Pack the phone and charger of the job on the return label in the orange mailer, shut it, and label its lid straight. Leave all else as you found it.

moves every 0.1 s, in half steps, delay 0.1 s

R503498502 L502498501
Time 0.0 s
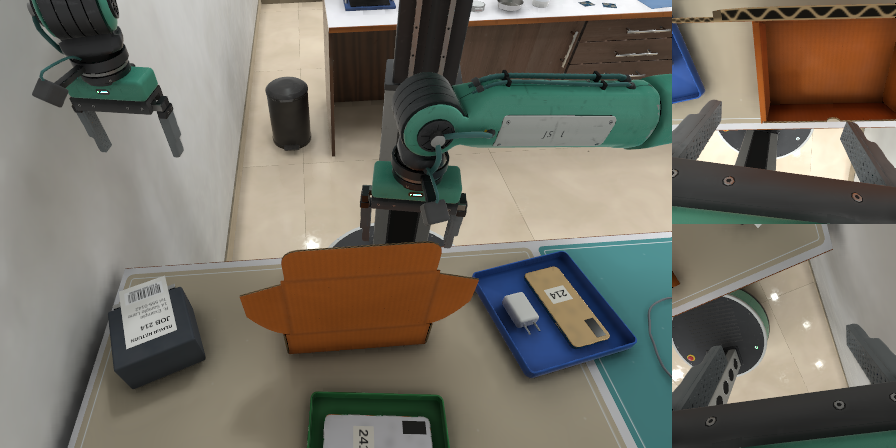C547 R425603386500600501401500513110e403546476 L526621355500600500401500513110e620569366

E510499
E534497
E568495
E600492
E620491
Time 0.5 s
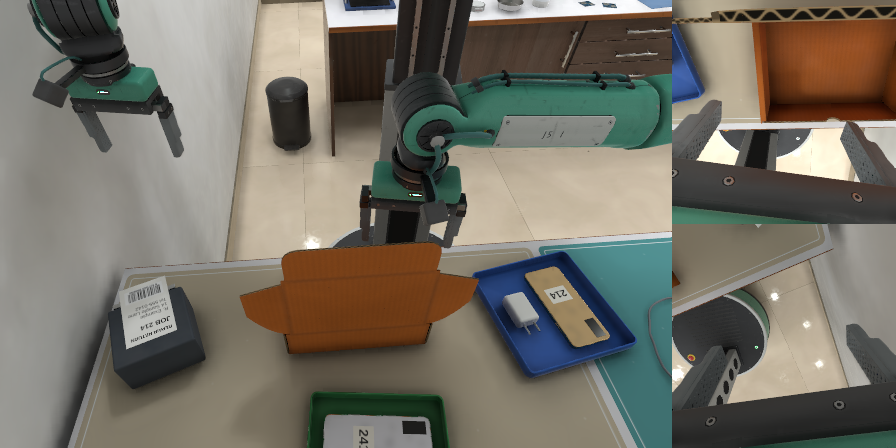C547 R425603386500600501401500513110e403546476 L526621355500600500401500513110e620569365

E624490
E609492
E578494
hold
hold
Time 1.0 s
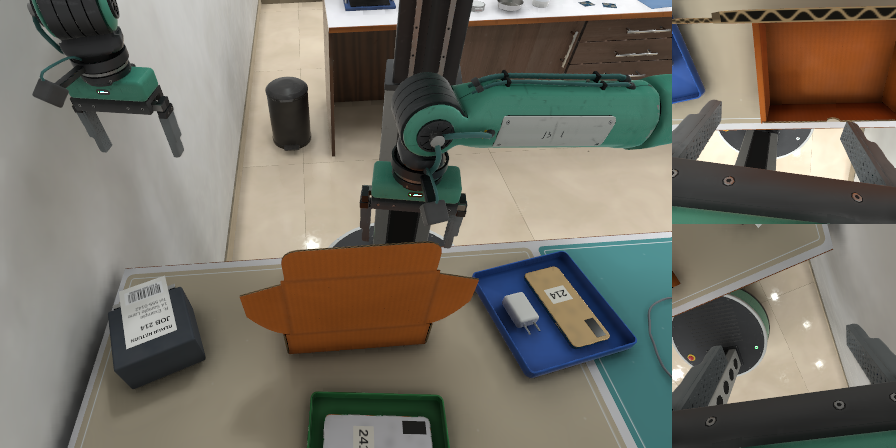C547 R425603386500600501401500513110e403546476 L526621355500600500401500513110e620569365

hold
hold
hold
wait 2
B497503495
B488512482
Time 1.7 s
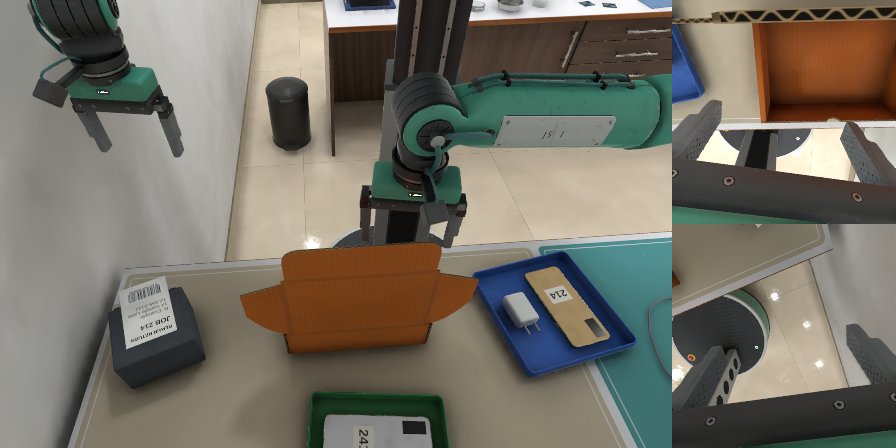C547 R425603386500600501401500513110e403546476 L526621355500600500401500513110e620569365

B478524465
B471532454
B470533452
B474527460
R496502495 L499502496 B485515477
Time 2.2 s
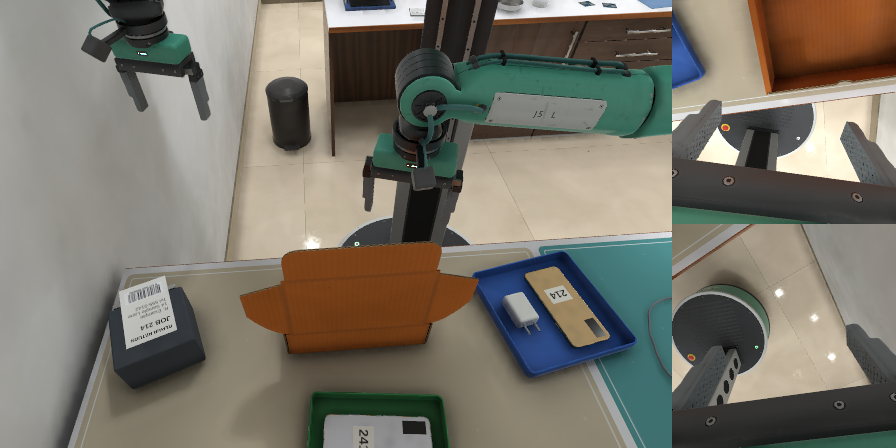C547 R433602415500600501404500526110e420546503 L529621370499600500404499527110e622569367

hold
hold
hold
hold
hold
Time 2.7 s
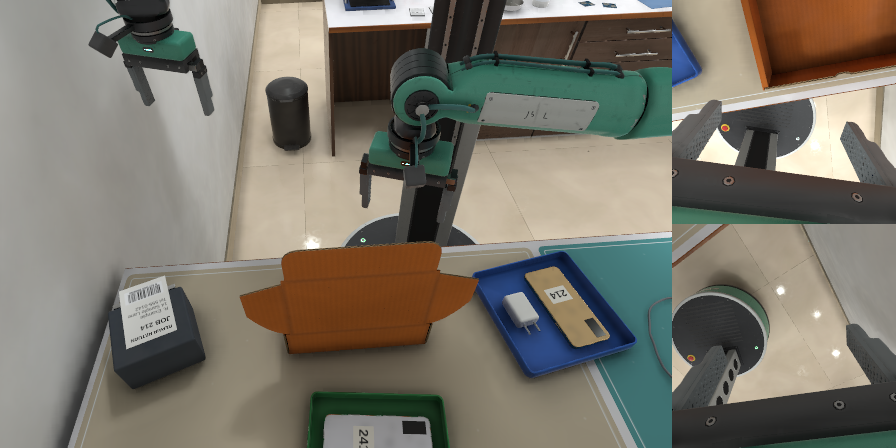C547 R431604417501600501404500529110e426546510 L527622370500600501404500529110e622569367

hold
hold
hold
hold
hold
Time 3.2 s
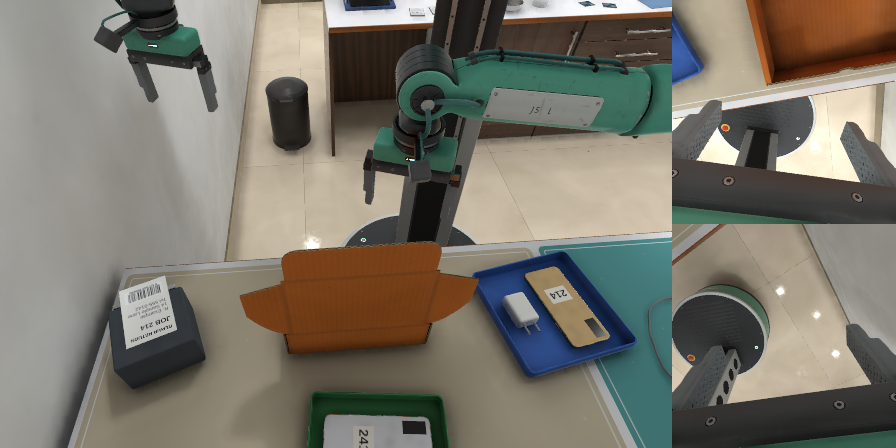C547 R433603419500600501404500529110e426546511 L528621371500600500404500529110e622569367

R504510462500486500500 L544508497500492500497
R502524421500474500500 L587518490500482500495
R500532394498468501500e492548395 L608526484500478500500
R500532394498468501500e506554398 L605526481500478500497
R499534397498466501500e512550398 L602526484500476500500
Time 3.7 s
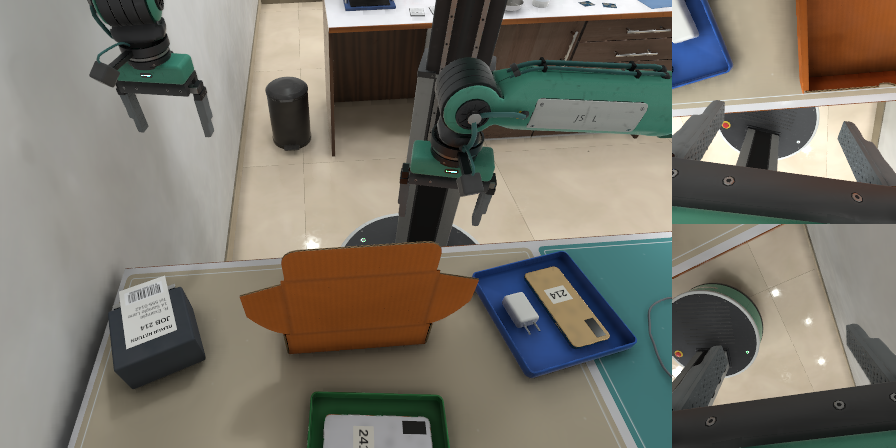C547 R432609402500600501401500511110e424551497 L544625369500600500402500518102e635570369

R498532399498466501500 L601524487498478501497
R498532401498468501500 L601524487498478501500
R498532401498468501500 L602524486500478500500e587478523
R499532399498468501500 L602524484500478500500e585474522
R499532397498468501500 L601524482500478500495e580472526
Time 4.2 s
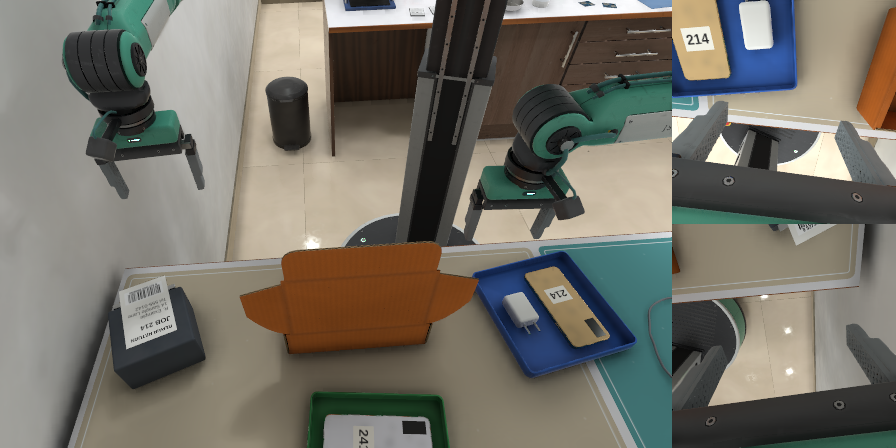C547 R431618376500600501402500481110e427561470 L570632364500600500400500497099e661567376

R499534397498468501500 L602526484500478500500e577470529
R499530408498470501500 L602524484500478500497
R500518442498480501500 L602524486500478500500
L594522487499480498500
L560512493499486498500
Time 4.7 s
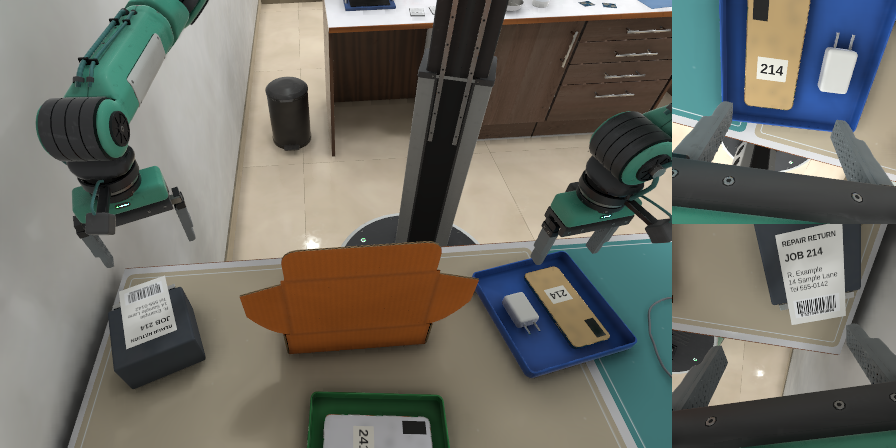C547 R430625354500600501409500459110e433564447 L597639359500600500403500477091e681559384

R500500506 L522504500
L501500502
hold
hold
hold
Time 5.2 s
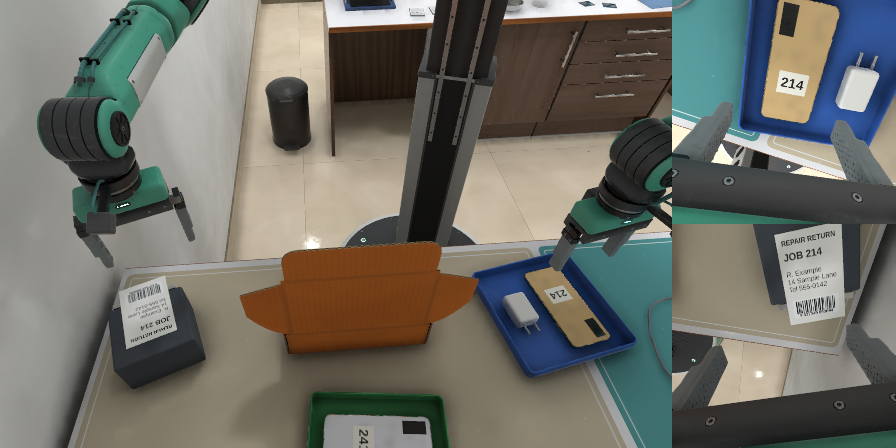C547 R430626354500600500409500459110e434564447 L602641359500600500404500473091e686556386

R504496505 L502498504
R502496506 L502496506
R502496504
hold
hold
R501498502 L498530486
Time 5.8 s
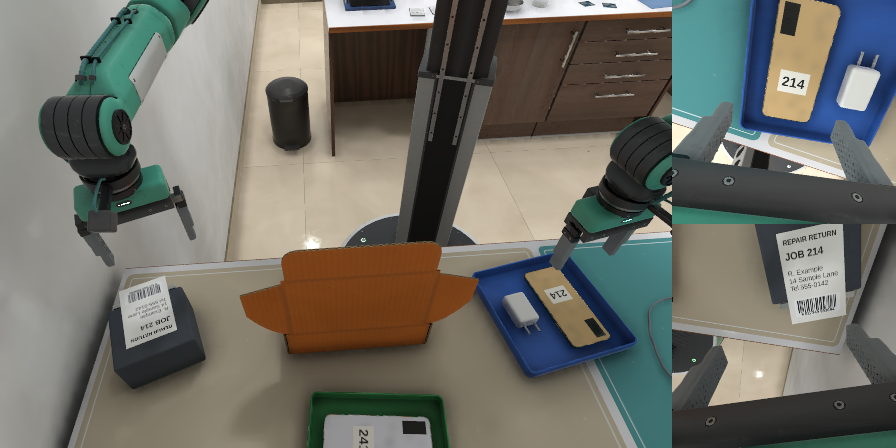C547 R430625354500600500409500459110e433564447 L602640359500600500404500473091e686556386

L497560471498502501500
L496574465
L499572466501502502500e465524488
L500566478
L499558492
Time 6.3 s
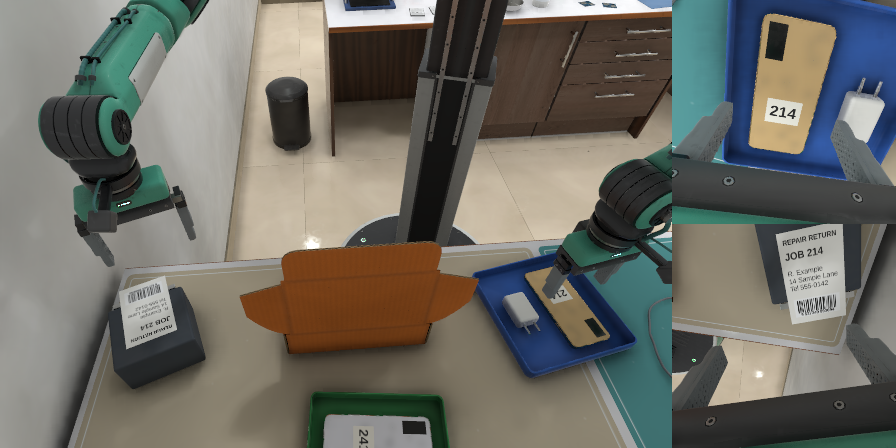C547 R430625354500600500409500459110e433564447 L601654352500600500403500474091e680561385

L501542502
L502528504498500501496
L501516502
L501508502
L500502500
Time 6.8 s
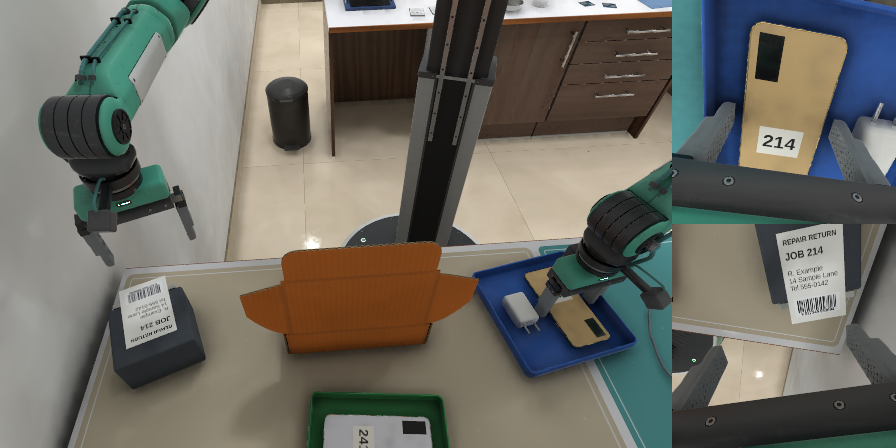C547 R430625354500600500409500459110e433564447 L601665351499600500403499474087e676565386

hold
L501498502500500500460
L501498502500500500460
L501498502500500500460
L501498502500500500490
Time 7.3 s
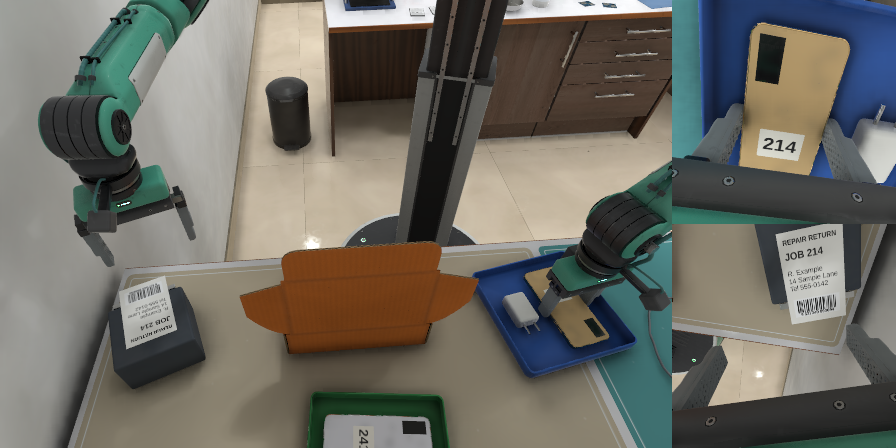C547 R430625354500600500409500459110e433564447 L601666351499600500403499474071e675565386

L499480503500500500490
L499448503500500500490
L489430505500506500500
L475436512500516500500
L456454520500526500500e485494478
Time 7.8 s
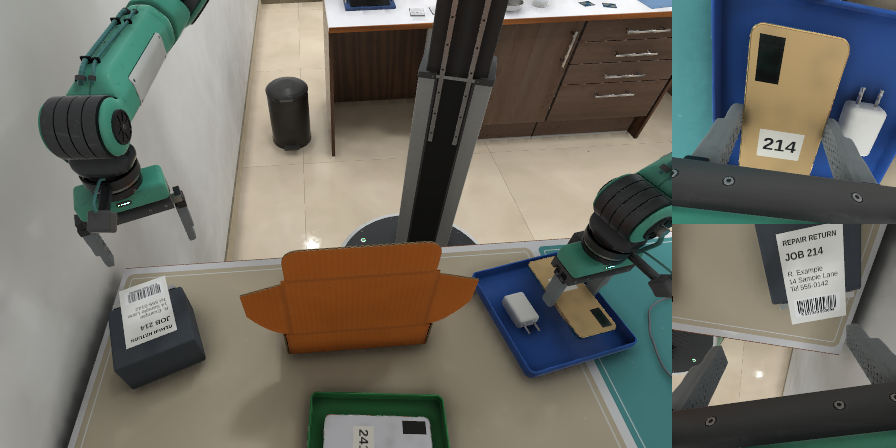C547 R430625354500600500409500459110e433564447 L599656352499600500403499477071e678563385

L442468526500532500500e470504474
L433474527500536500500e460510475
L434478529500538500500e456514477
L434478529500538500500e453514476
L434478529500538500500e451514475
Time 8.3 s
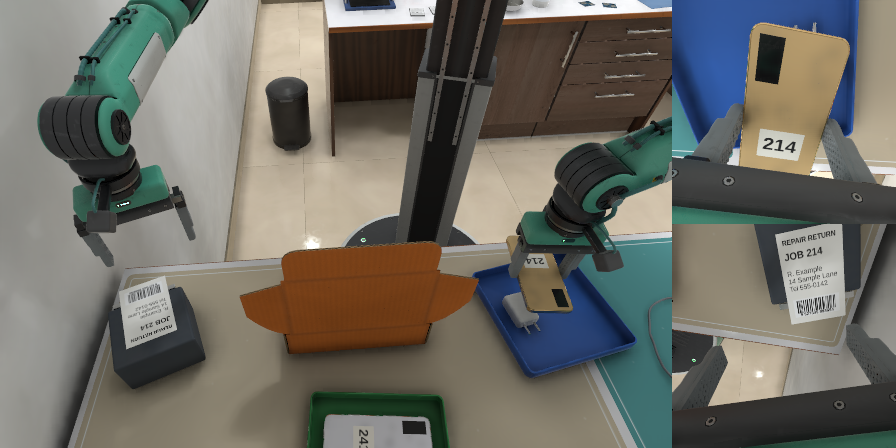C547 R430625354500600500409500459110e433564447 L584648358500600500400500508071e671563380

L434478525500538500500e448512474
L433480521500538500500e444510473
L431484517500538500500e440508475
L430486514501536502500e437506474
L431488511500536500500
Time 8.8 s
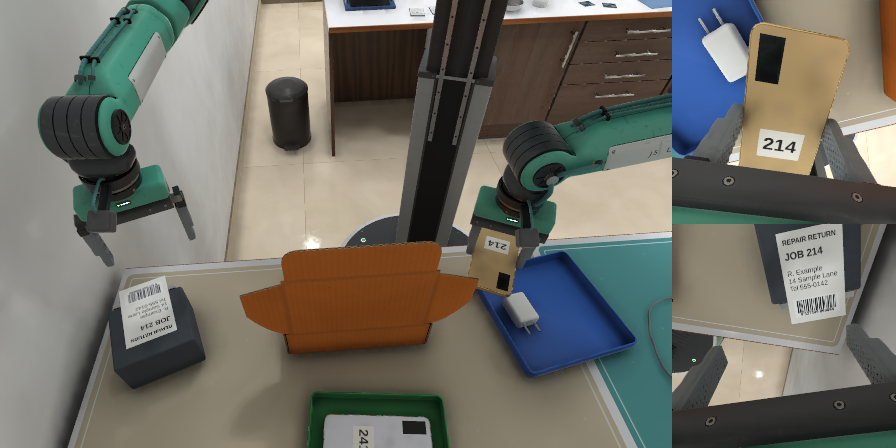C547 R430625354500600500409500459110e433564447 L566644363500600500409500542071e658566373

L431488507500538500500
L431490500500538500500
L429492497501538502500
L429494495500538500500
L429496490500538500500
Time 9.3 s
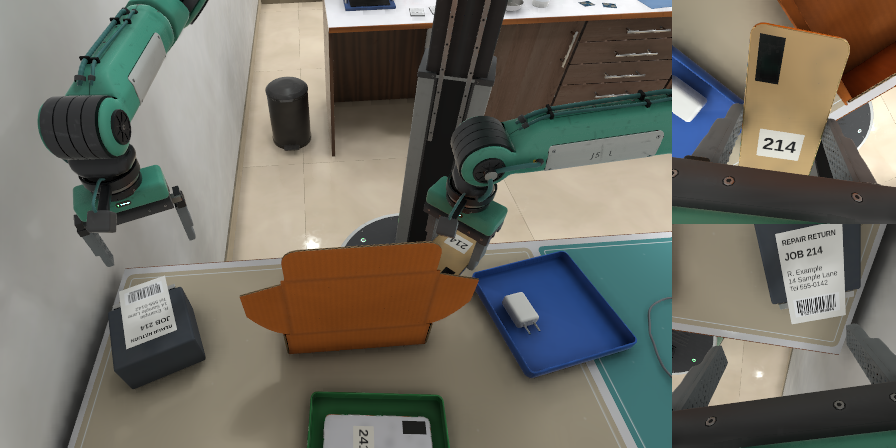C547 R430625354500600500409500459110e433564447 L547642364500600501429499570071e641567367

L430498488500536500500
L430498483500536500500
L428500482501538502500e419484481
L427500480501538502500
L430500481498538501500
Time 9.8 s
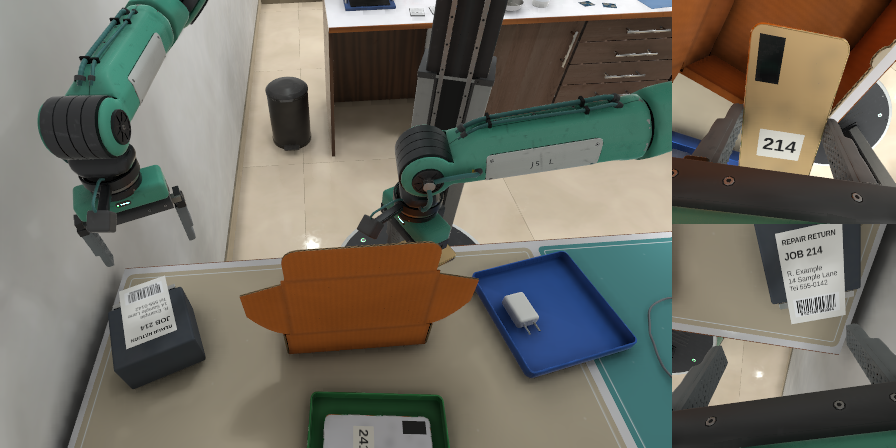C547 R430625354500600500409500459110e433564447 L528642360500600501457499590071e621565363

L428500482498538501500
L430500481500538500500
L429500479500538500500
L444498484499528503500
L474498494499514503500
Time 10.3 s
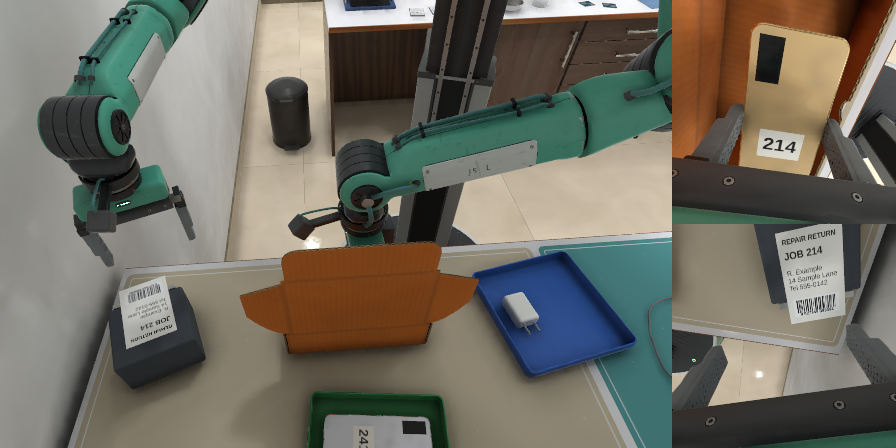C547 R430625354500600500409500459110e433564447 L507643354500600501491499600071e596560363

hold
L505496502500500500500
hold
hold
L503542501
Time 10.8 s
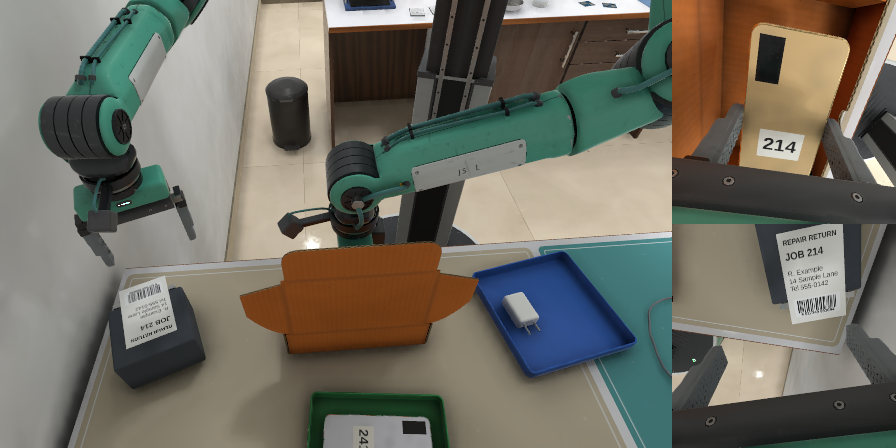C547 R430625354500600500409500459110e433564447 L506643354500600501493499600071e596560363

L504584500
L505592502e462524539
L503572503498500501500e462516535
L503550503e470510527
L505532502
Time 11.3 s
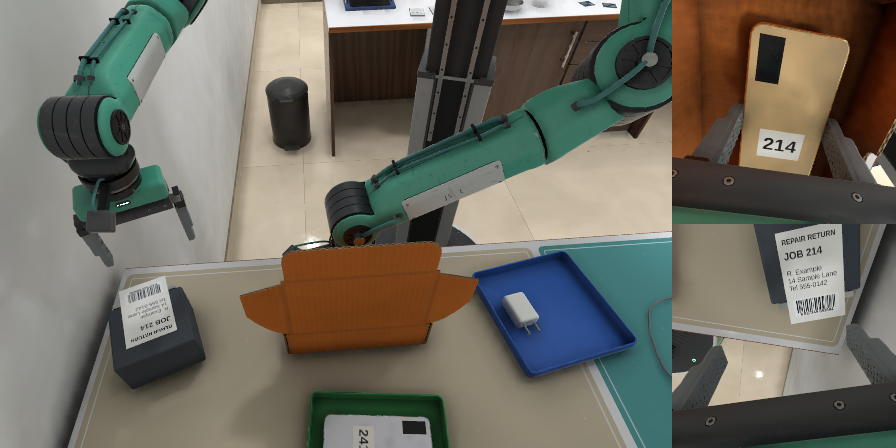C547 R430625354500600500409500459110e433564447 L506662354500600501493499600071e589564370

L503516501
L504508500500500500513
L503502501
hold
hold
L503490501
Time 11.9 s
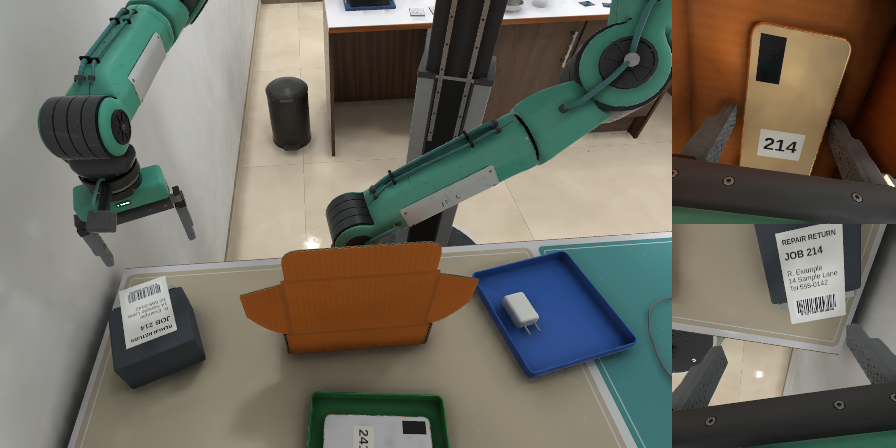C547 R430625354500600500409500459110e433564447 L507666354500600500493500600084e587566373

L501452502
L503412501
L512398502500496500500
L524410505500490500497
L548442513500478500500e561490469
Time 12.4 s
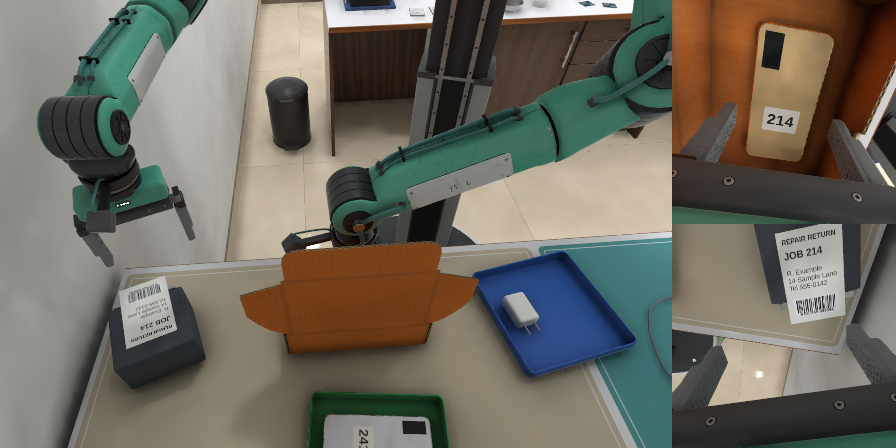C547 R430625354500600500409500459110e433564447 L507649354500600500491500600084e597562364

L572472518500468500500
L587490523500462500500
L590492524500460500496
L584492520500460500500
L580494517502460499500
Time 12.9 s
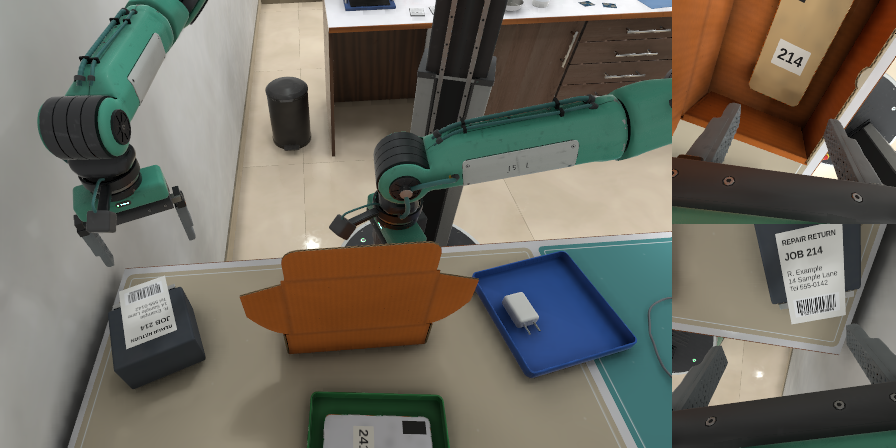C547 R430625354500600500409500459110e433564447 L524643358499600500465500594077e615564362

L574496513502460499500
L570498506500462500496e564504508
L566500503500462500500
L562498498500460500500
L559500495500460500500
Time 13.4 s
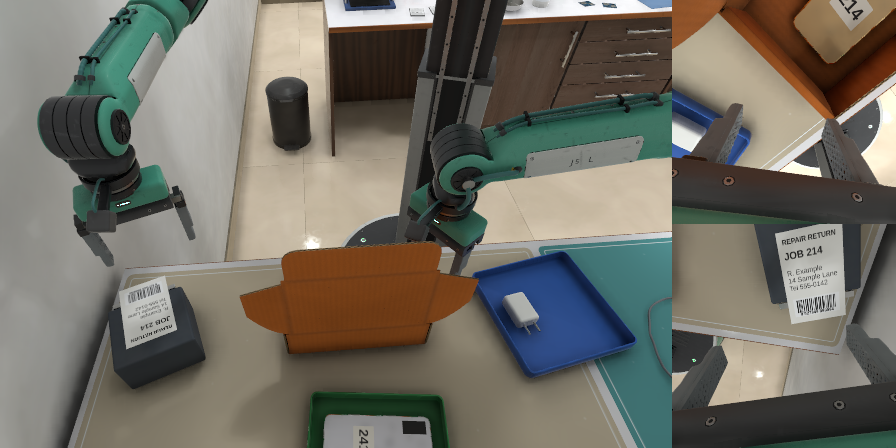C547 R430625354500600500409500459110e433564447 L544642360500600500432500573073e637566365

L553500493500462500497
L551502492500462500500
L549502488500460500500
L549504487500460500500
L546502485500462500496
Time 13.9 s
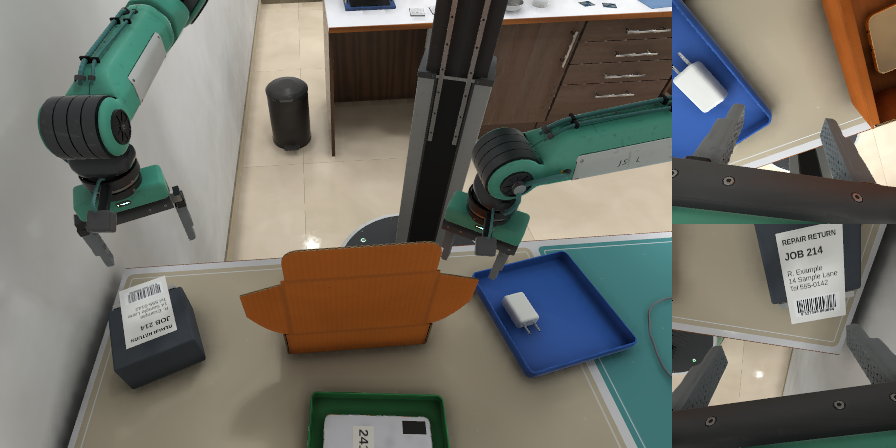C547 R430625354500600500409500459110e433564447 L557643358500600500412500547070e648567369

L544504486500462500500e532496510
L545504484500460500500
L543504483500460500500
L545504484500462500496
L543502483500462500500
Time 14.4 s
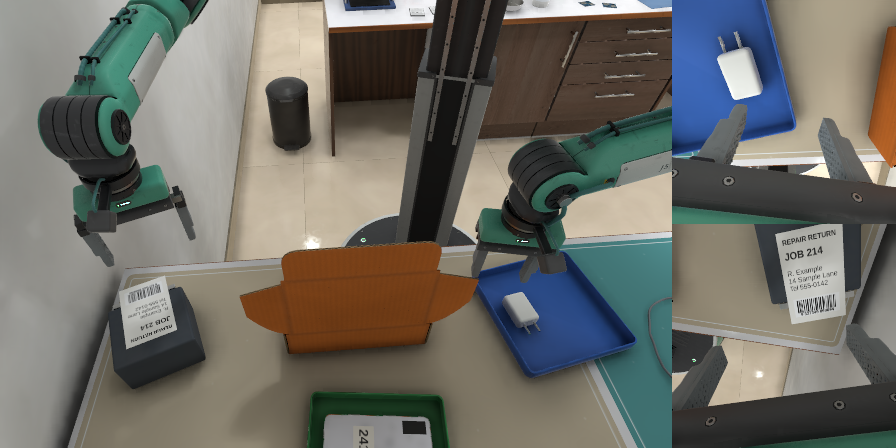C547 R430625354500600500409500459110e433564447 L568644353500600501401500513066e657567373

L543504484499460498500
L543504483497460499500
L541504483498464501500
L527500491500478500500
L510500498500492500497
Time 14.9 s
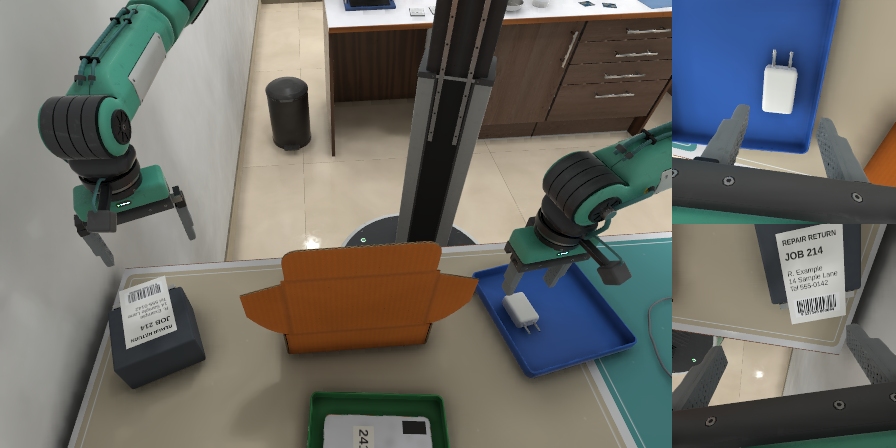C547 R430625354500600500409500459110e433564447 L579645348500600500402500478062e665567378

hold
hold
L501498502500500500500
hold
hold
L501534502
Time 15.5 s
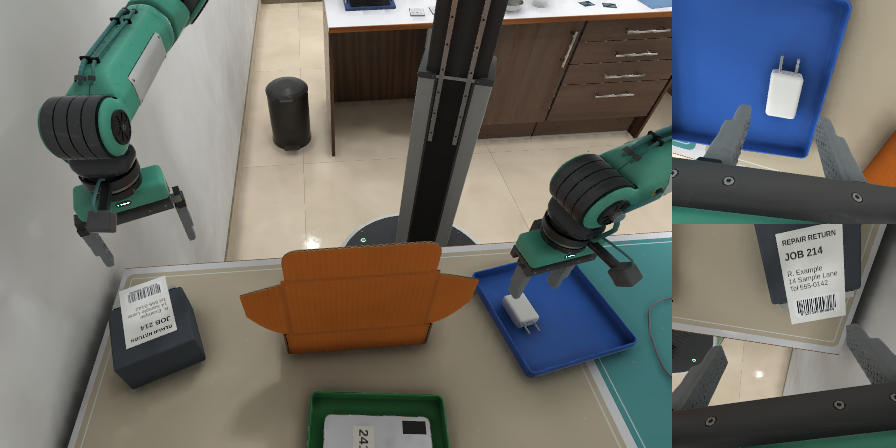C547 R430625354500600500409500459110e433564447 L580646348500600500403500474059e665567379

L501568502e478518505
L502576504
L502560499
L503544501
L502530504498500501497
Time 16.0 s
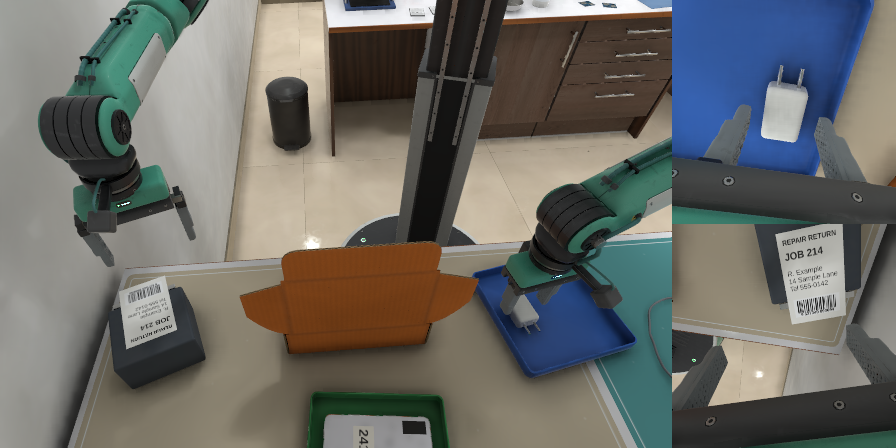C547 R430625354500600500409500459110e433564447 L580659348500600500403500474059e661570380

L501516502
L503508501
hold
hold
L500498500500500500460
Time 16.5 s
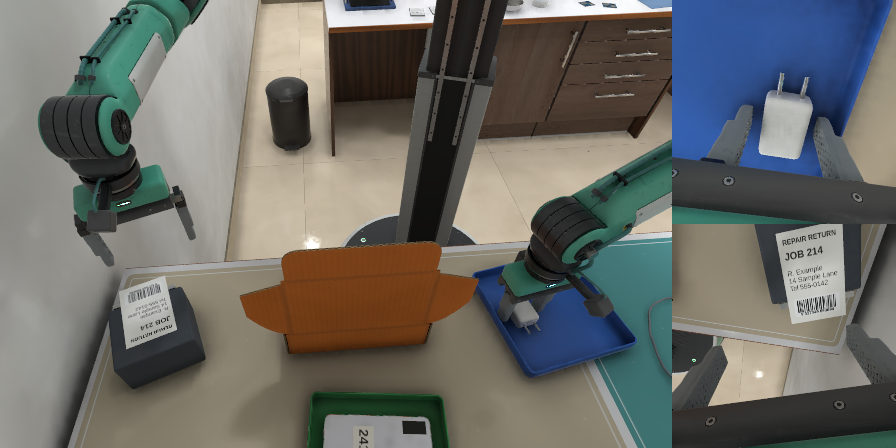C547 R430625354500600500409500459110e433564447 L580664348500600500403500474056e659572381

L501498502500500500460
L501498502500500500463
hold
R504498500499498498492 L501492502
R514496492495488493500 L499464503
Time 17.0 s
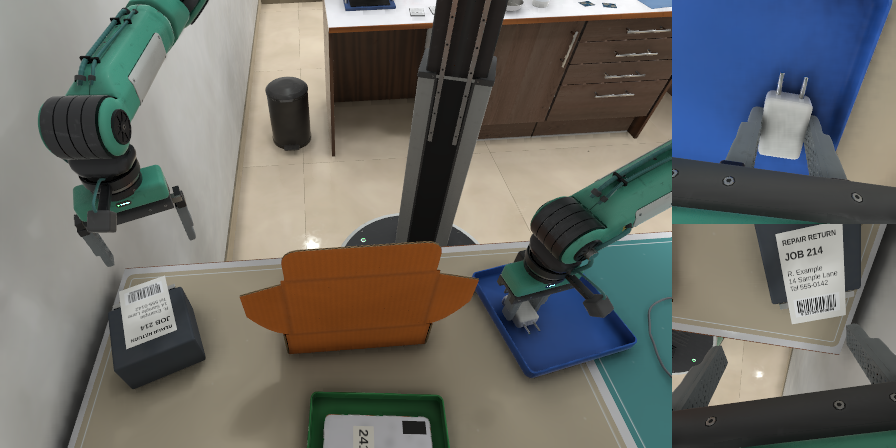C547 R430625354500600500409500459109e433564447 L580664348500600500403500474037e659572381

R525494481490476487492 L497436503500502500500
R531492476489470483500 L481432508500510500500
R533492476488468481492 L464444517500520500500e488488477
R532494474488468481500 L445458525500530500500e470494474
R531494476489468483493 L436466528500536500500e457500474
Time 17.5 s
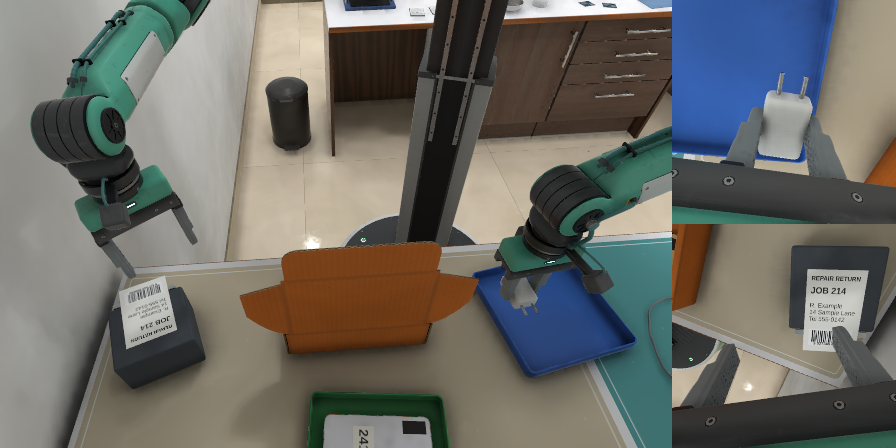C547 R437624349514599493421507439086e434564446 L575650350500600499401500484037e661569379

R531492476489468483500 L429470533502538499500e450504477
R533492476488468481492 L431472533502538499500e445504477
R534492477488468481500 L432474530500538500500e445502477
R535492479489468483492 L433476527501536502500
R532490478489468483500 L436478522501536502500
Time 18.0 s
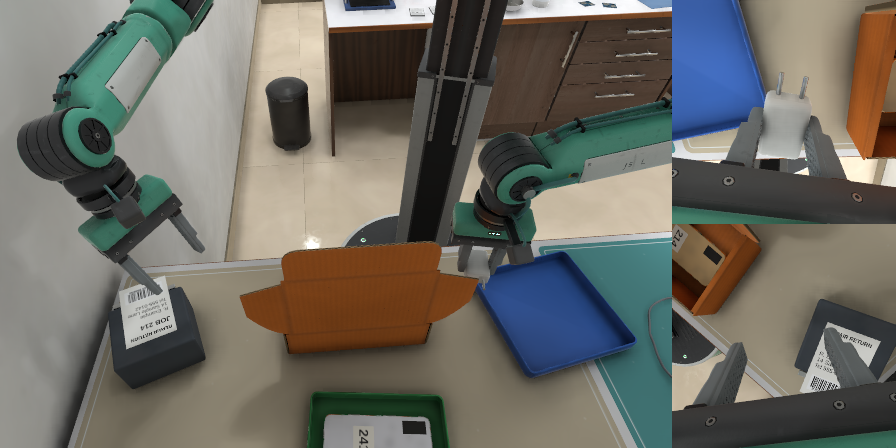C547 R445623342533594490444511418064e436564440 L556643358500600500402500519037e649570373

R532492478491468482492 L439482519500538500500
R532492478490468480500 L443484513500538500500
R532490478488470481492 L445488509500538500500
R535490479489470483500 L446490505500538500500
R533490480489468483493 L450492503500538500500
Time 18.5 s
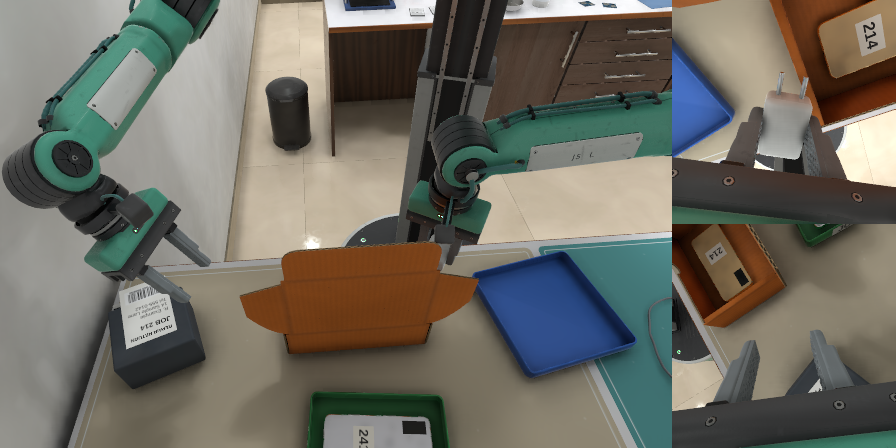C547 R453621336551586494471510405047e440563432 L540640362500600500414500551037e634569368

R533490480489468483500 L450494499501538502500e446484479
R533490480489468483492 L453498496501538502500
R533490480489468483500 L454500493500538500500
R529490482489470483500 L456502492500536500500
R520492490494482490500 L458504491500536500500
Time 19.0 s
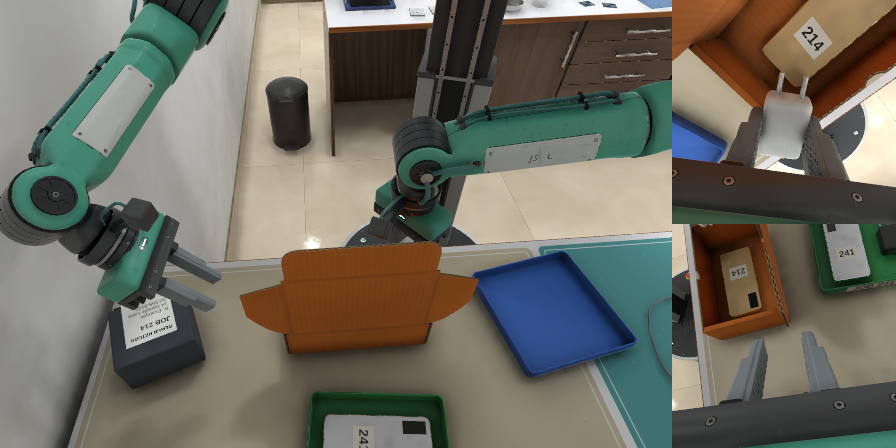C547 R461620330565576503501502400032e446560419 L527639360500600500436500577037e620566363

L458504487500538500500
R503498503 L458504487500538500500
L460504486498538501500
L460506486499538503500
L460506486501538502500
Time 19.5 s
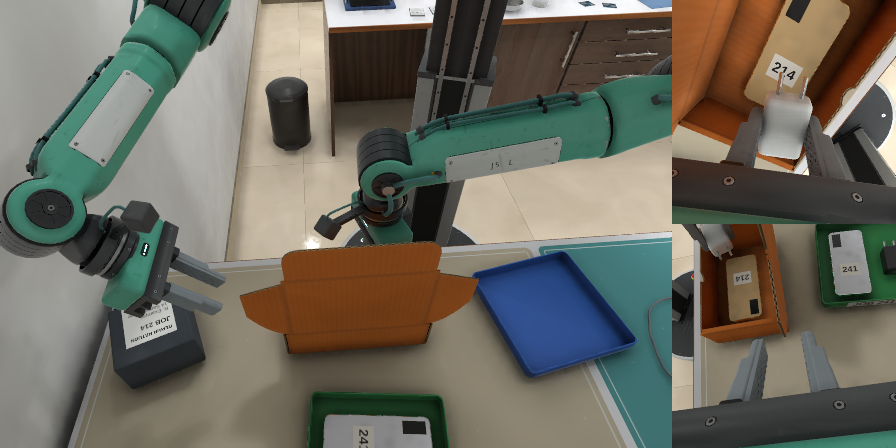C547 R462619329567574505507500400032e449559415 L514642356500600500470500595037e605562362

L460504486500538500500
L462504487500534500500
L475502493498522501500
hold
hold
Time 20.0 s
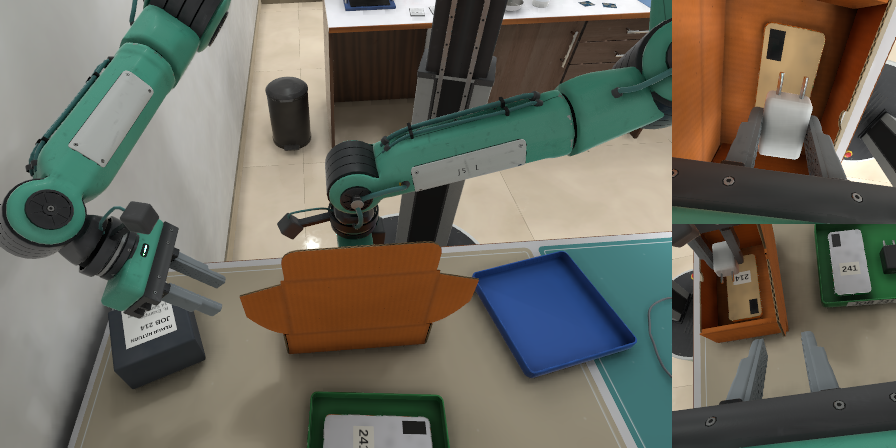C547 R462619329567574505507500400032e449559415 L506643354500600500493500600037e596560363

hold
hold
hold
L502532504e482504509
L503564503
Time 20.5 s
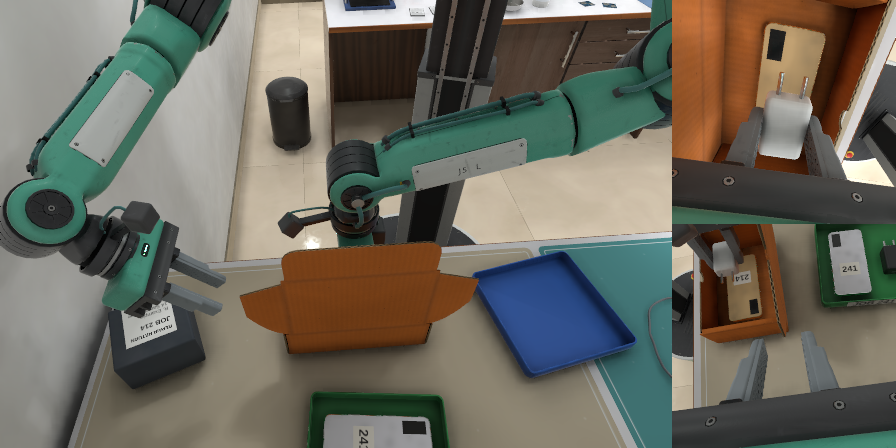C547 R462619329567574505507500400032e449559415 L506643354500600500493500600037e596560363

L505578502500500500500
L503568501
L503550501
L503532503
L504516500500500500500
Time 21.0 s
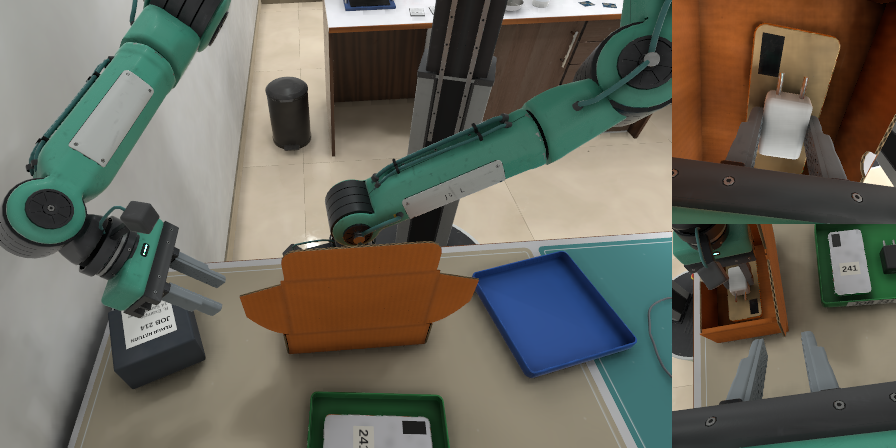C547 R462619329567574505506500400032e449559415 L506661354500600500493500600037e590564370

L503508501500500500513
hold
hold
hold
L503490501
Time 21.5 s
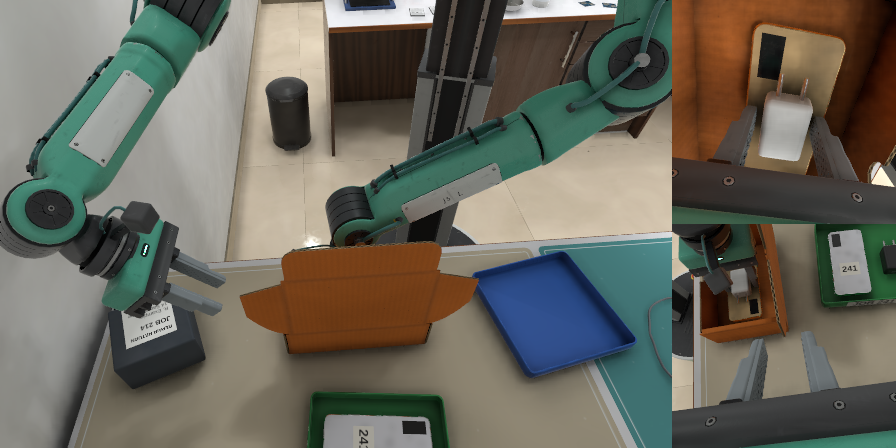C547 R462619329567574505507500400032e449559415 L506663354500600500493500600050e588565371

L503456501
L503418503
L512402504e540468451
L526404506501500502500
L548414511502500504500
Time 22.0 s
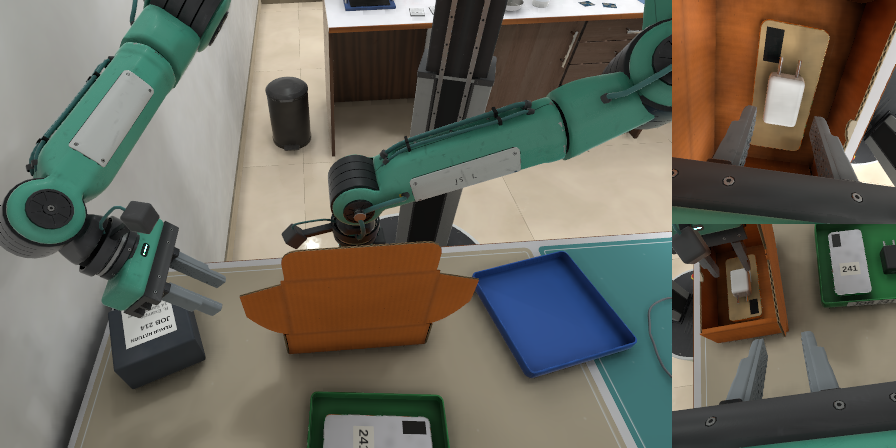C547 R462619329567574505507500400032e449559415 L509644354499600500493500600050e598560362

L566422514500500506497
L576426516500500506497
L577426518500500506500
L576430516500500504500
L574434511500500504500
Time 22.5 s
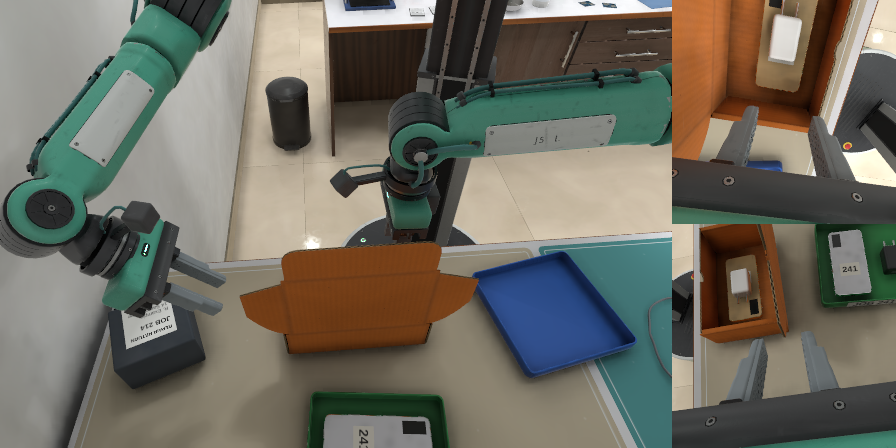C547 R462619329567574505507500400032e449559415 L527625358494600499493500600047e622555354

L571440503500500506500e580470484
L568448496500500506496
L562458483501500513500
L556470468499500520494
L547486446498500527500
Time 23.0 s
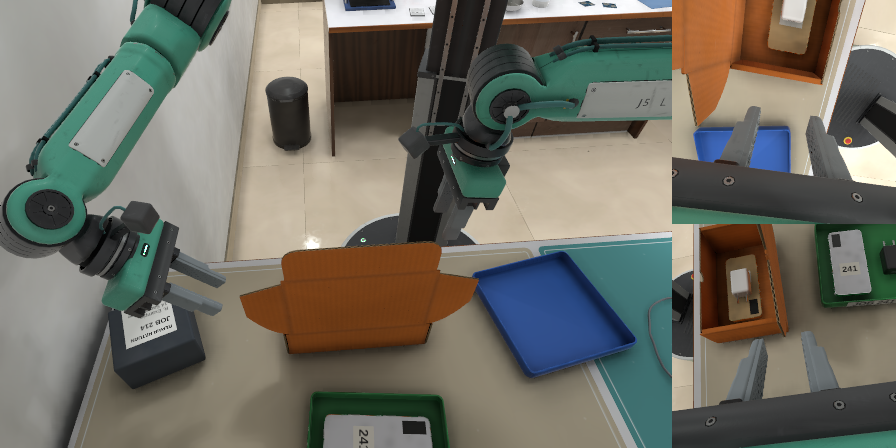C547 R462619329567574505507500400032e449559415 L541614356486599499493500600037e640549352

L538502430498500531495
L532514415497500536500
L528518415498500533500
L520510444498500520500
hold
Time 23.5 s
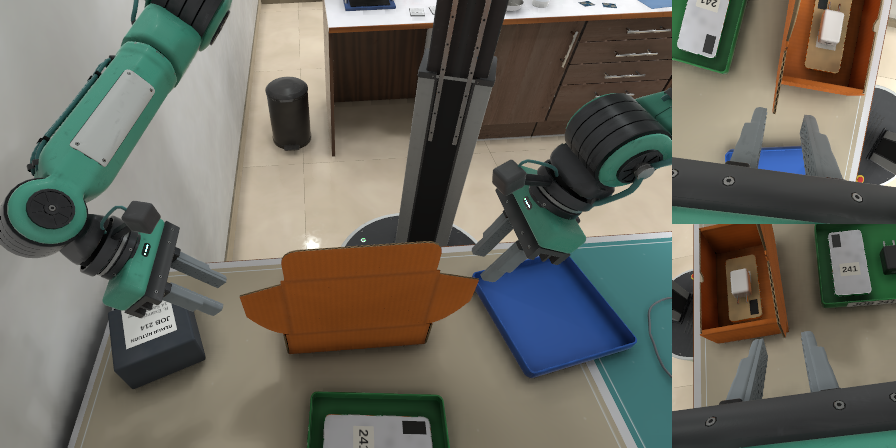C547 R463619329567574505506500400032e449559415 L551616335458591498493499600032e663546358

hold
hold
hold
L501500502
L501500502
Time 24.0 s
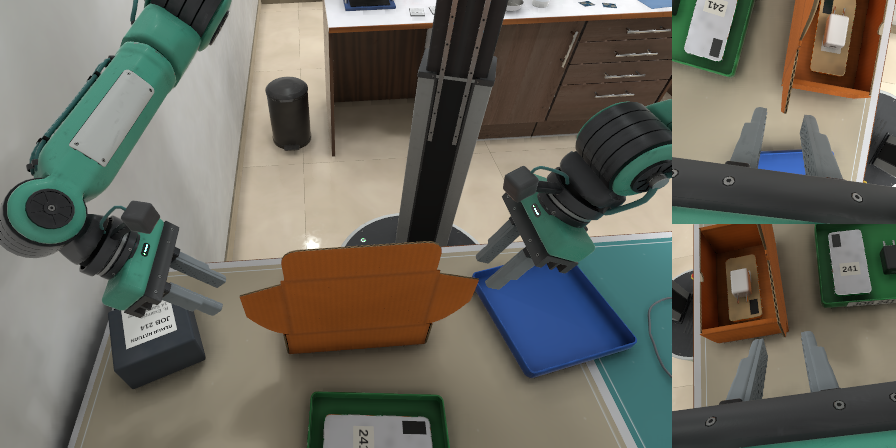C547 R462619329567574505507500400032e449559415 L551616335458591497493500600032e663546359

hold
L500498504
hold
hold
R522522506 L484526502
R542546509500500500496 L471552503501502502496
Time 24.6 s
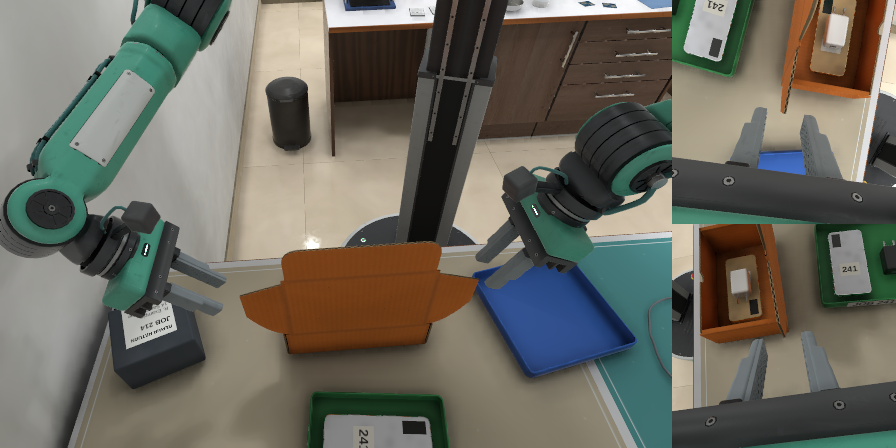C547 R463619329567574505506500400032e449559415 L550616335458591497493500600032e661547359

R549552508 L469560504
R538538504498500501492 L477546501500500500490e464520497
R526524505 L486530502
R515512505 L494514502
L499504503
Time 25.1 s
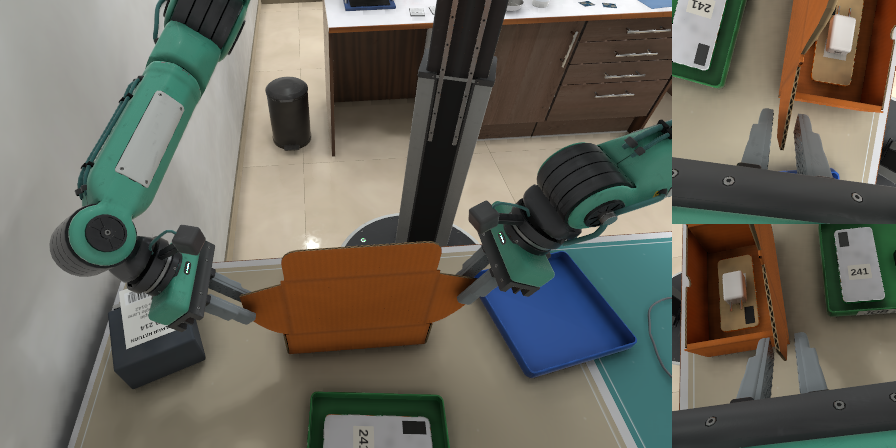C547 R472630330567574504507500400020e454564416 L544628335458591498494499600020e654553359

hold
hold
R501498502500500500480 L501498502500500500480
hold
hold
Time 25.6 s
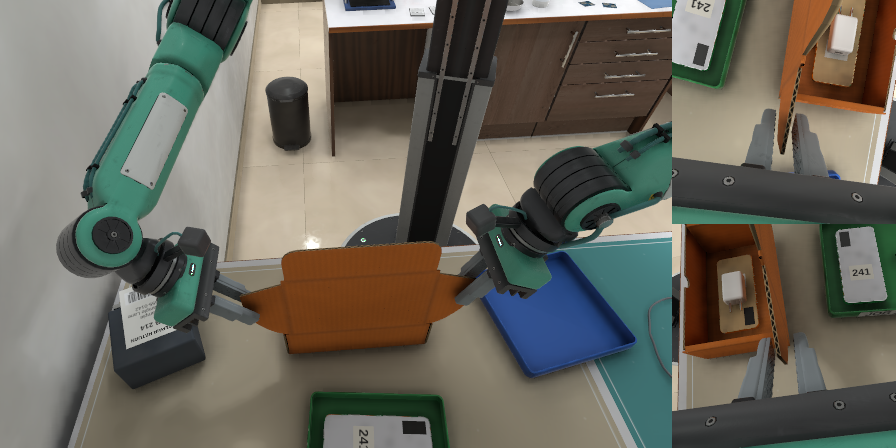C547 R472631330567574504507500400008e454564416 L544629335458591498494499600005e654553359

R501496502500500500500
R502496504500502500500 L500498504500498500500
R501498508500516500500 L499498509500486500500
R501498513498530501500 L499498513500472500500
R502496516497538499500 L499498518500462500500
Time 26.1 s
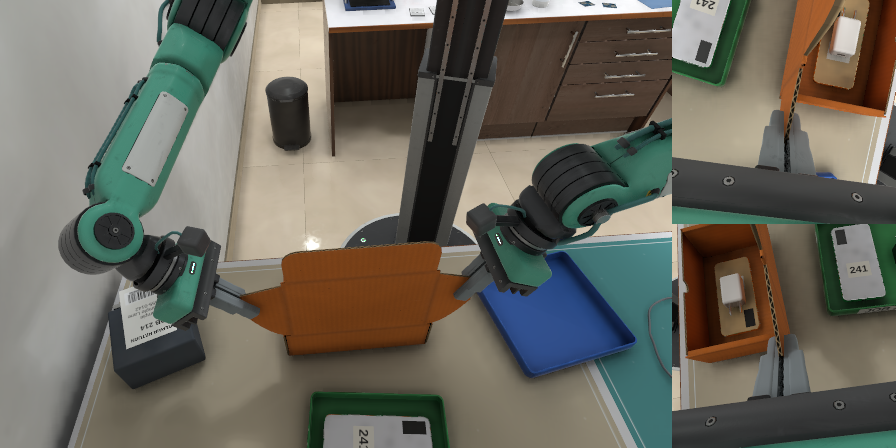C547 R472631330567574500499501400002e454565418 L544629336458591495487500599002e655553359

R503496518498540501500 L497498519500460500500
R502498516500540500500 L496500517501460502500
R503498514500540500500 L495500515503460501500
R505498513500540500500 L495500513502460499500
R505498513498540501500 L493498514500460500500
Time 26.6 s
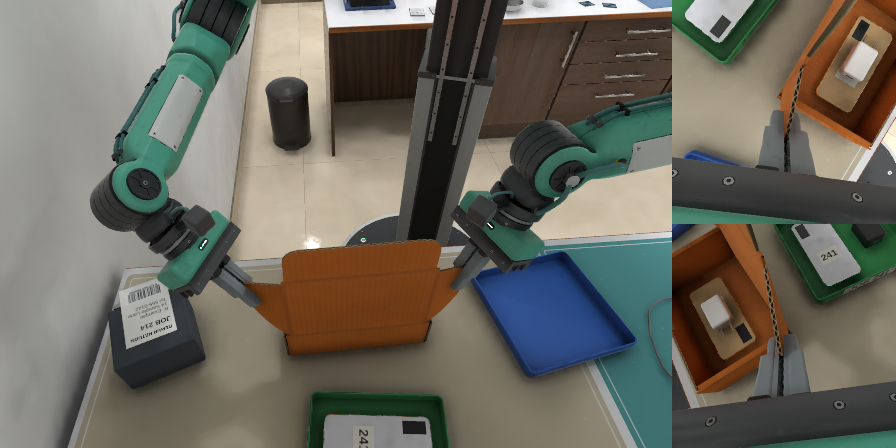C547 R473630334562575477465500407002e451574437 L543629340463591480453500588002e654561366

R506498515498540501500 L493500514500460500500
R506498515500540500500 L492500512500460500500
R508498514500540500500 L492500512500462500500e470526517
R509498511500540500500 L492500512500462500500e467524516
R511498511500540500500 L491500510500460500500
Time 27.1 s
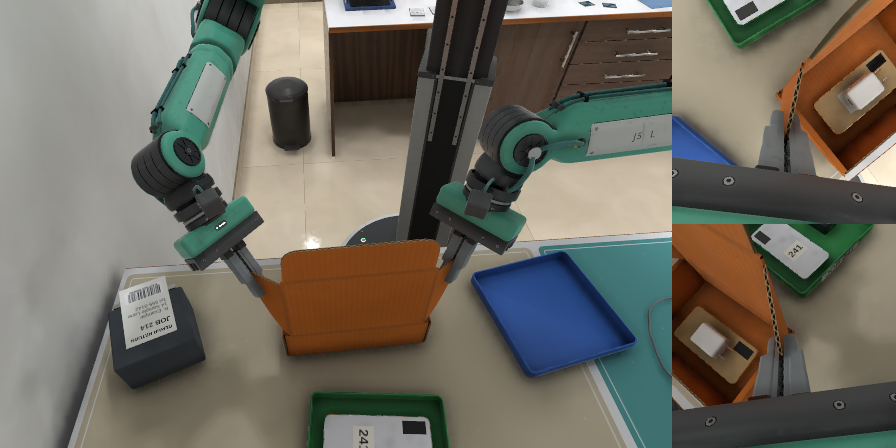C547 R475630338550574456433500425002e452580453 L540629342472590468425500566002e649569372

R511500511498540501500 L491500510500460500500
R512500513496538500500 L489500511497460499500
R512500514494538500500 L488502513496460500500
R512502514491538499500 L488502513492462501500
R512504514488538498500 L490504513489464500500
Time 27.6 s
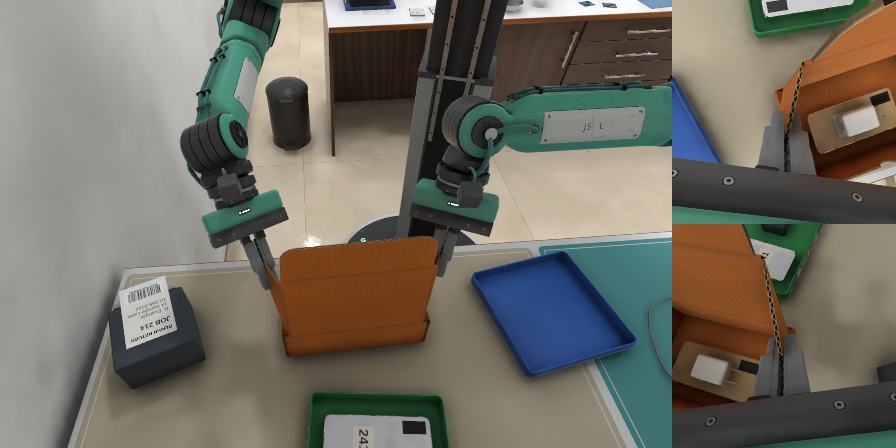C547 R478631341529572437410498457002e463587468 L537629345487589456405501531002e637578380

R511504517486536497500 L489506515486464502500e459522526
R511506517483534496500 L490508517482466503500
R509508518481532495500 L490510517480468504500
R509510518478532494500 L490512517476470505500
R509514518474528494500 L492514518474474504500
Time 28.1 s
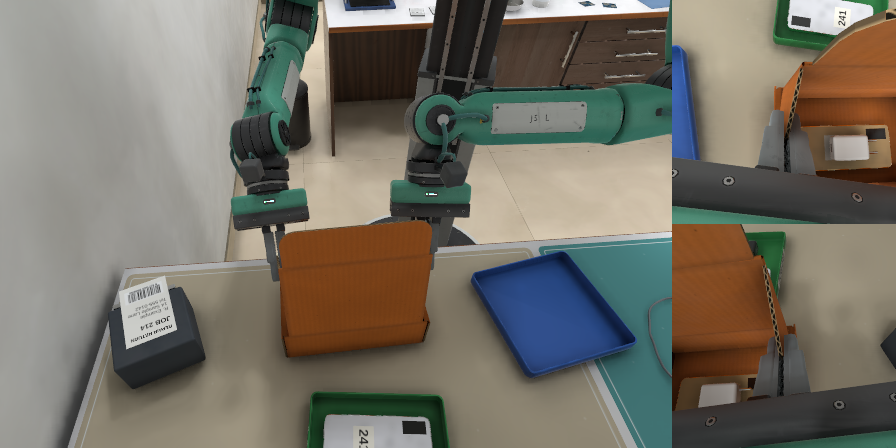C547 R481633345511559420401499486002e483593481 L533631349500580440400501501002e626584388

R508516519472522494500 L495516519471478503500
R504518520470514495500 L497518519469486504500
R501518517469508498500 L499520518468492502500e484510519
R499518513470502501500 L501520517470500500500e489506511
R496516510474496504500 L502518514474506495500
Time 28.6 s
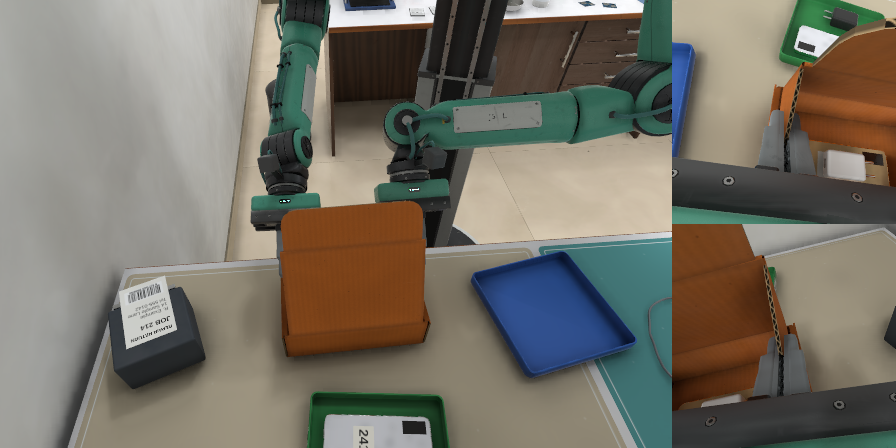C547 R482637349504533406400502496002e481591489 L532636353507560420400498490002e620587395

R495514509477490507500 L505516513477512492500
R493512505482488509500 L508514510482514492514
R497506503490494508500 L507508508490510496500
hold
hold
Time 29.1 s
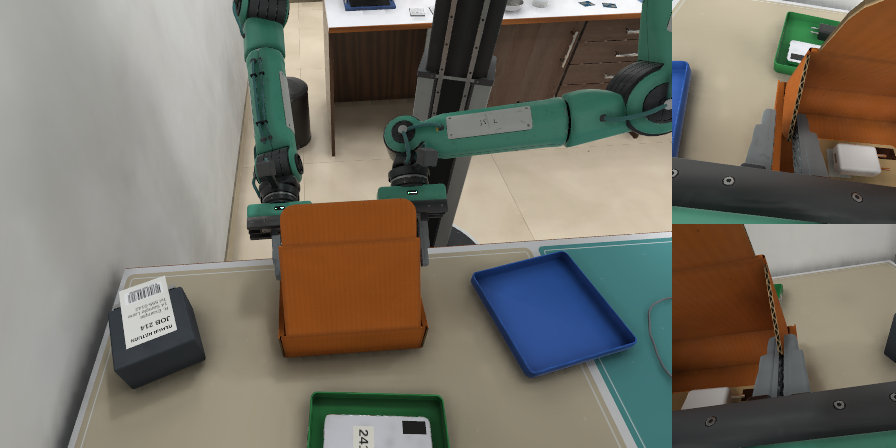C547 R480640351510521403401497489002e463586486 L533638355503548413400503498016e621588395

L503494507
L500472537
L497444566501502497500
R501498502 L491426573503506492503e498502505
R501498502498500501500 L483420559505512487506e488496492
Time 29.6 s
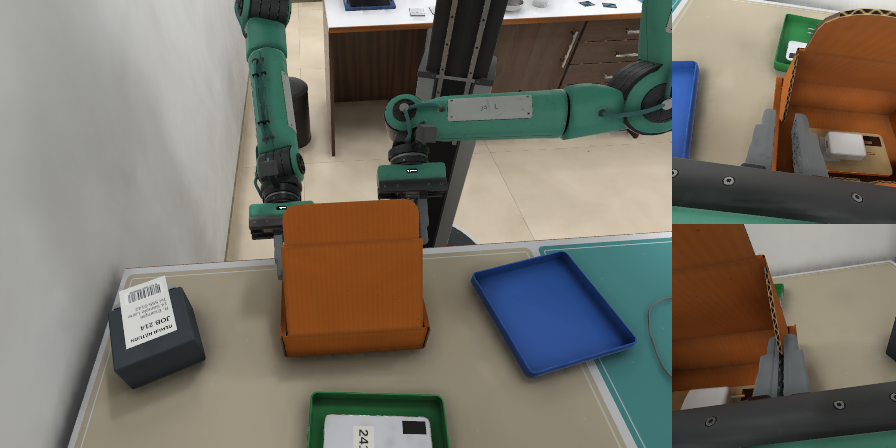C547 R481640351510521403401497489002e464587486 L532631364502549413400504499016e622589398

L475416545507520480500e482492482
L471414536510524477504e479496491
L470416532511526474500e477504512
L471420529513526473504e475510530
L476430521511524474500e475512534
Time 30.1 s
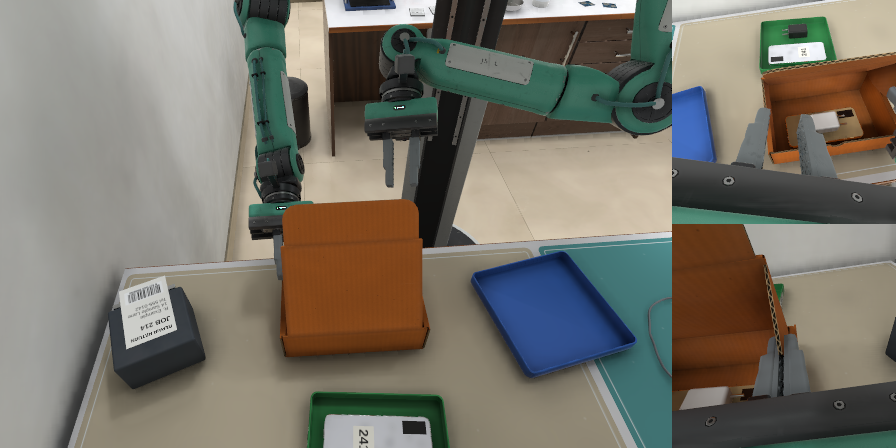C547 R480640351510521403401497489002e463586486 L525609375496557418405522520030e618588397

L480440510511524474504e476510531
L485452500511526474500e479506524
L485458491511526474505e477502514
L489468483512526476500e479500507
L489472479512526476504e479498502
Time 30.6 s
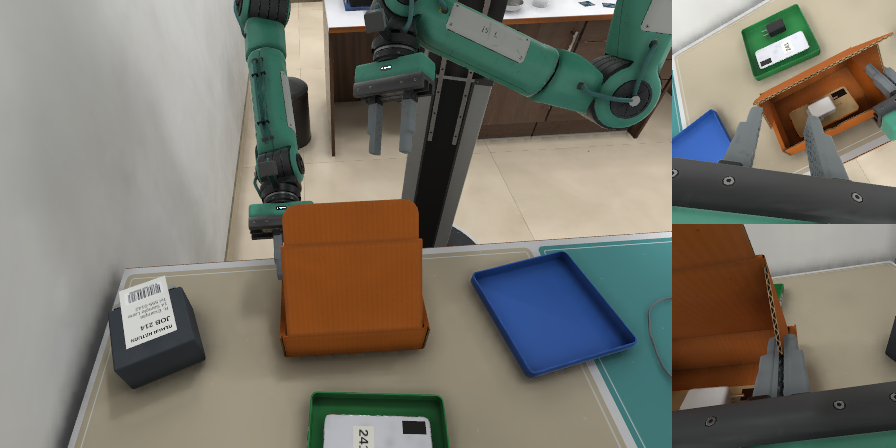C547 R480640351510521403401497489002e464586486 L520595374492568427422541547039e611590404

L494478474511526474500e481492484
L496482469511524474505
L496488465512524476500
L496490463512526476505
L497494462511526474500
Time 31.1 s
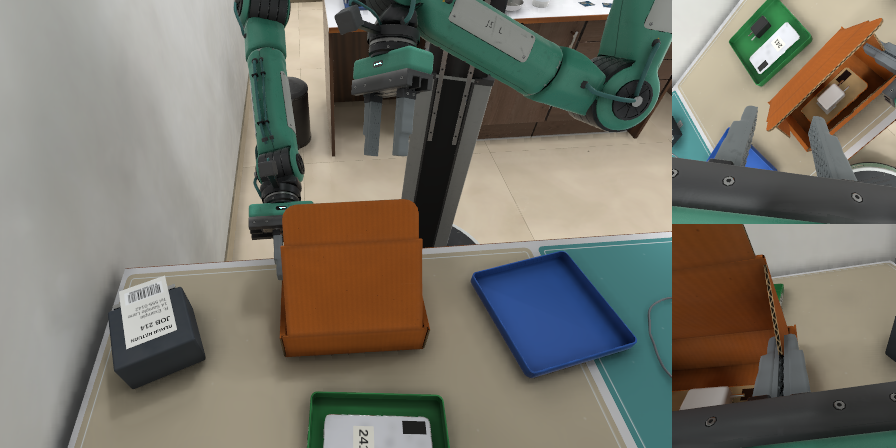C547 R480640351510521403401497489002e464586486 L517591366493577436446550567053e607587396

L497496462511526474504
L496502463512524476500
L496508465512524476503
L494518466512524476500
L492532464512524476500
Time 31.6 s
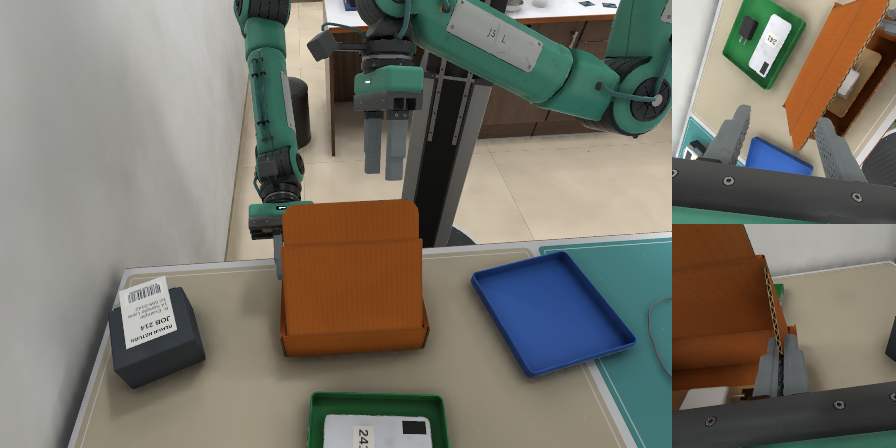C547 R480640351510521403401497489002e464586486 L516593356498584446475552582060e604581386

L488552466511522478500
L487564469509520481500
L492544481505514487500
L498514494502506495503
hold
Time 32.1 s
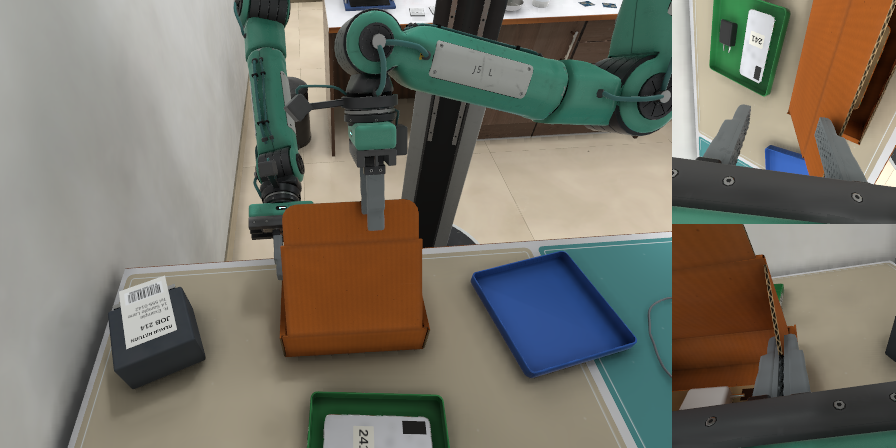C547 R480640351510521403401497489002e464586486 L513604349503588452495548587063e602578382

L503498503
hold
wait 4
L506498500
hold
hold
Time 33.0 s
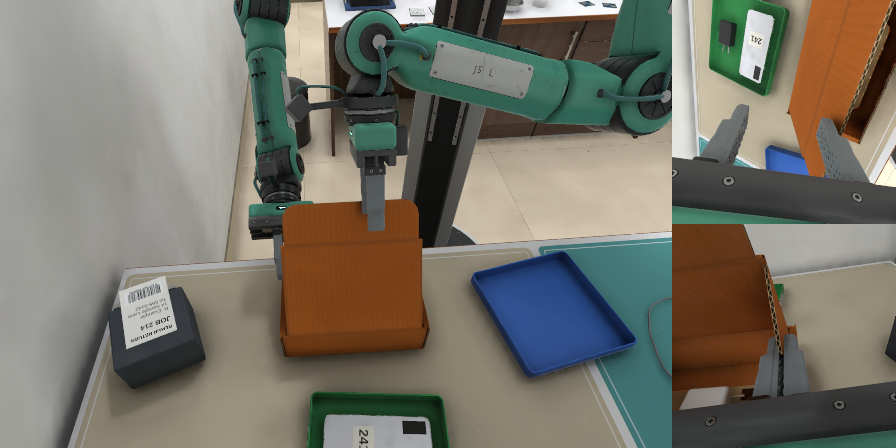C547 R480640351510521403401497489002e464586486 L513604349503588452495548587063e602578382

hold
L495514515
L491532525499502503500
L492544529
L498546522
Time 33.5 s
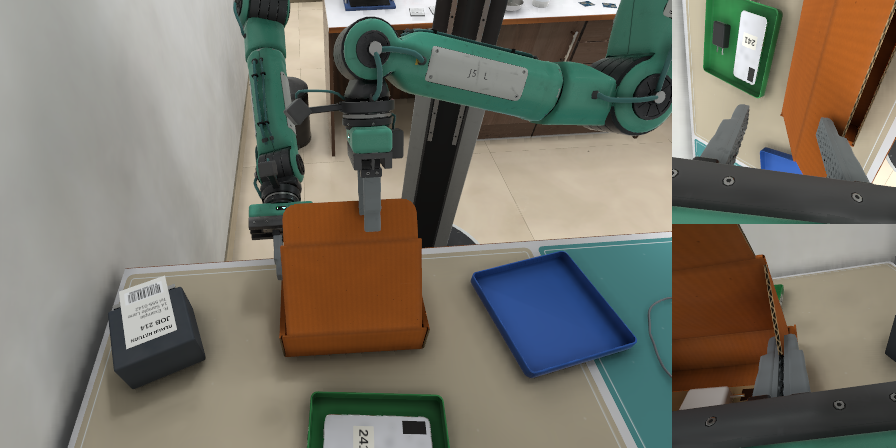C547 R480641351510520403401497489002e463586486 L512609353502587452495548587063e602580385

L500550511500500500500
L503552501500500500497
L504548490
L506544482498500501480e507498495
L504538483
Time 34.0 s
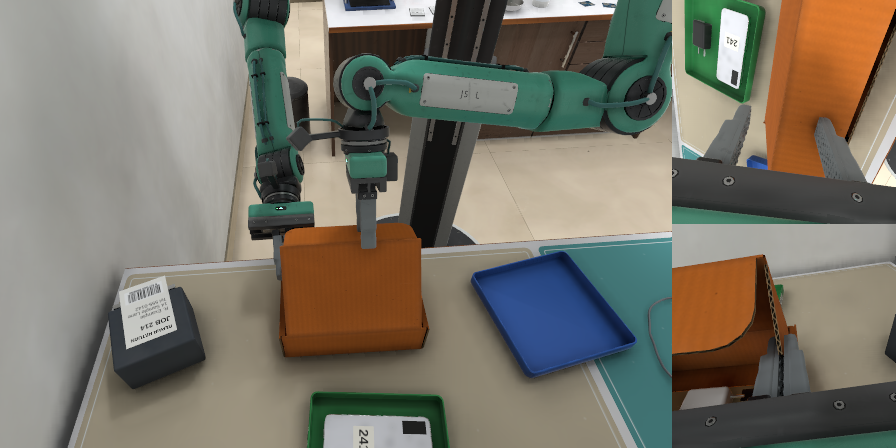C547 R480640350509521403401496490002e463586486 L511620354502588452496548588049e603582388

L505534485494500500485
L504530488492500501500
L505526487491500499489
L507524484491500499500
L506524489493500499490
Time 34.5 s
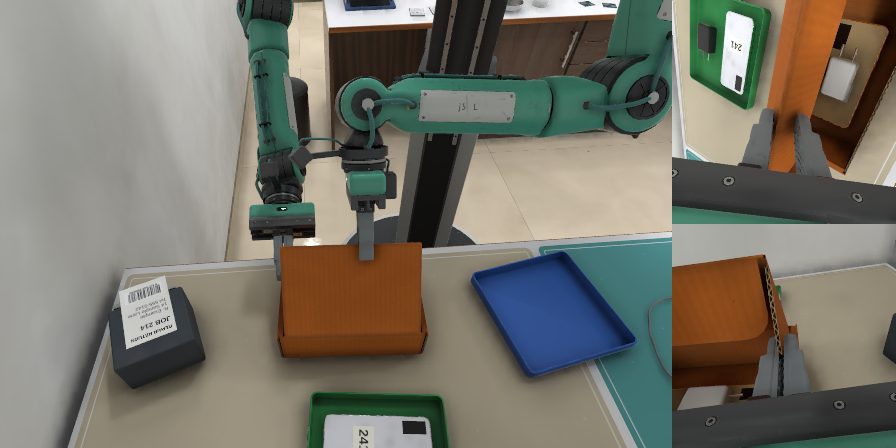C547 R480641351508520402400496491002e465587486 L511625350502584446496554584019e603581387

L508518488496498500490
R504494500502496499514 L508518493498498501500
hold
R503496503
hold
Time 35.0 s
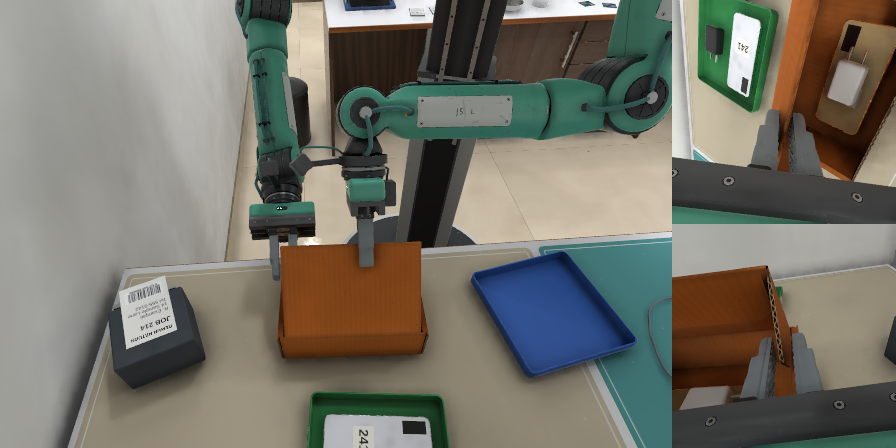C547 R480640351509520402401496490016e464587486 L511628348502582442496558581010e603581387

L506506498502500499503
hold
L506504498
L506502498500498500497
hold
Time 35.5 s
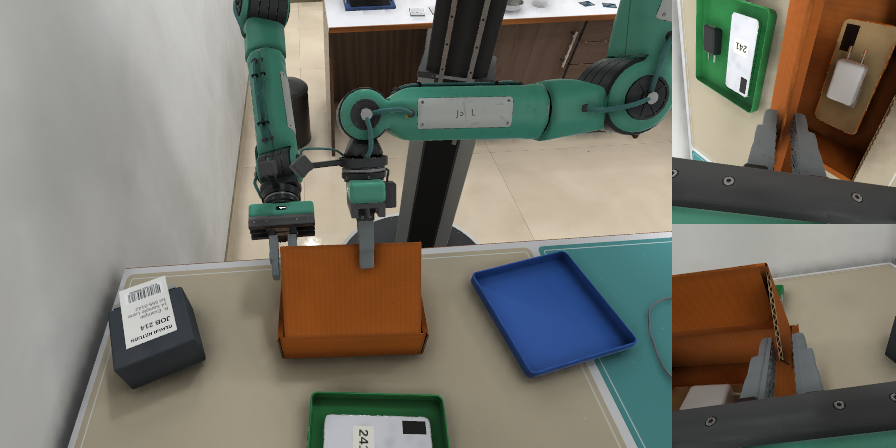C547 R480640351510521403401496489016e463586486 L511628348502582443496557582014e604581387

hold
L503498501500500500500
hold
hold
hold
hold
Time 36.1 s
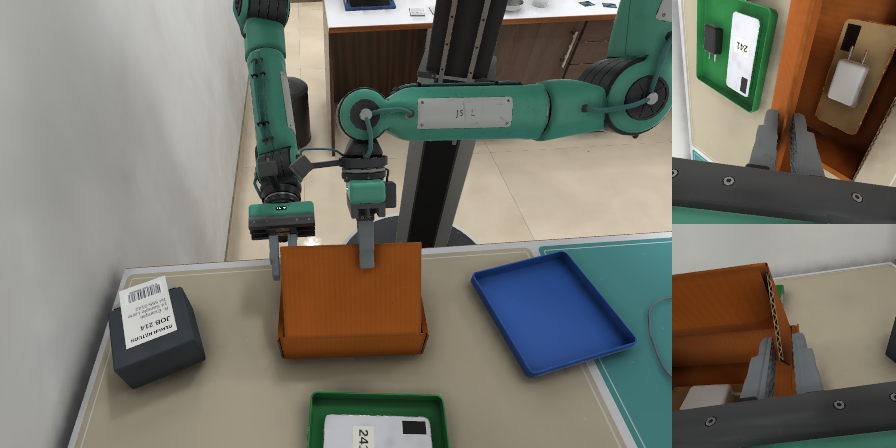C547 R480640351510521403401496489016e463586486 L511628348502582443496557582012e603581387

R498490533 L504508500496502500500
R496484564 L506518500494504500506
R491484577 L506526510496504500500
R487486568499500498500 L504528520498502501508
R477490544501502487500 L505534528500500500500
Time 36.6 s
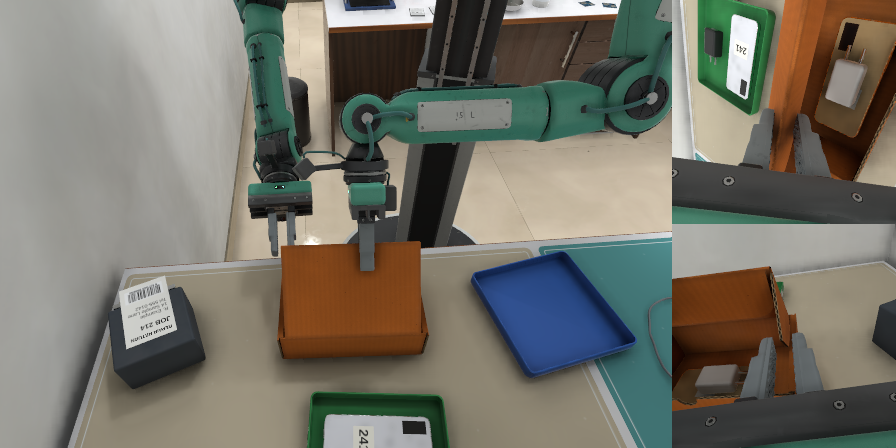C547 R479638363510521403401497489016e462583496 L512631349501580440498560580027e604582388

R465496525502506473503 L504536531500500500508
R457498507501508465500 L504538531
R453500502500508463500 L503538529502500499506
R452500498502508462500 L502538527
R451502501502506462500 L502534527504500500517
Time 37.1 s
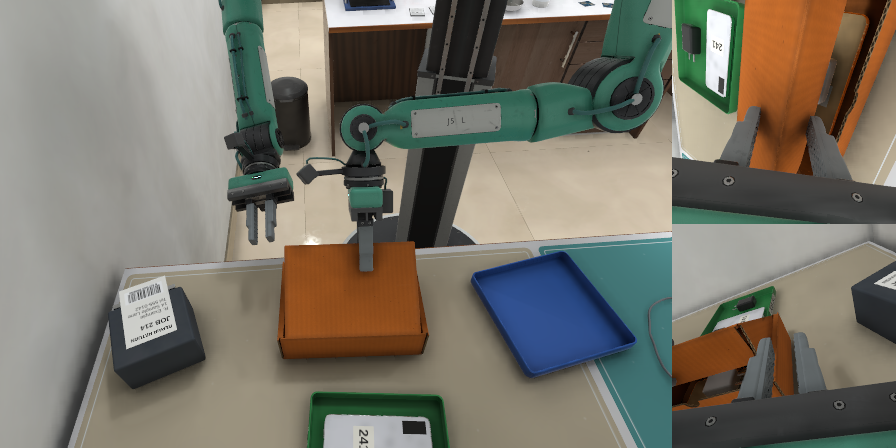C547 R468637367510520402403523495019e451577498 L512640356501580440498560580043e604585393

R451502501502506462500 L503526529515500500500
R450502499502508462503 L504518531530500500504
R452502498502508462500 L502518532537500500500
R452500500502508462500 L503516523535498501500
R451500501504506462500 L502522516522500502500
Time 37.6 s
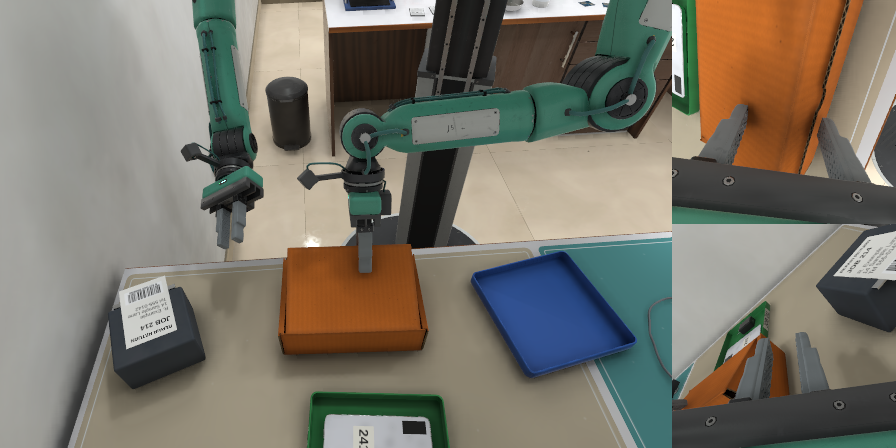C547 R454638367509518402416555502022e439570492 L511646363501590456498544590065e604586396

R450502499504506462503 L503528512509500501500
R450502499502508462500 L504532509
R452502500502508462500 L502528506
R451500501502508462500 L503518503
R450500499502508462500 L503500501501500502496
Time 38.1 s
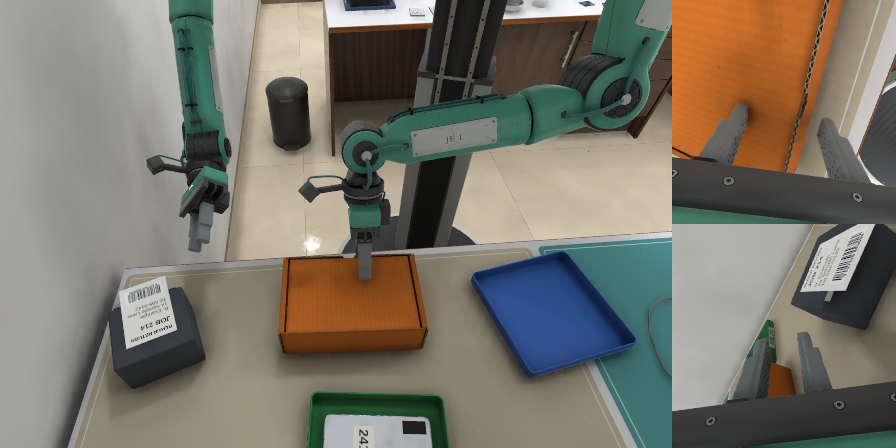C547 R441639367509517402441580509025e431564486 L512653365501593462498538593065e603587398

R449502497502508462500 L505464496503500501500e508494484
R449504497502506462504 L510430487508502503479e520492470
R450502499502506462500 L515420463516502513500
R448502500504508462503 L527438444524504521479
R447502498504508462500 L533446432528504525500
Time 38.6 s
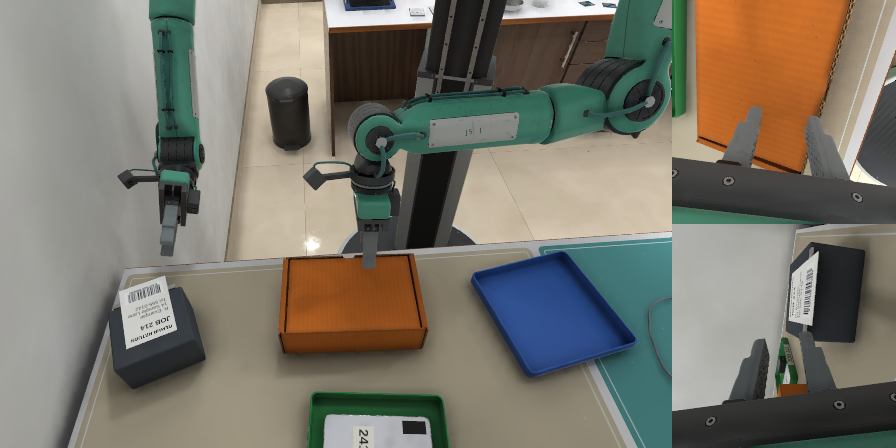C547 R427641366508516402472595513030e427560480 L514641360495595470497530595030e608586393

R450502499503508464500 L534450430530504525480
R470500500502506478500 L534450430530506525500
L530452436527506524500
R501498502 L521468461517502515500
L510488487507500506500
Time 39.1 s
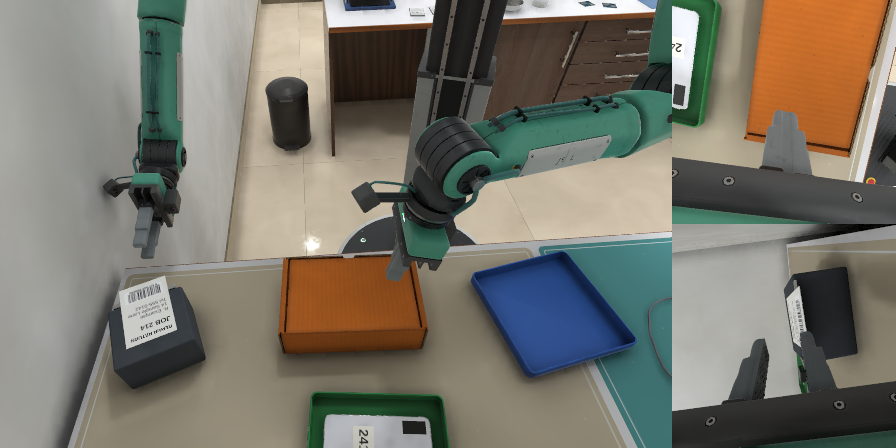C547 R418641365507517402493598516030e425558476 L522628342473596496498504600000e622581382

hold
hold
hold
hold
R504496498 L502500499
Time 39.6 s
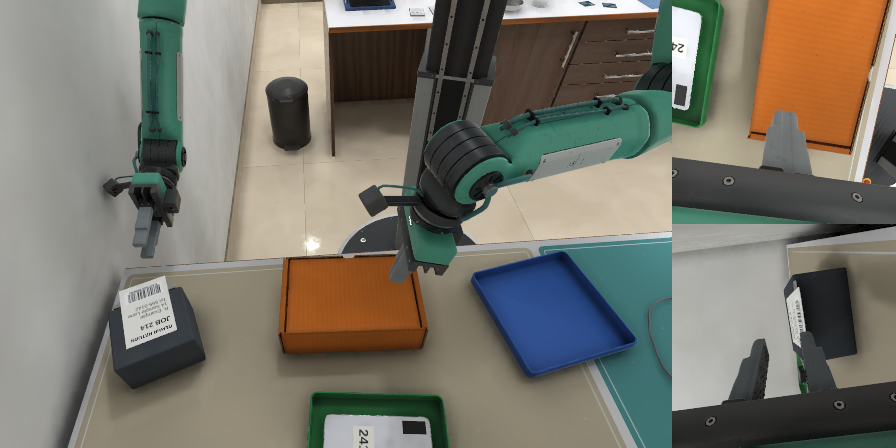C547 R418641366507517402493598516030e425558476 L522628342472596496498503600000e623581382

R504498498
R504498500
hold
hold
hold
R505526474492500497500
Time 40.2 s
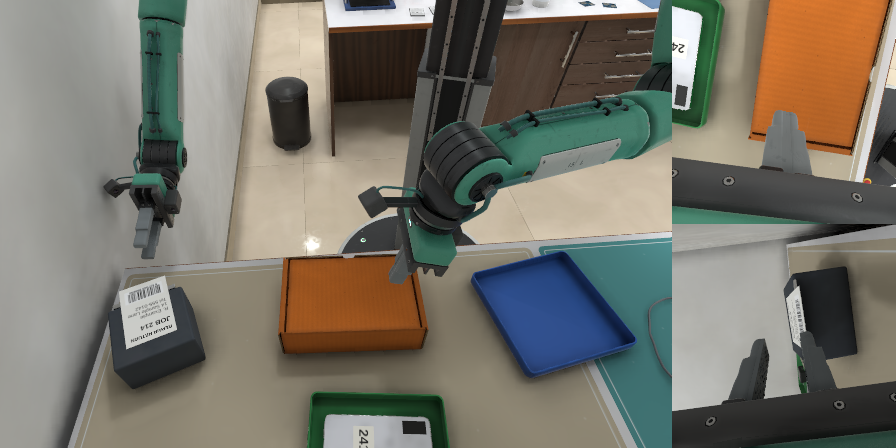C547 R418641365507517402493598516030e425559475 L522628342472596496498503600000e622581382

R507550449484498493500
R515542436
R511516442497500499494
R507500458
R504498479
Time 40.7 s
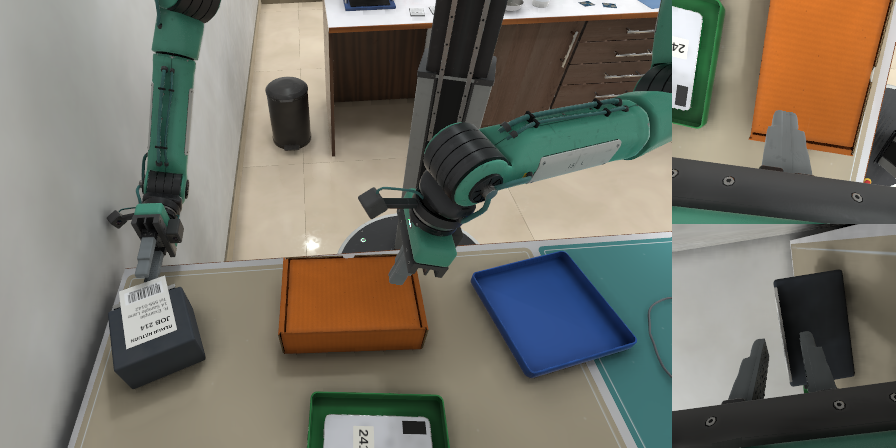C547 R419649354508509401496599509024e435569460 L522628341472596496498503600000e622581382

R501496493
hold
hold
R503496501500500500476
R503496501
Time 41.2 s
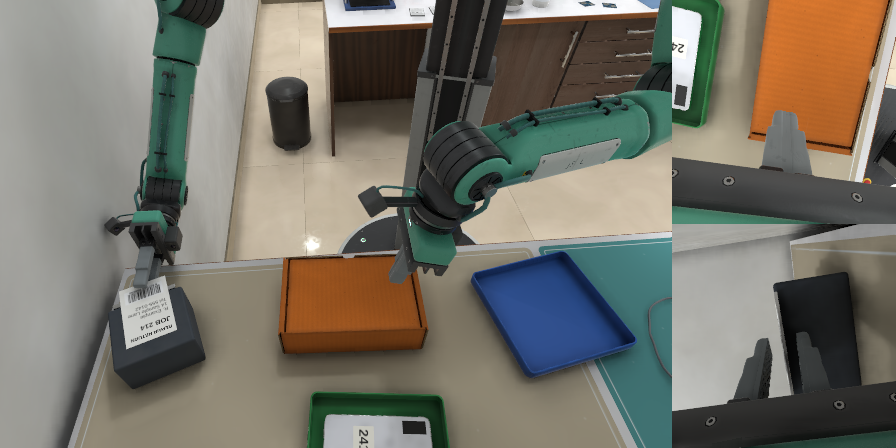C547 R420649351508510401496599509024e436569457 L522628342472596496498503600000e622581382

hold
hold
R503492503
R502474506
R505450511
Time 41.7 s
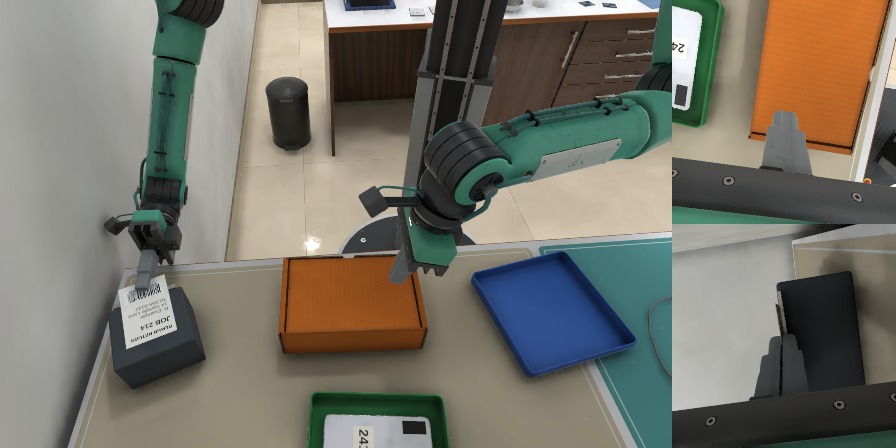C547 R420648350508509401496600509000e436569457 L522628342472596496498503600000e622581382

R508432519e453458549
R527436519500502500500e465466551
R559460512500508500500e492494549
R588482509501512502500
R603492508501512502500
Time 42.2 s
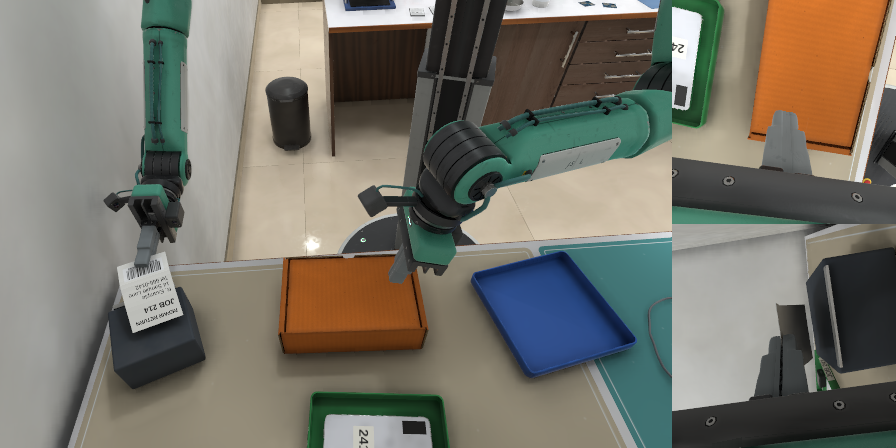C547 R425636354505510401496599510000e428562471 L522628342472596496498503600000e622581382

R605496509502512499500
R605498509502514499500
R603496509503514501500
R606496511501514502500
R606498511501514502500e592554529
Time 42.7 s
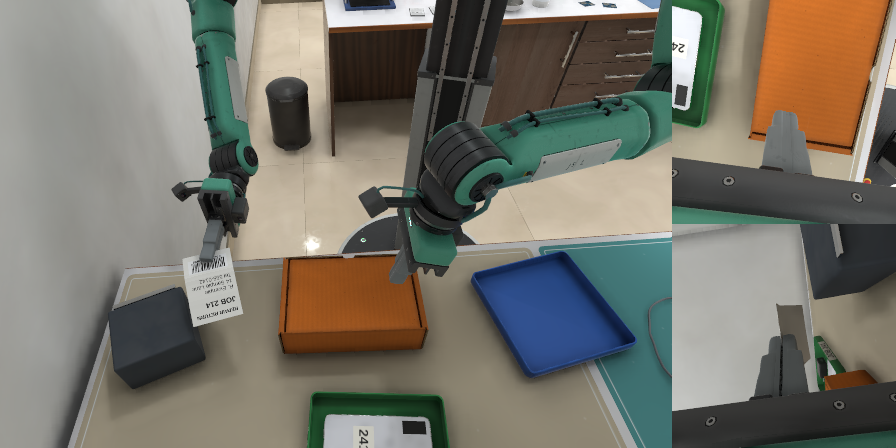C547 R454635355492513401497599513000e447577486 L522628342472596496498503600000e622581382

R605500509503514501500e597550525
R605498509503514501500e602546521
R608498510503514501500
R605498509501514502500
R603496509501514502500
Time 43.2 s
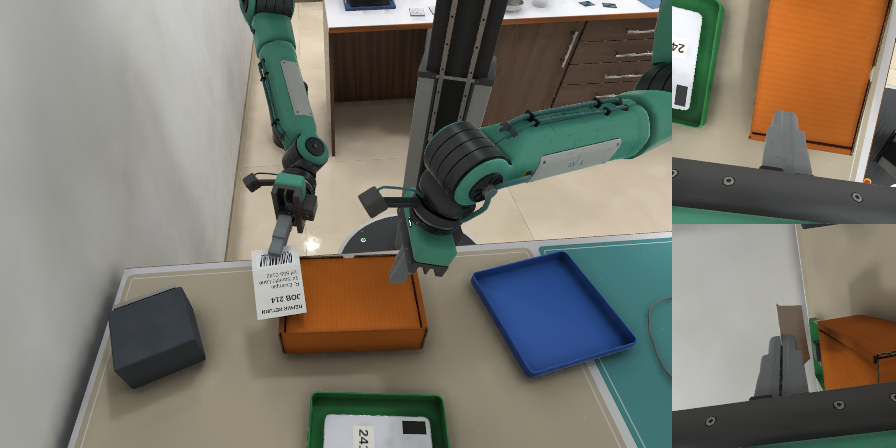C547 R479635357480514403498599515000e468587491 L522628342472596496498503600000e622581382

R603498509503514501500
R606498511503514501500e596518497
R583498507502510499500
R541498505
R510500503
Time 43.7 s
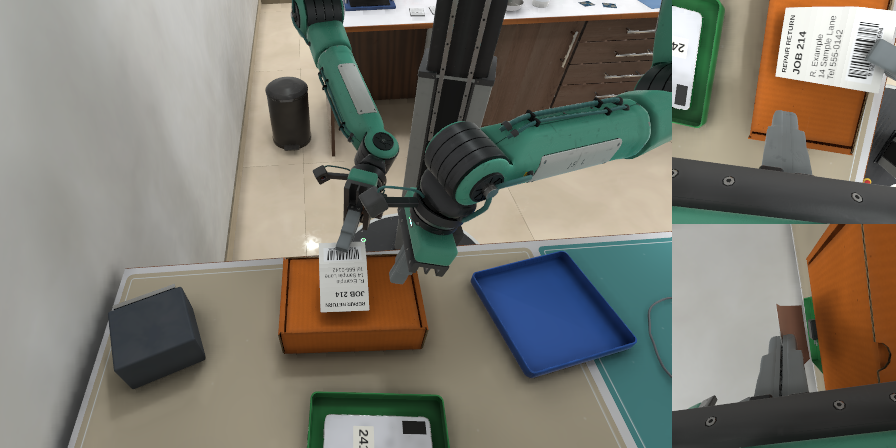C547 R505634359469516406499599517000e493593492 L522628342472596496498503600000e622581382

hold
hold
hold
hold
R499498503
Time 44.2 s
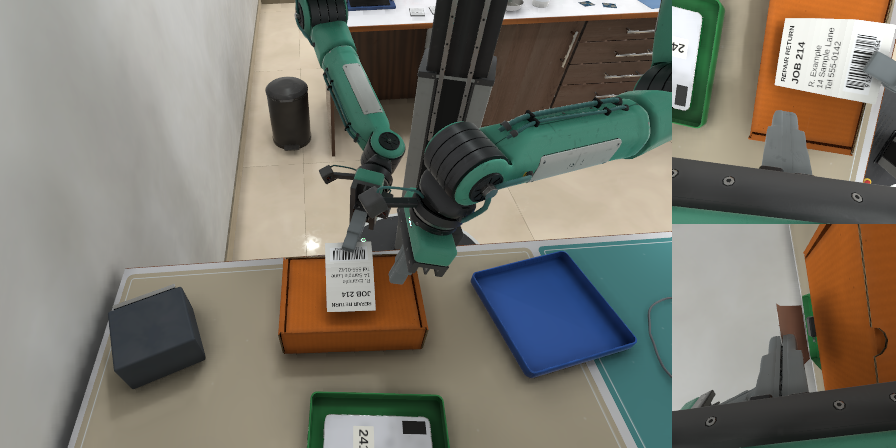C547 R506635359469516406500599517000e494593492 L522628342472596496498503600000e622581382

hold
hold
hold
R501530502 L463518500
R501558502501500502500 L425538496
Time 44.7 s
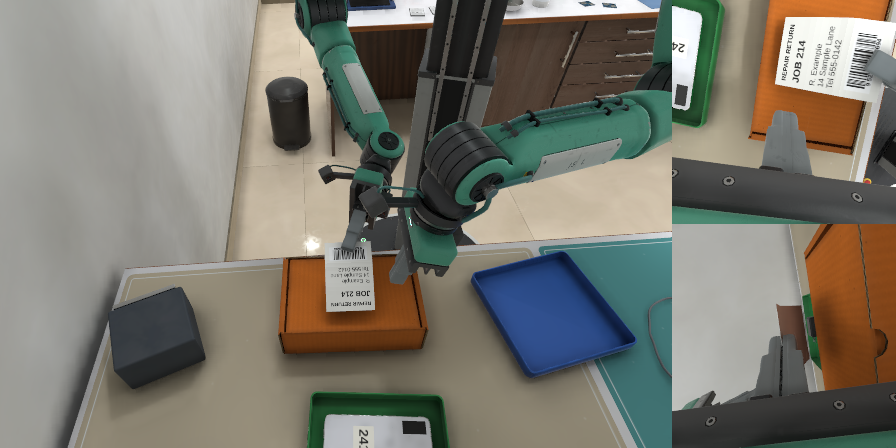C547 R506635360469516406500599517000e494593492 L522628342472596496498503600000e622581382

R500560500 L410550496
R500544500 L422552495
R501522502 L452560498
L481564501
R503498503 L498550501
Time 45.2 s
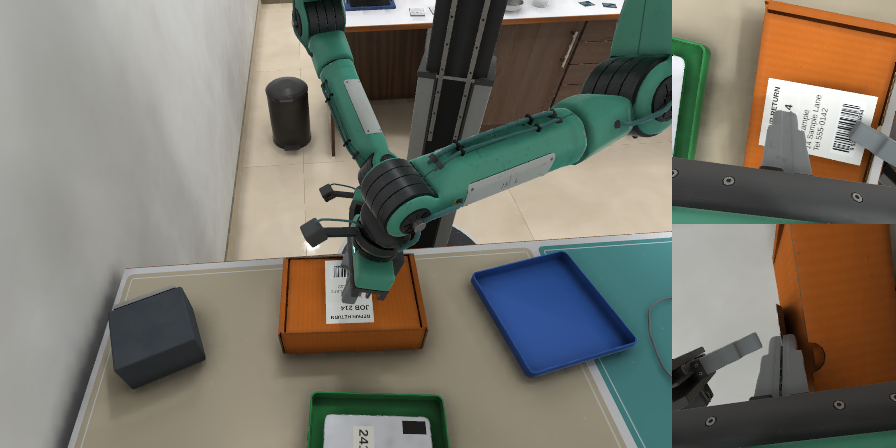C547 R505647359468516406499599517000e493594486 L503641341473596497498503600000e603579383

L503530501
L502514499500500500500
R501500502500500500512 L503512501
L503512501
hold
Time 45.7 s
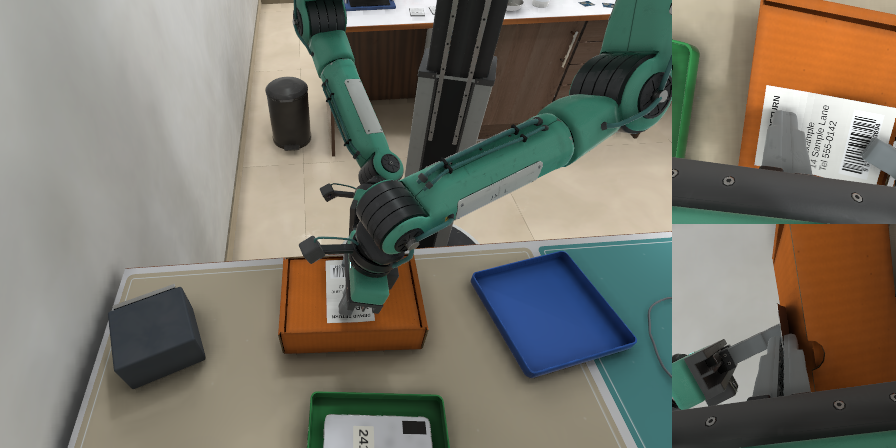C547 R506647360468516406499599517011e493594486 L503648341472596497498503600000e600579384

hold
R502500506
R509500522
R516500545
R521496573
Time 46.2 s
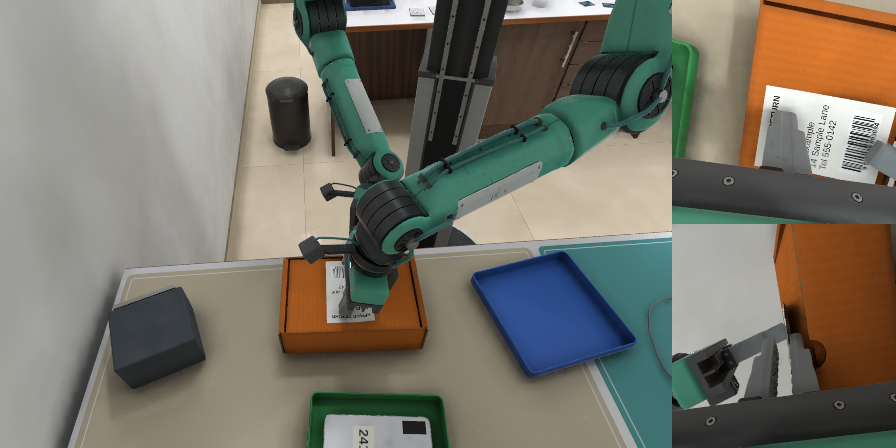C547 R506646361468516406499599517012e493594487 L503648341473596497498503600000e600579384

R520492591500500500540e492484570 L503508501500500500514
R494472585500502500540e475476575 L502490506
R462456572500500500540 L502470514500500500528
R443446562500500500540 L499464539
R444448558498500501540 L501482565
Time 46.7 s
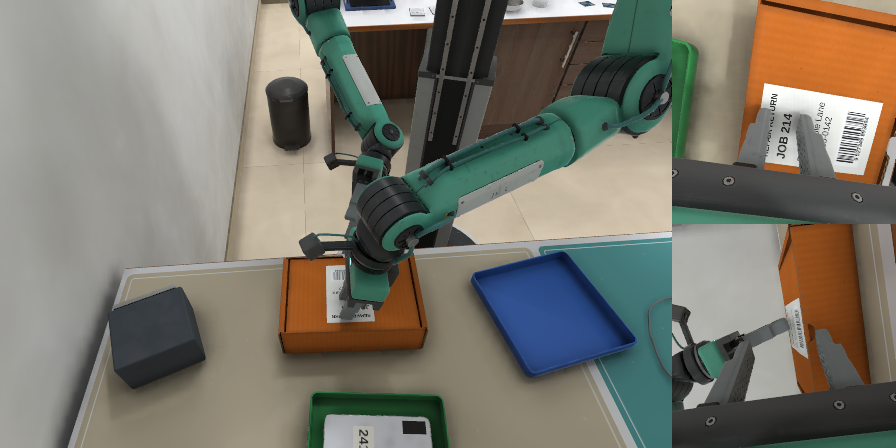C547 R506641380468517407499598518065e488588505 L503646342473596497498503600028e601579384

R466466538498500501525 L502506568
R487486516 L502520553
R500496500 L501526528
L501526508
L502520499
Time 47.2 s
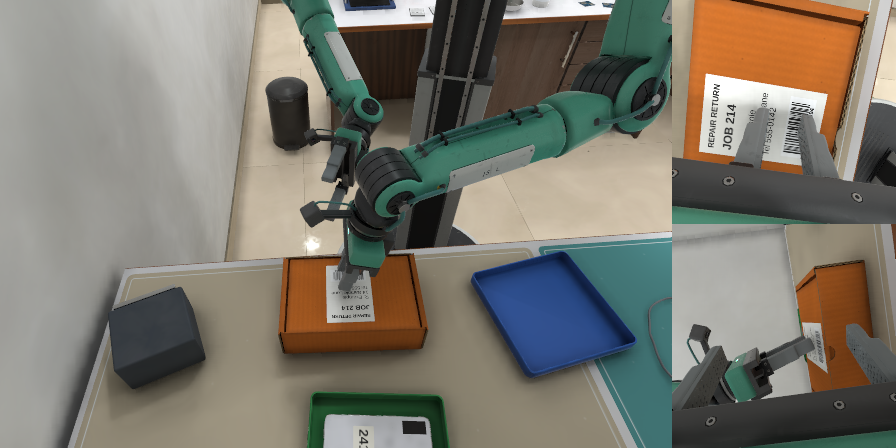C547 R497634388468516406499599517110e481583514 L503647355473596496498503600028e604583390

L503512501
hold
L503506503499500498508
L510472503
L520434507502500499525
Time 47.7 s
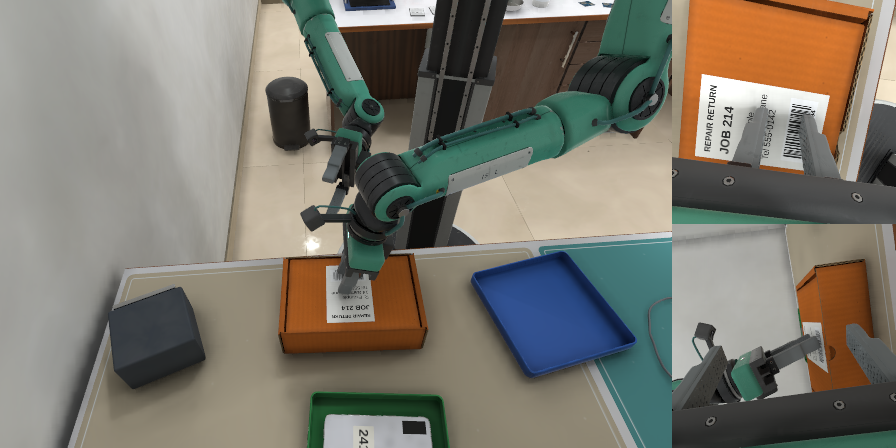C547 R498634388468516407499599517110e482583514 L503648354472596496498503600035e604583391

L548418511
L579434517500502500528
L598448518
L603452518500500500528
L603452520
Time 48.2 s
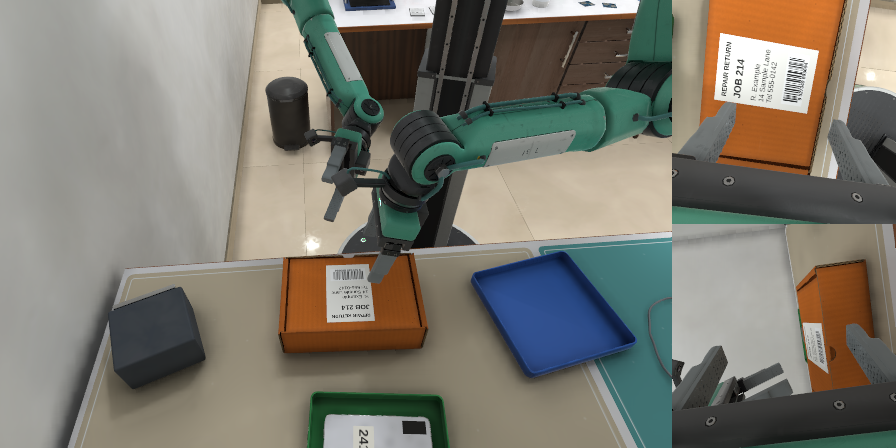C547 R498634388468516407499599517110e482583514 L519632358473596496498503600096e625585391

L596456519
L562472514
L525490507
hold
L500500500
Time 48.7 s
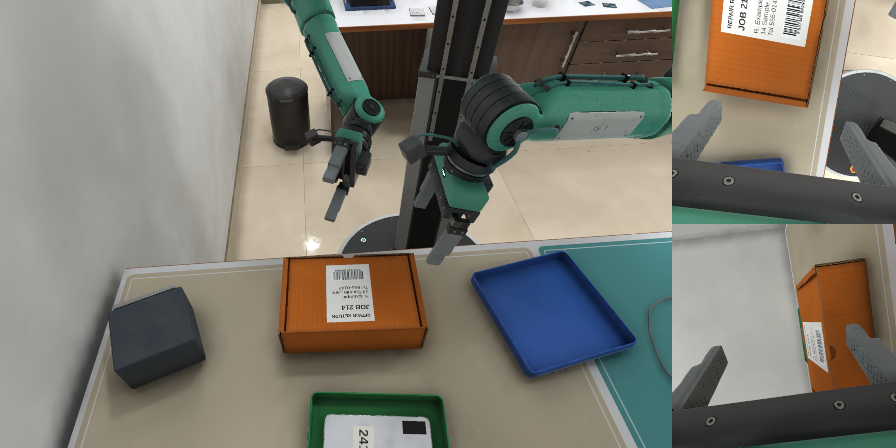C547 R498634388468516407499599517110e482583514 L535624361472596496498503600110e638585392

hold
hold
hold
hold
hold
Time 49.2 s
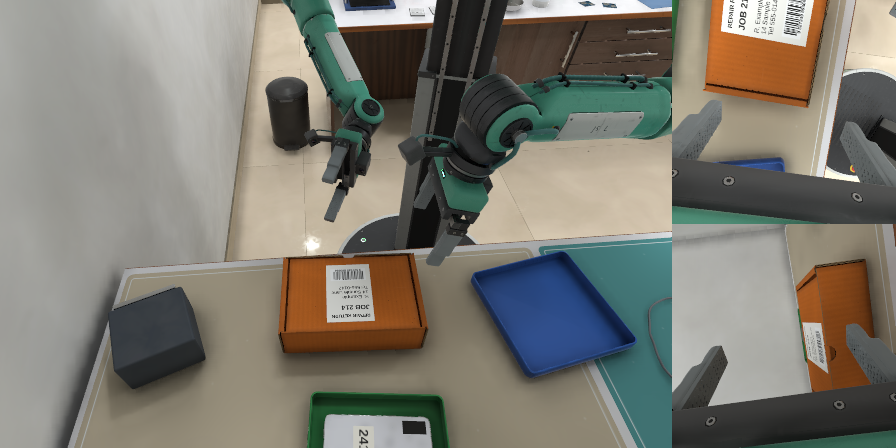C547 R498634387468516407499599517110e482583514 L535624361473596497498503600110e638585392

hold
hold
hold
hold
L501498502
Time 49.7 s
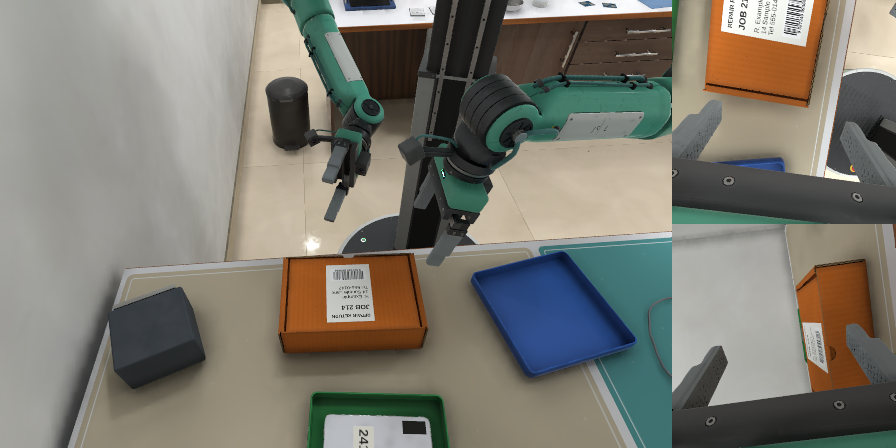C547 R498634388468516407499599517110e482583514 L535625361473596497498503600110e638585392

hold
hold
hold
hold
hold
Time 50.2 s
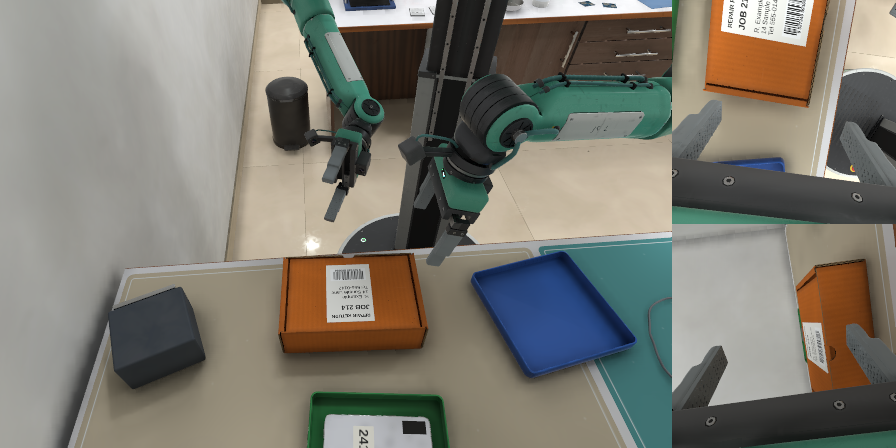C547 R498634388468516407499599517110e482583514 L535625361473596497498503600110e638585392

done
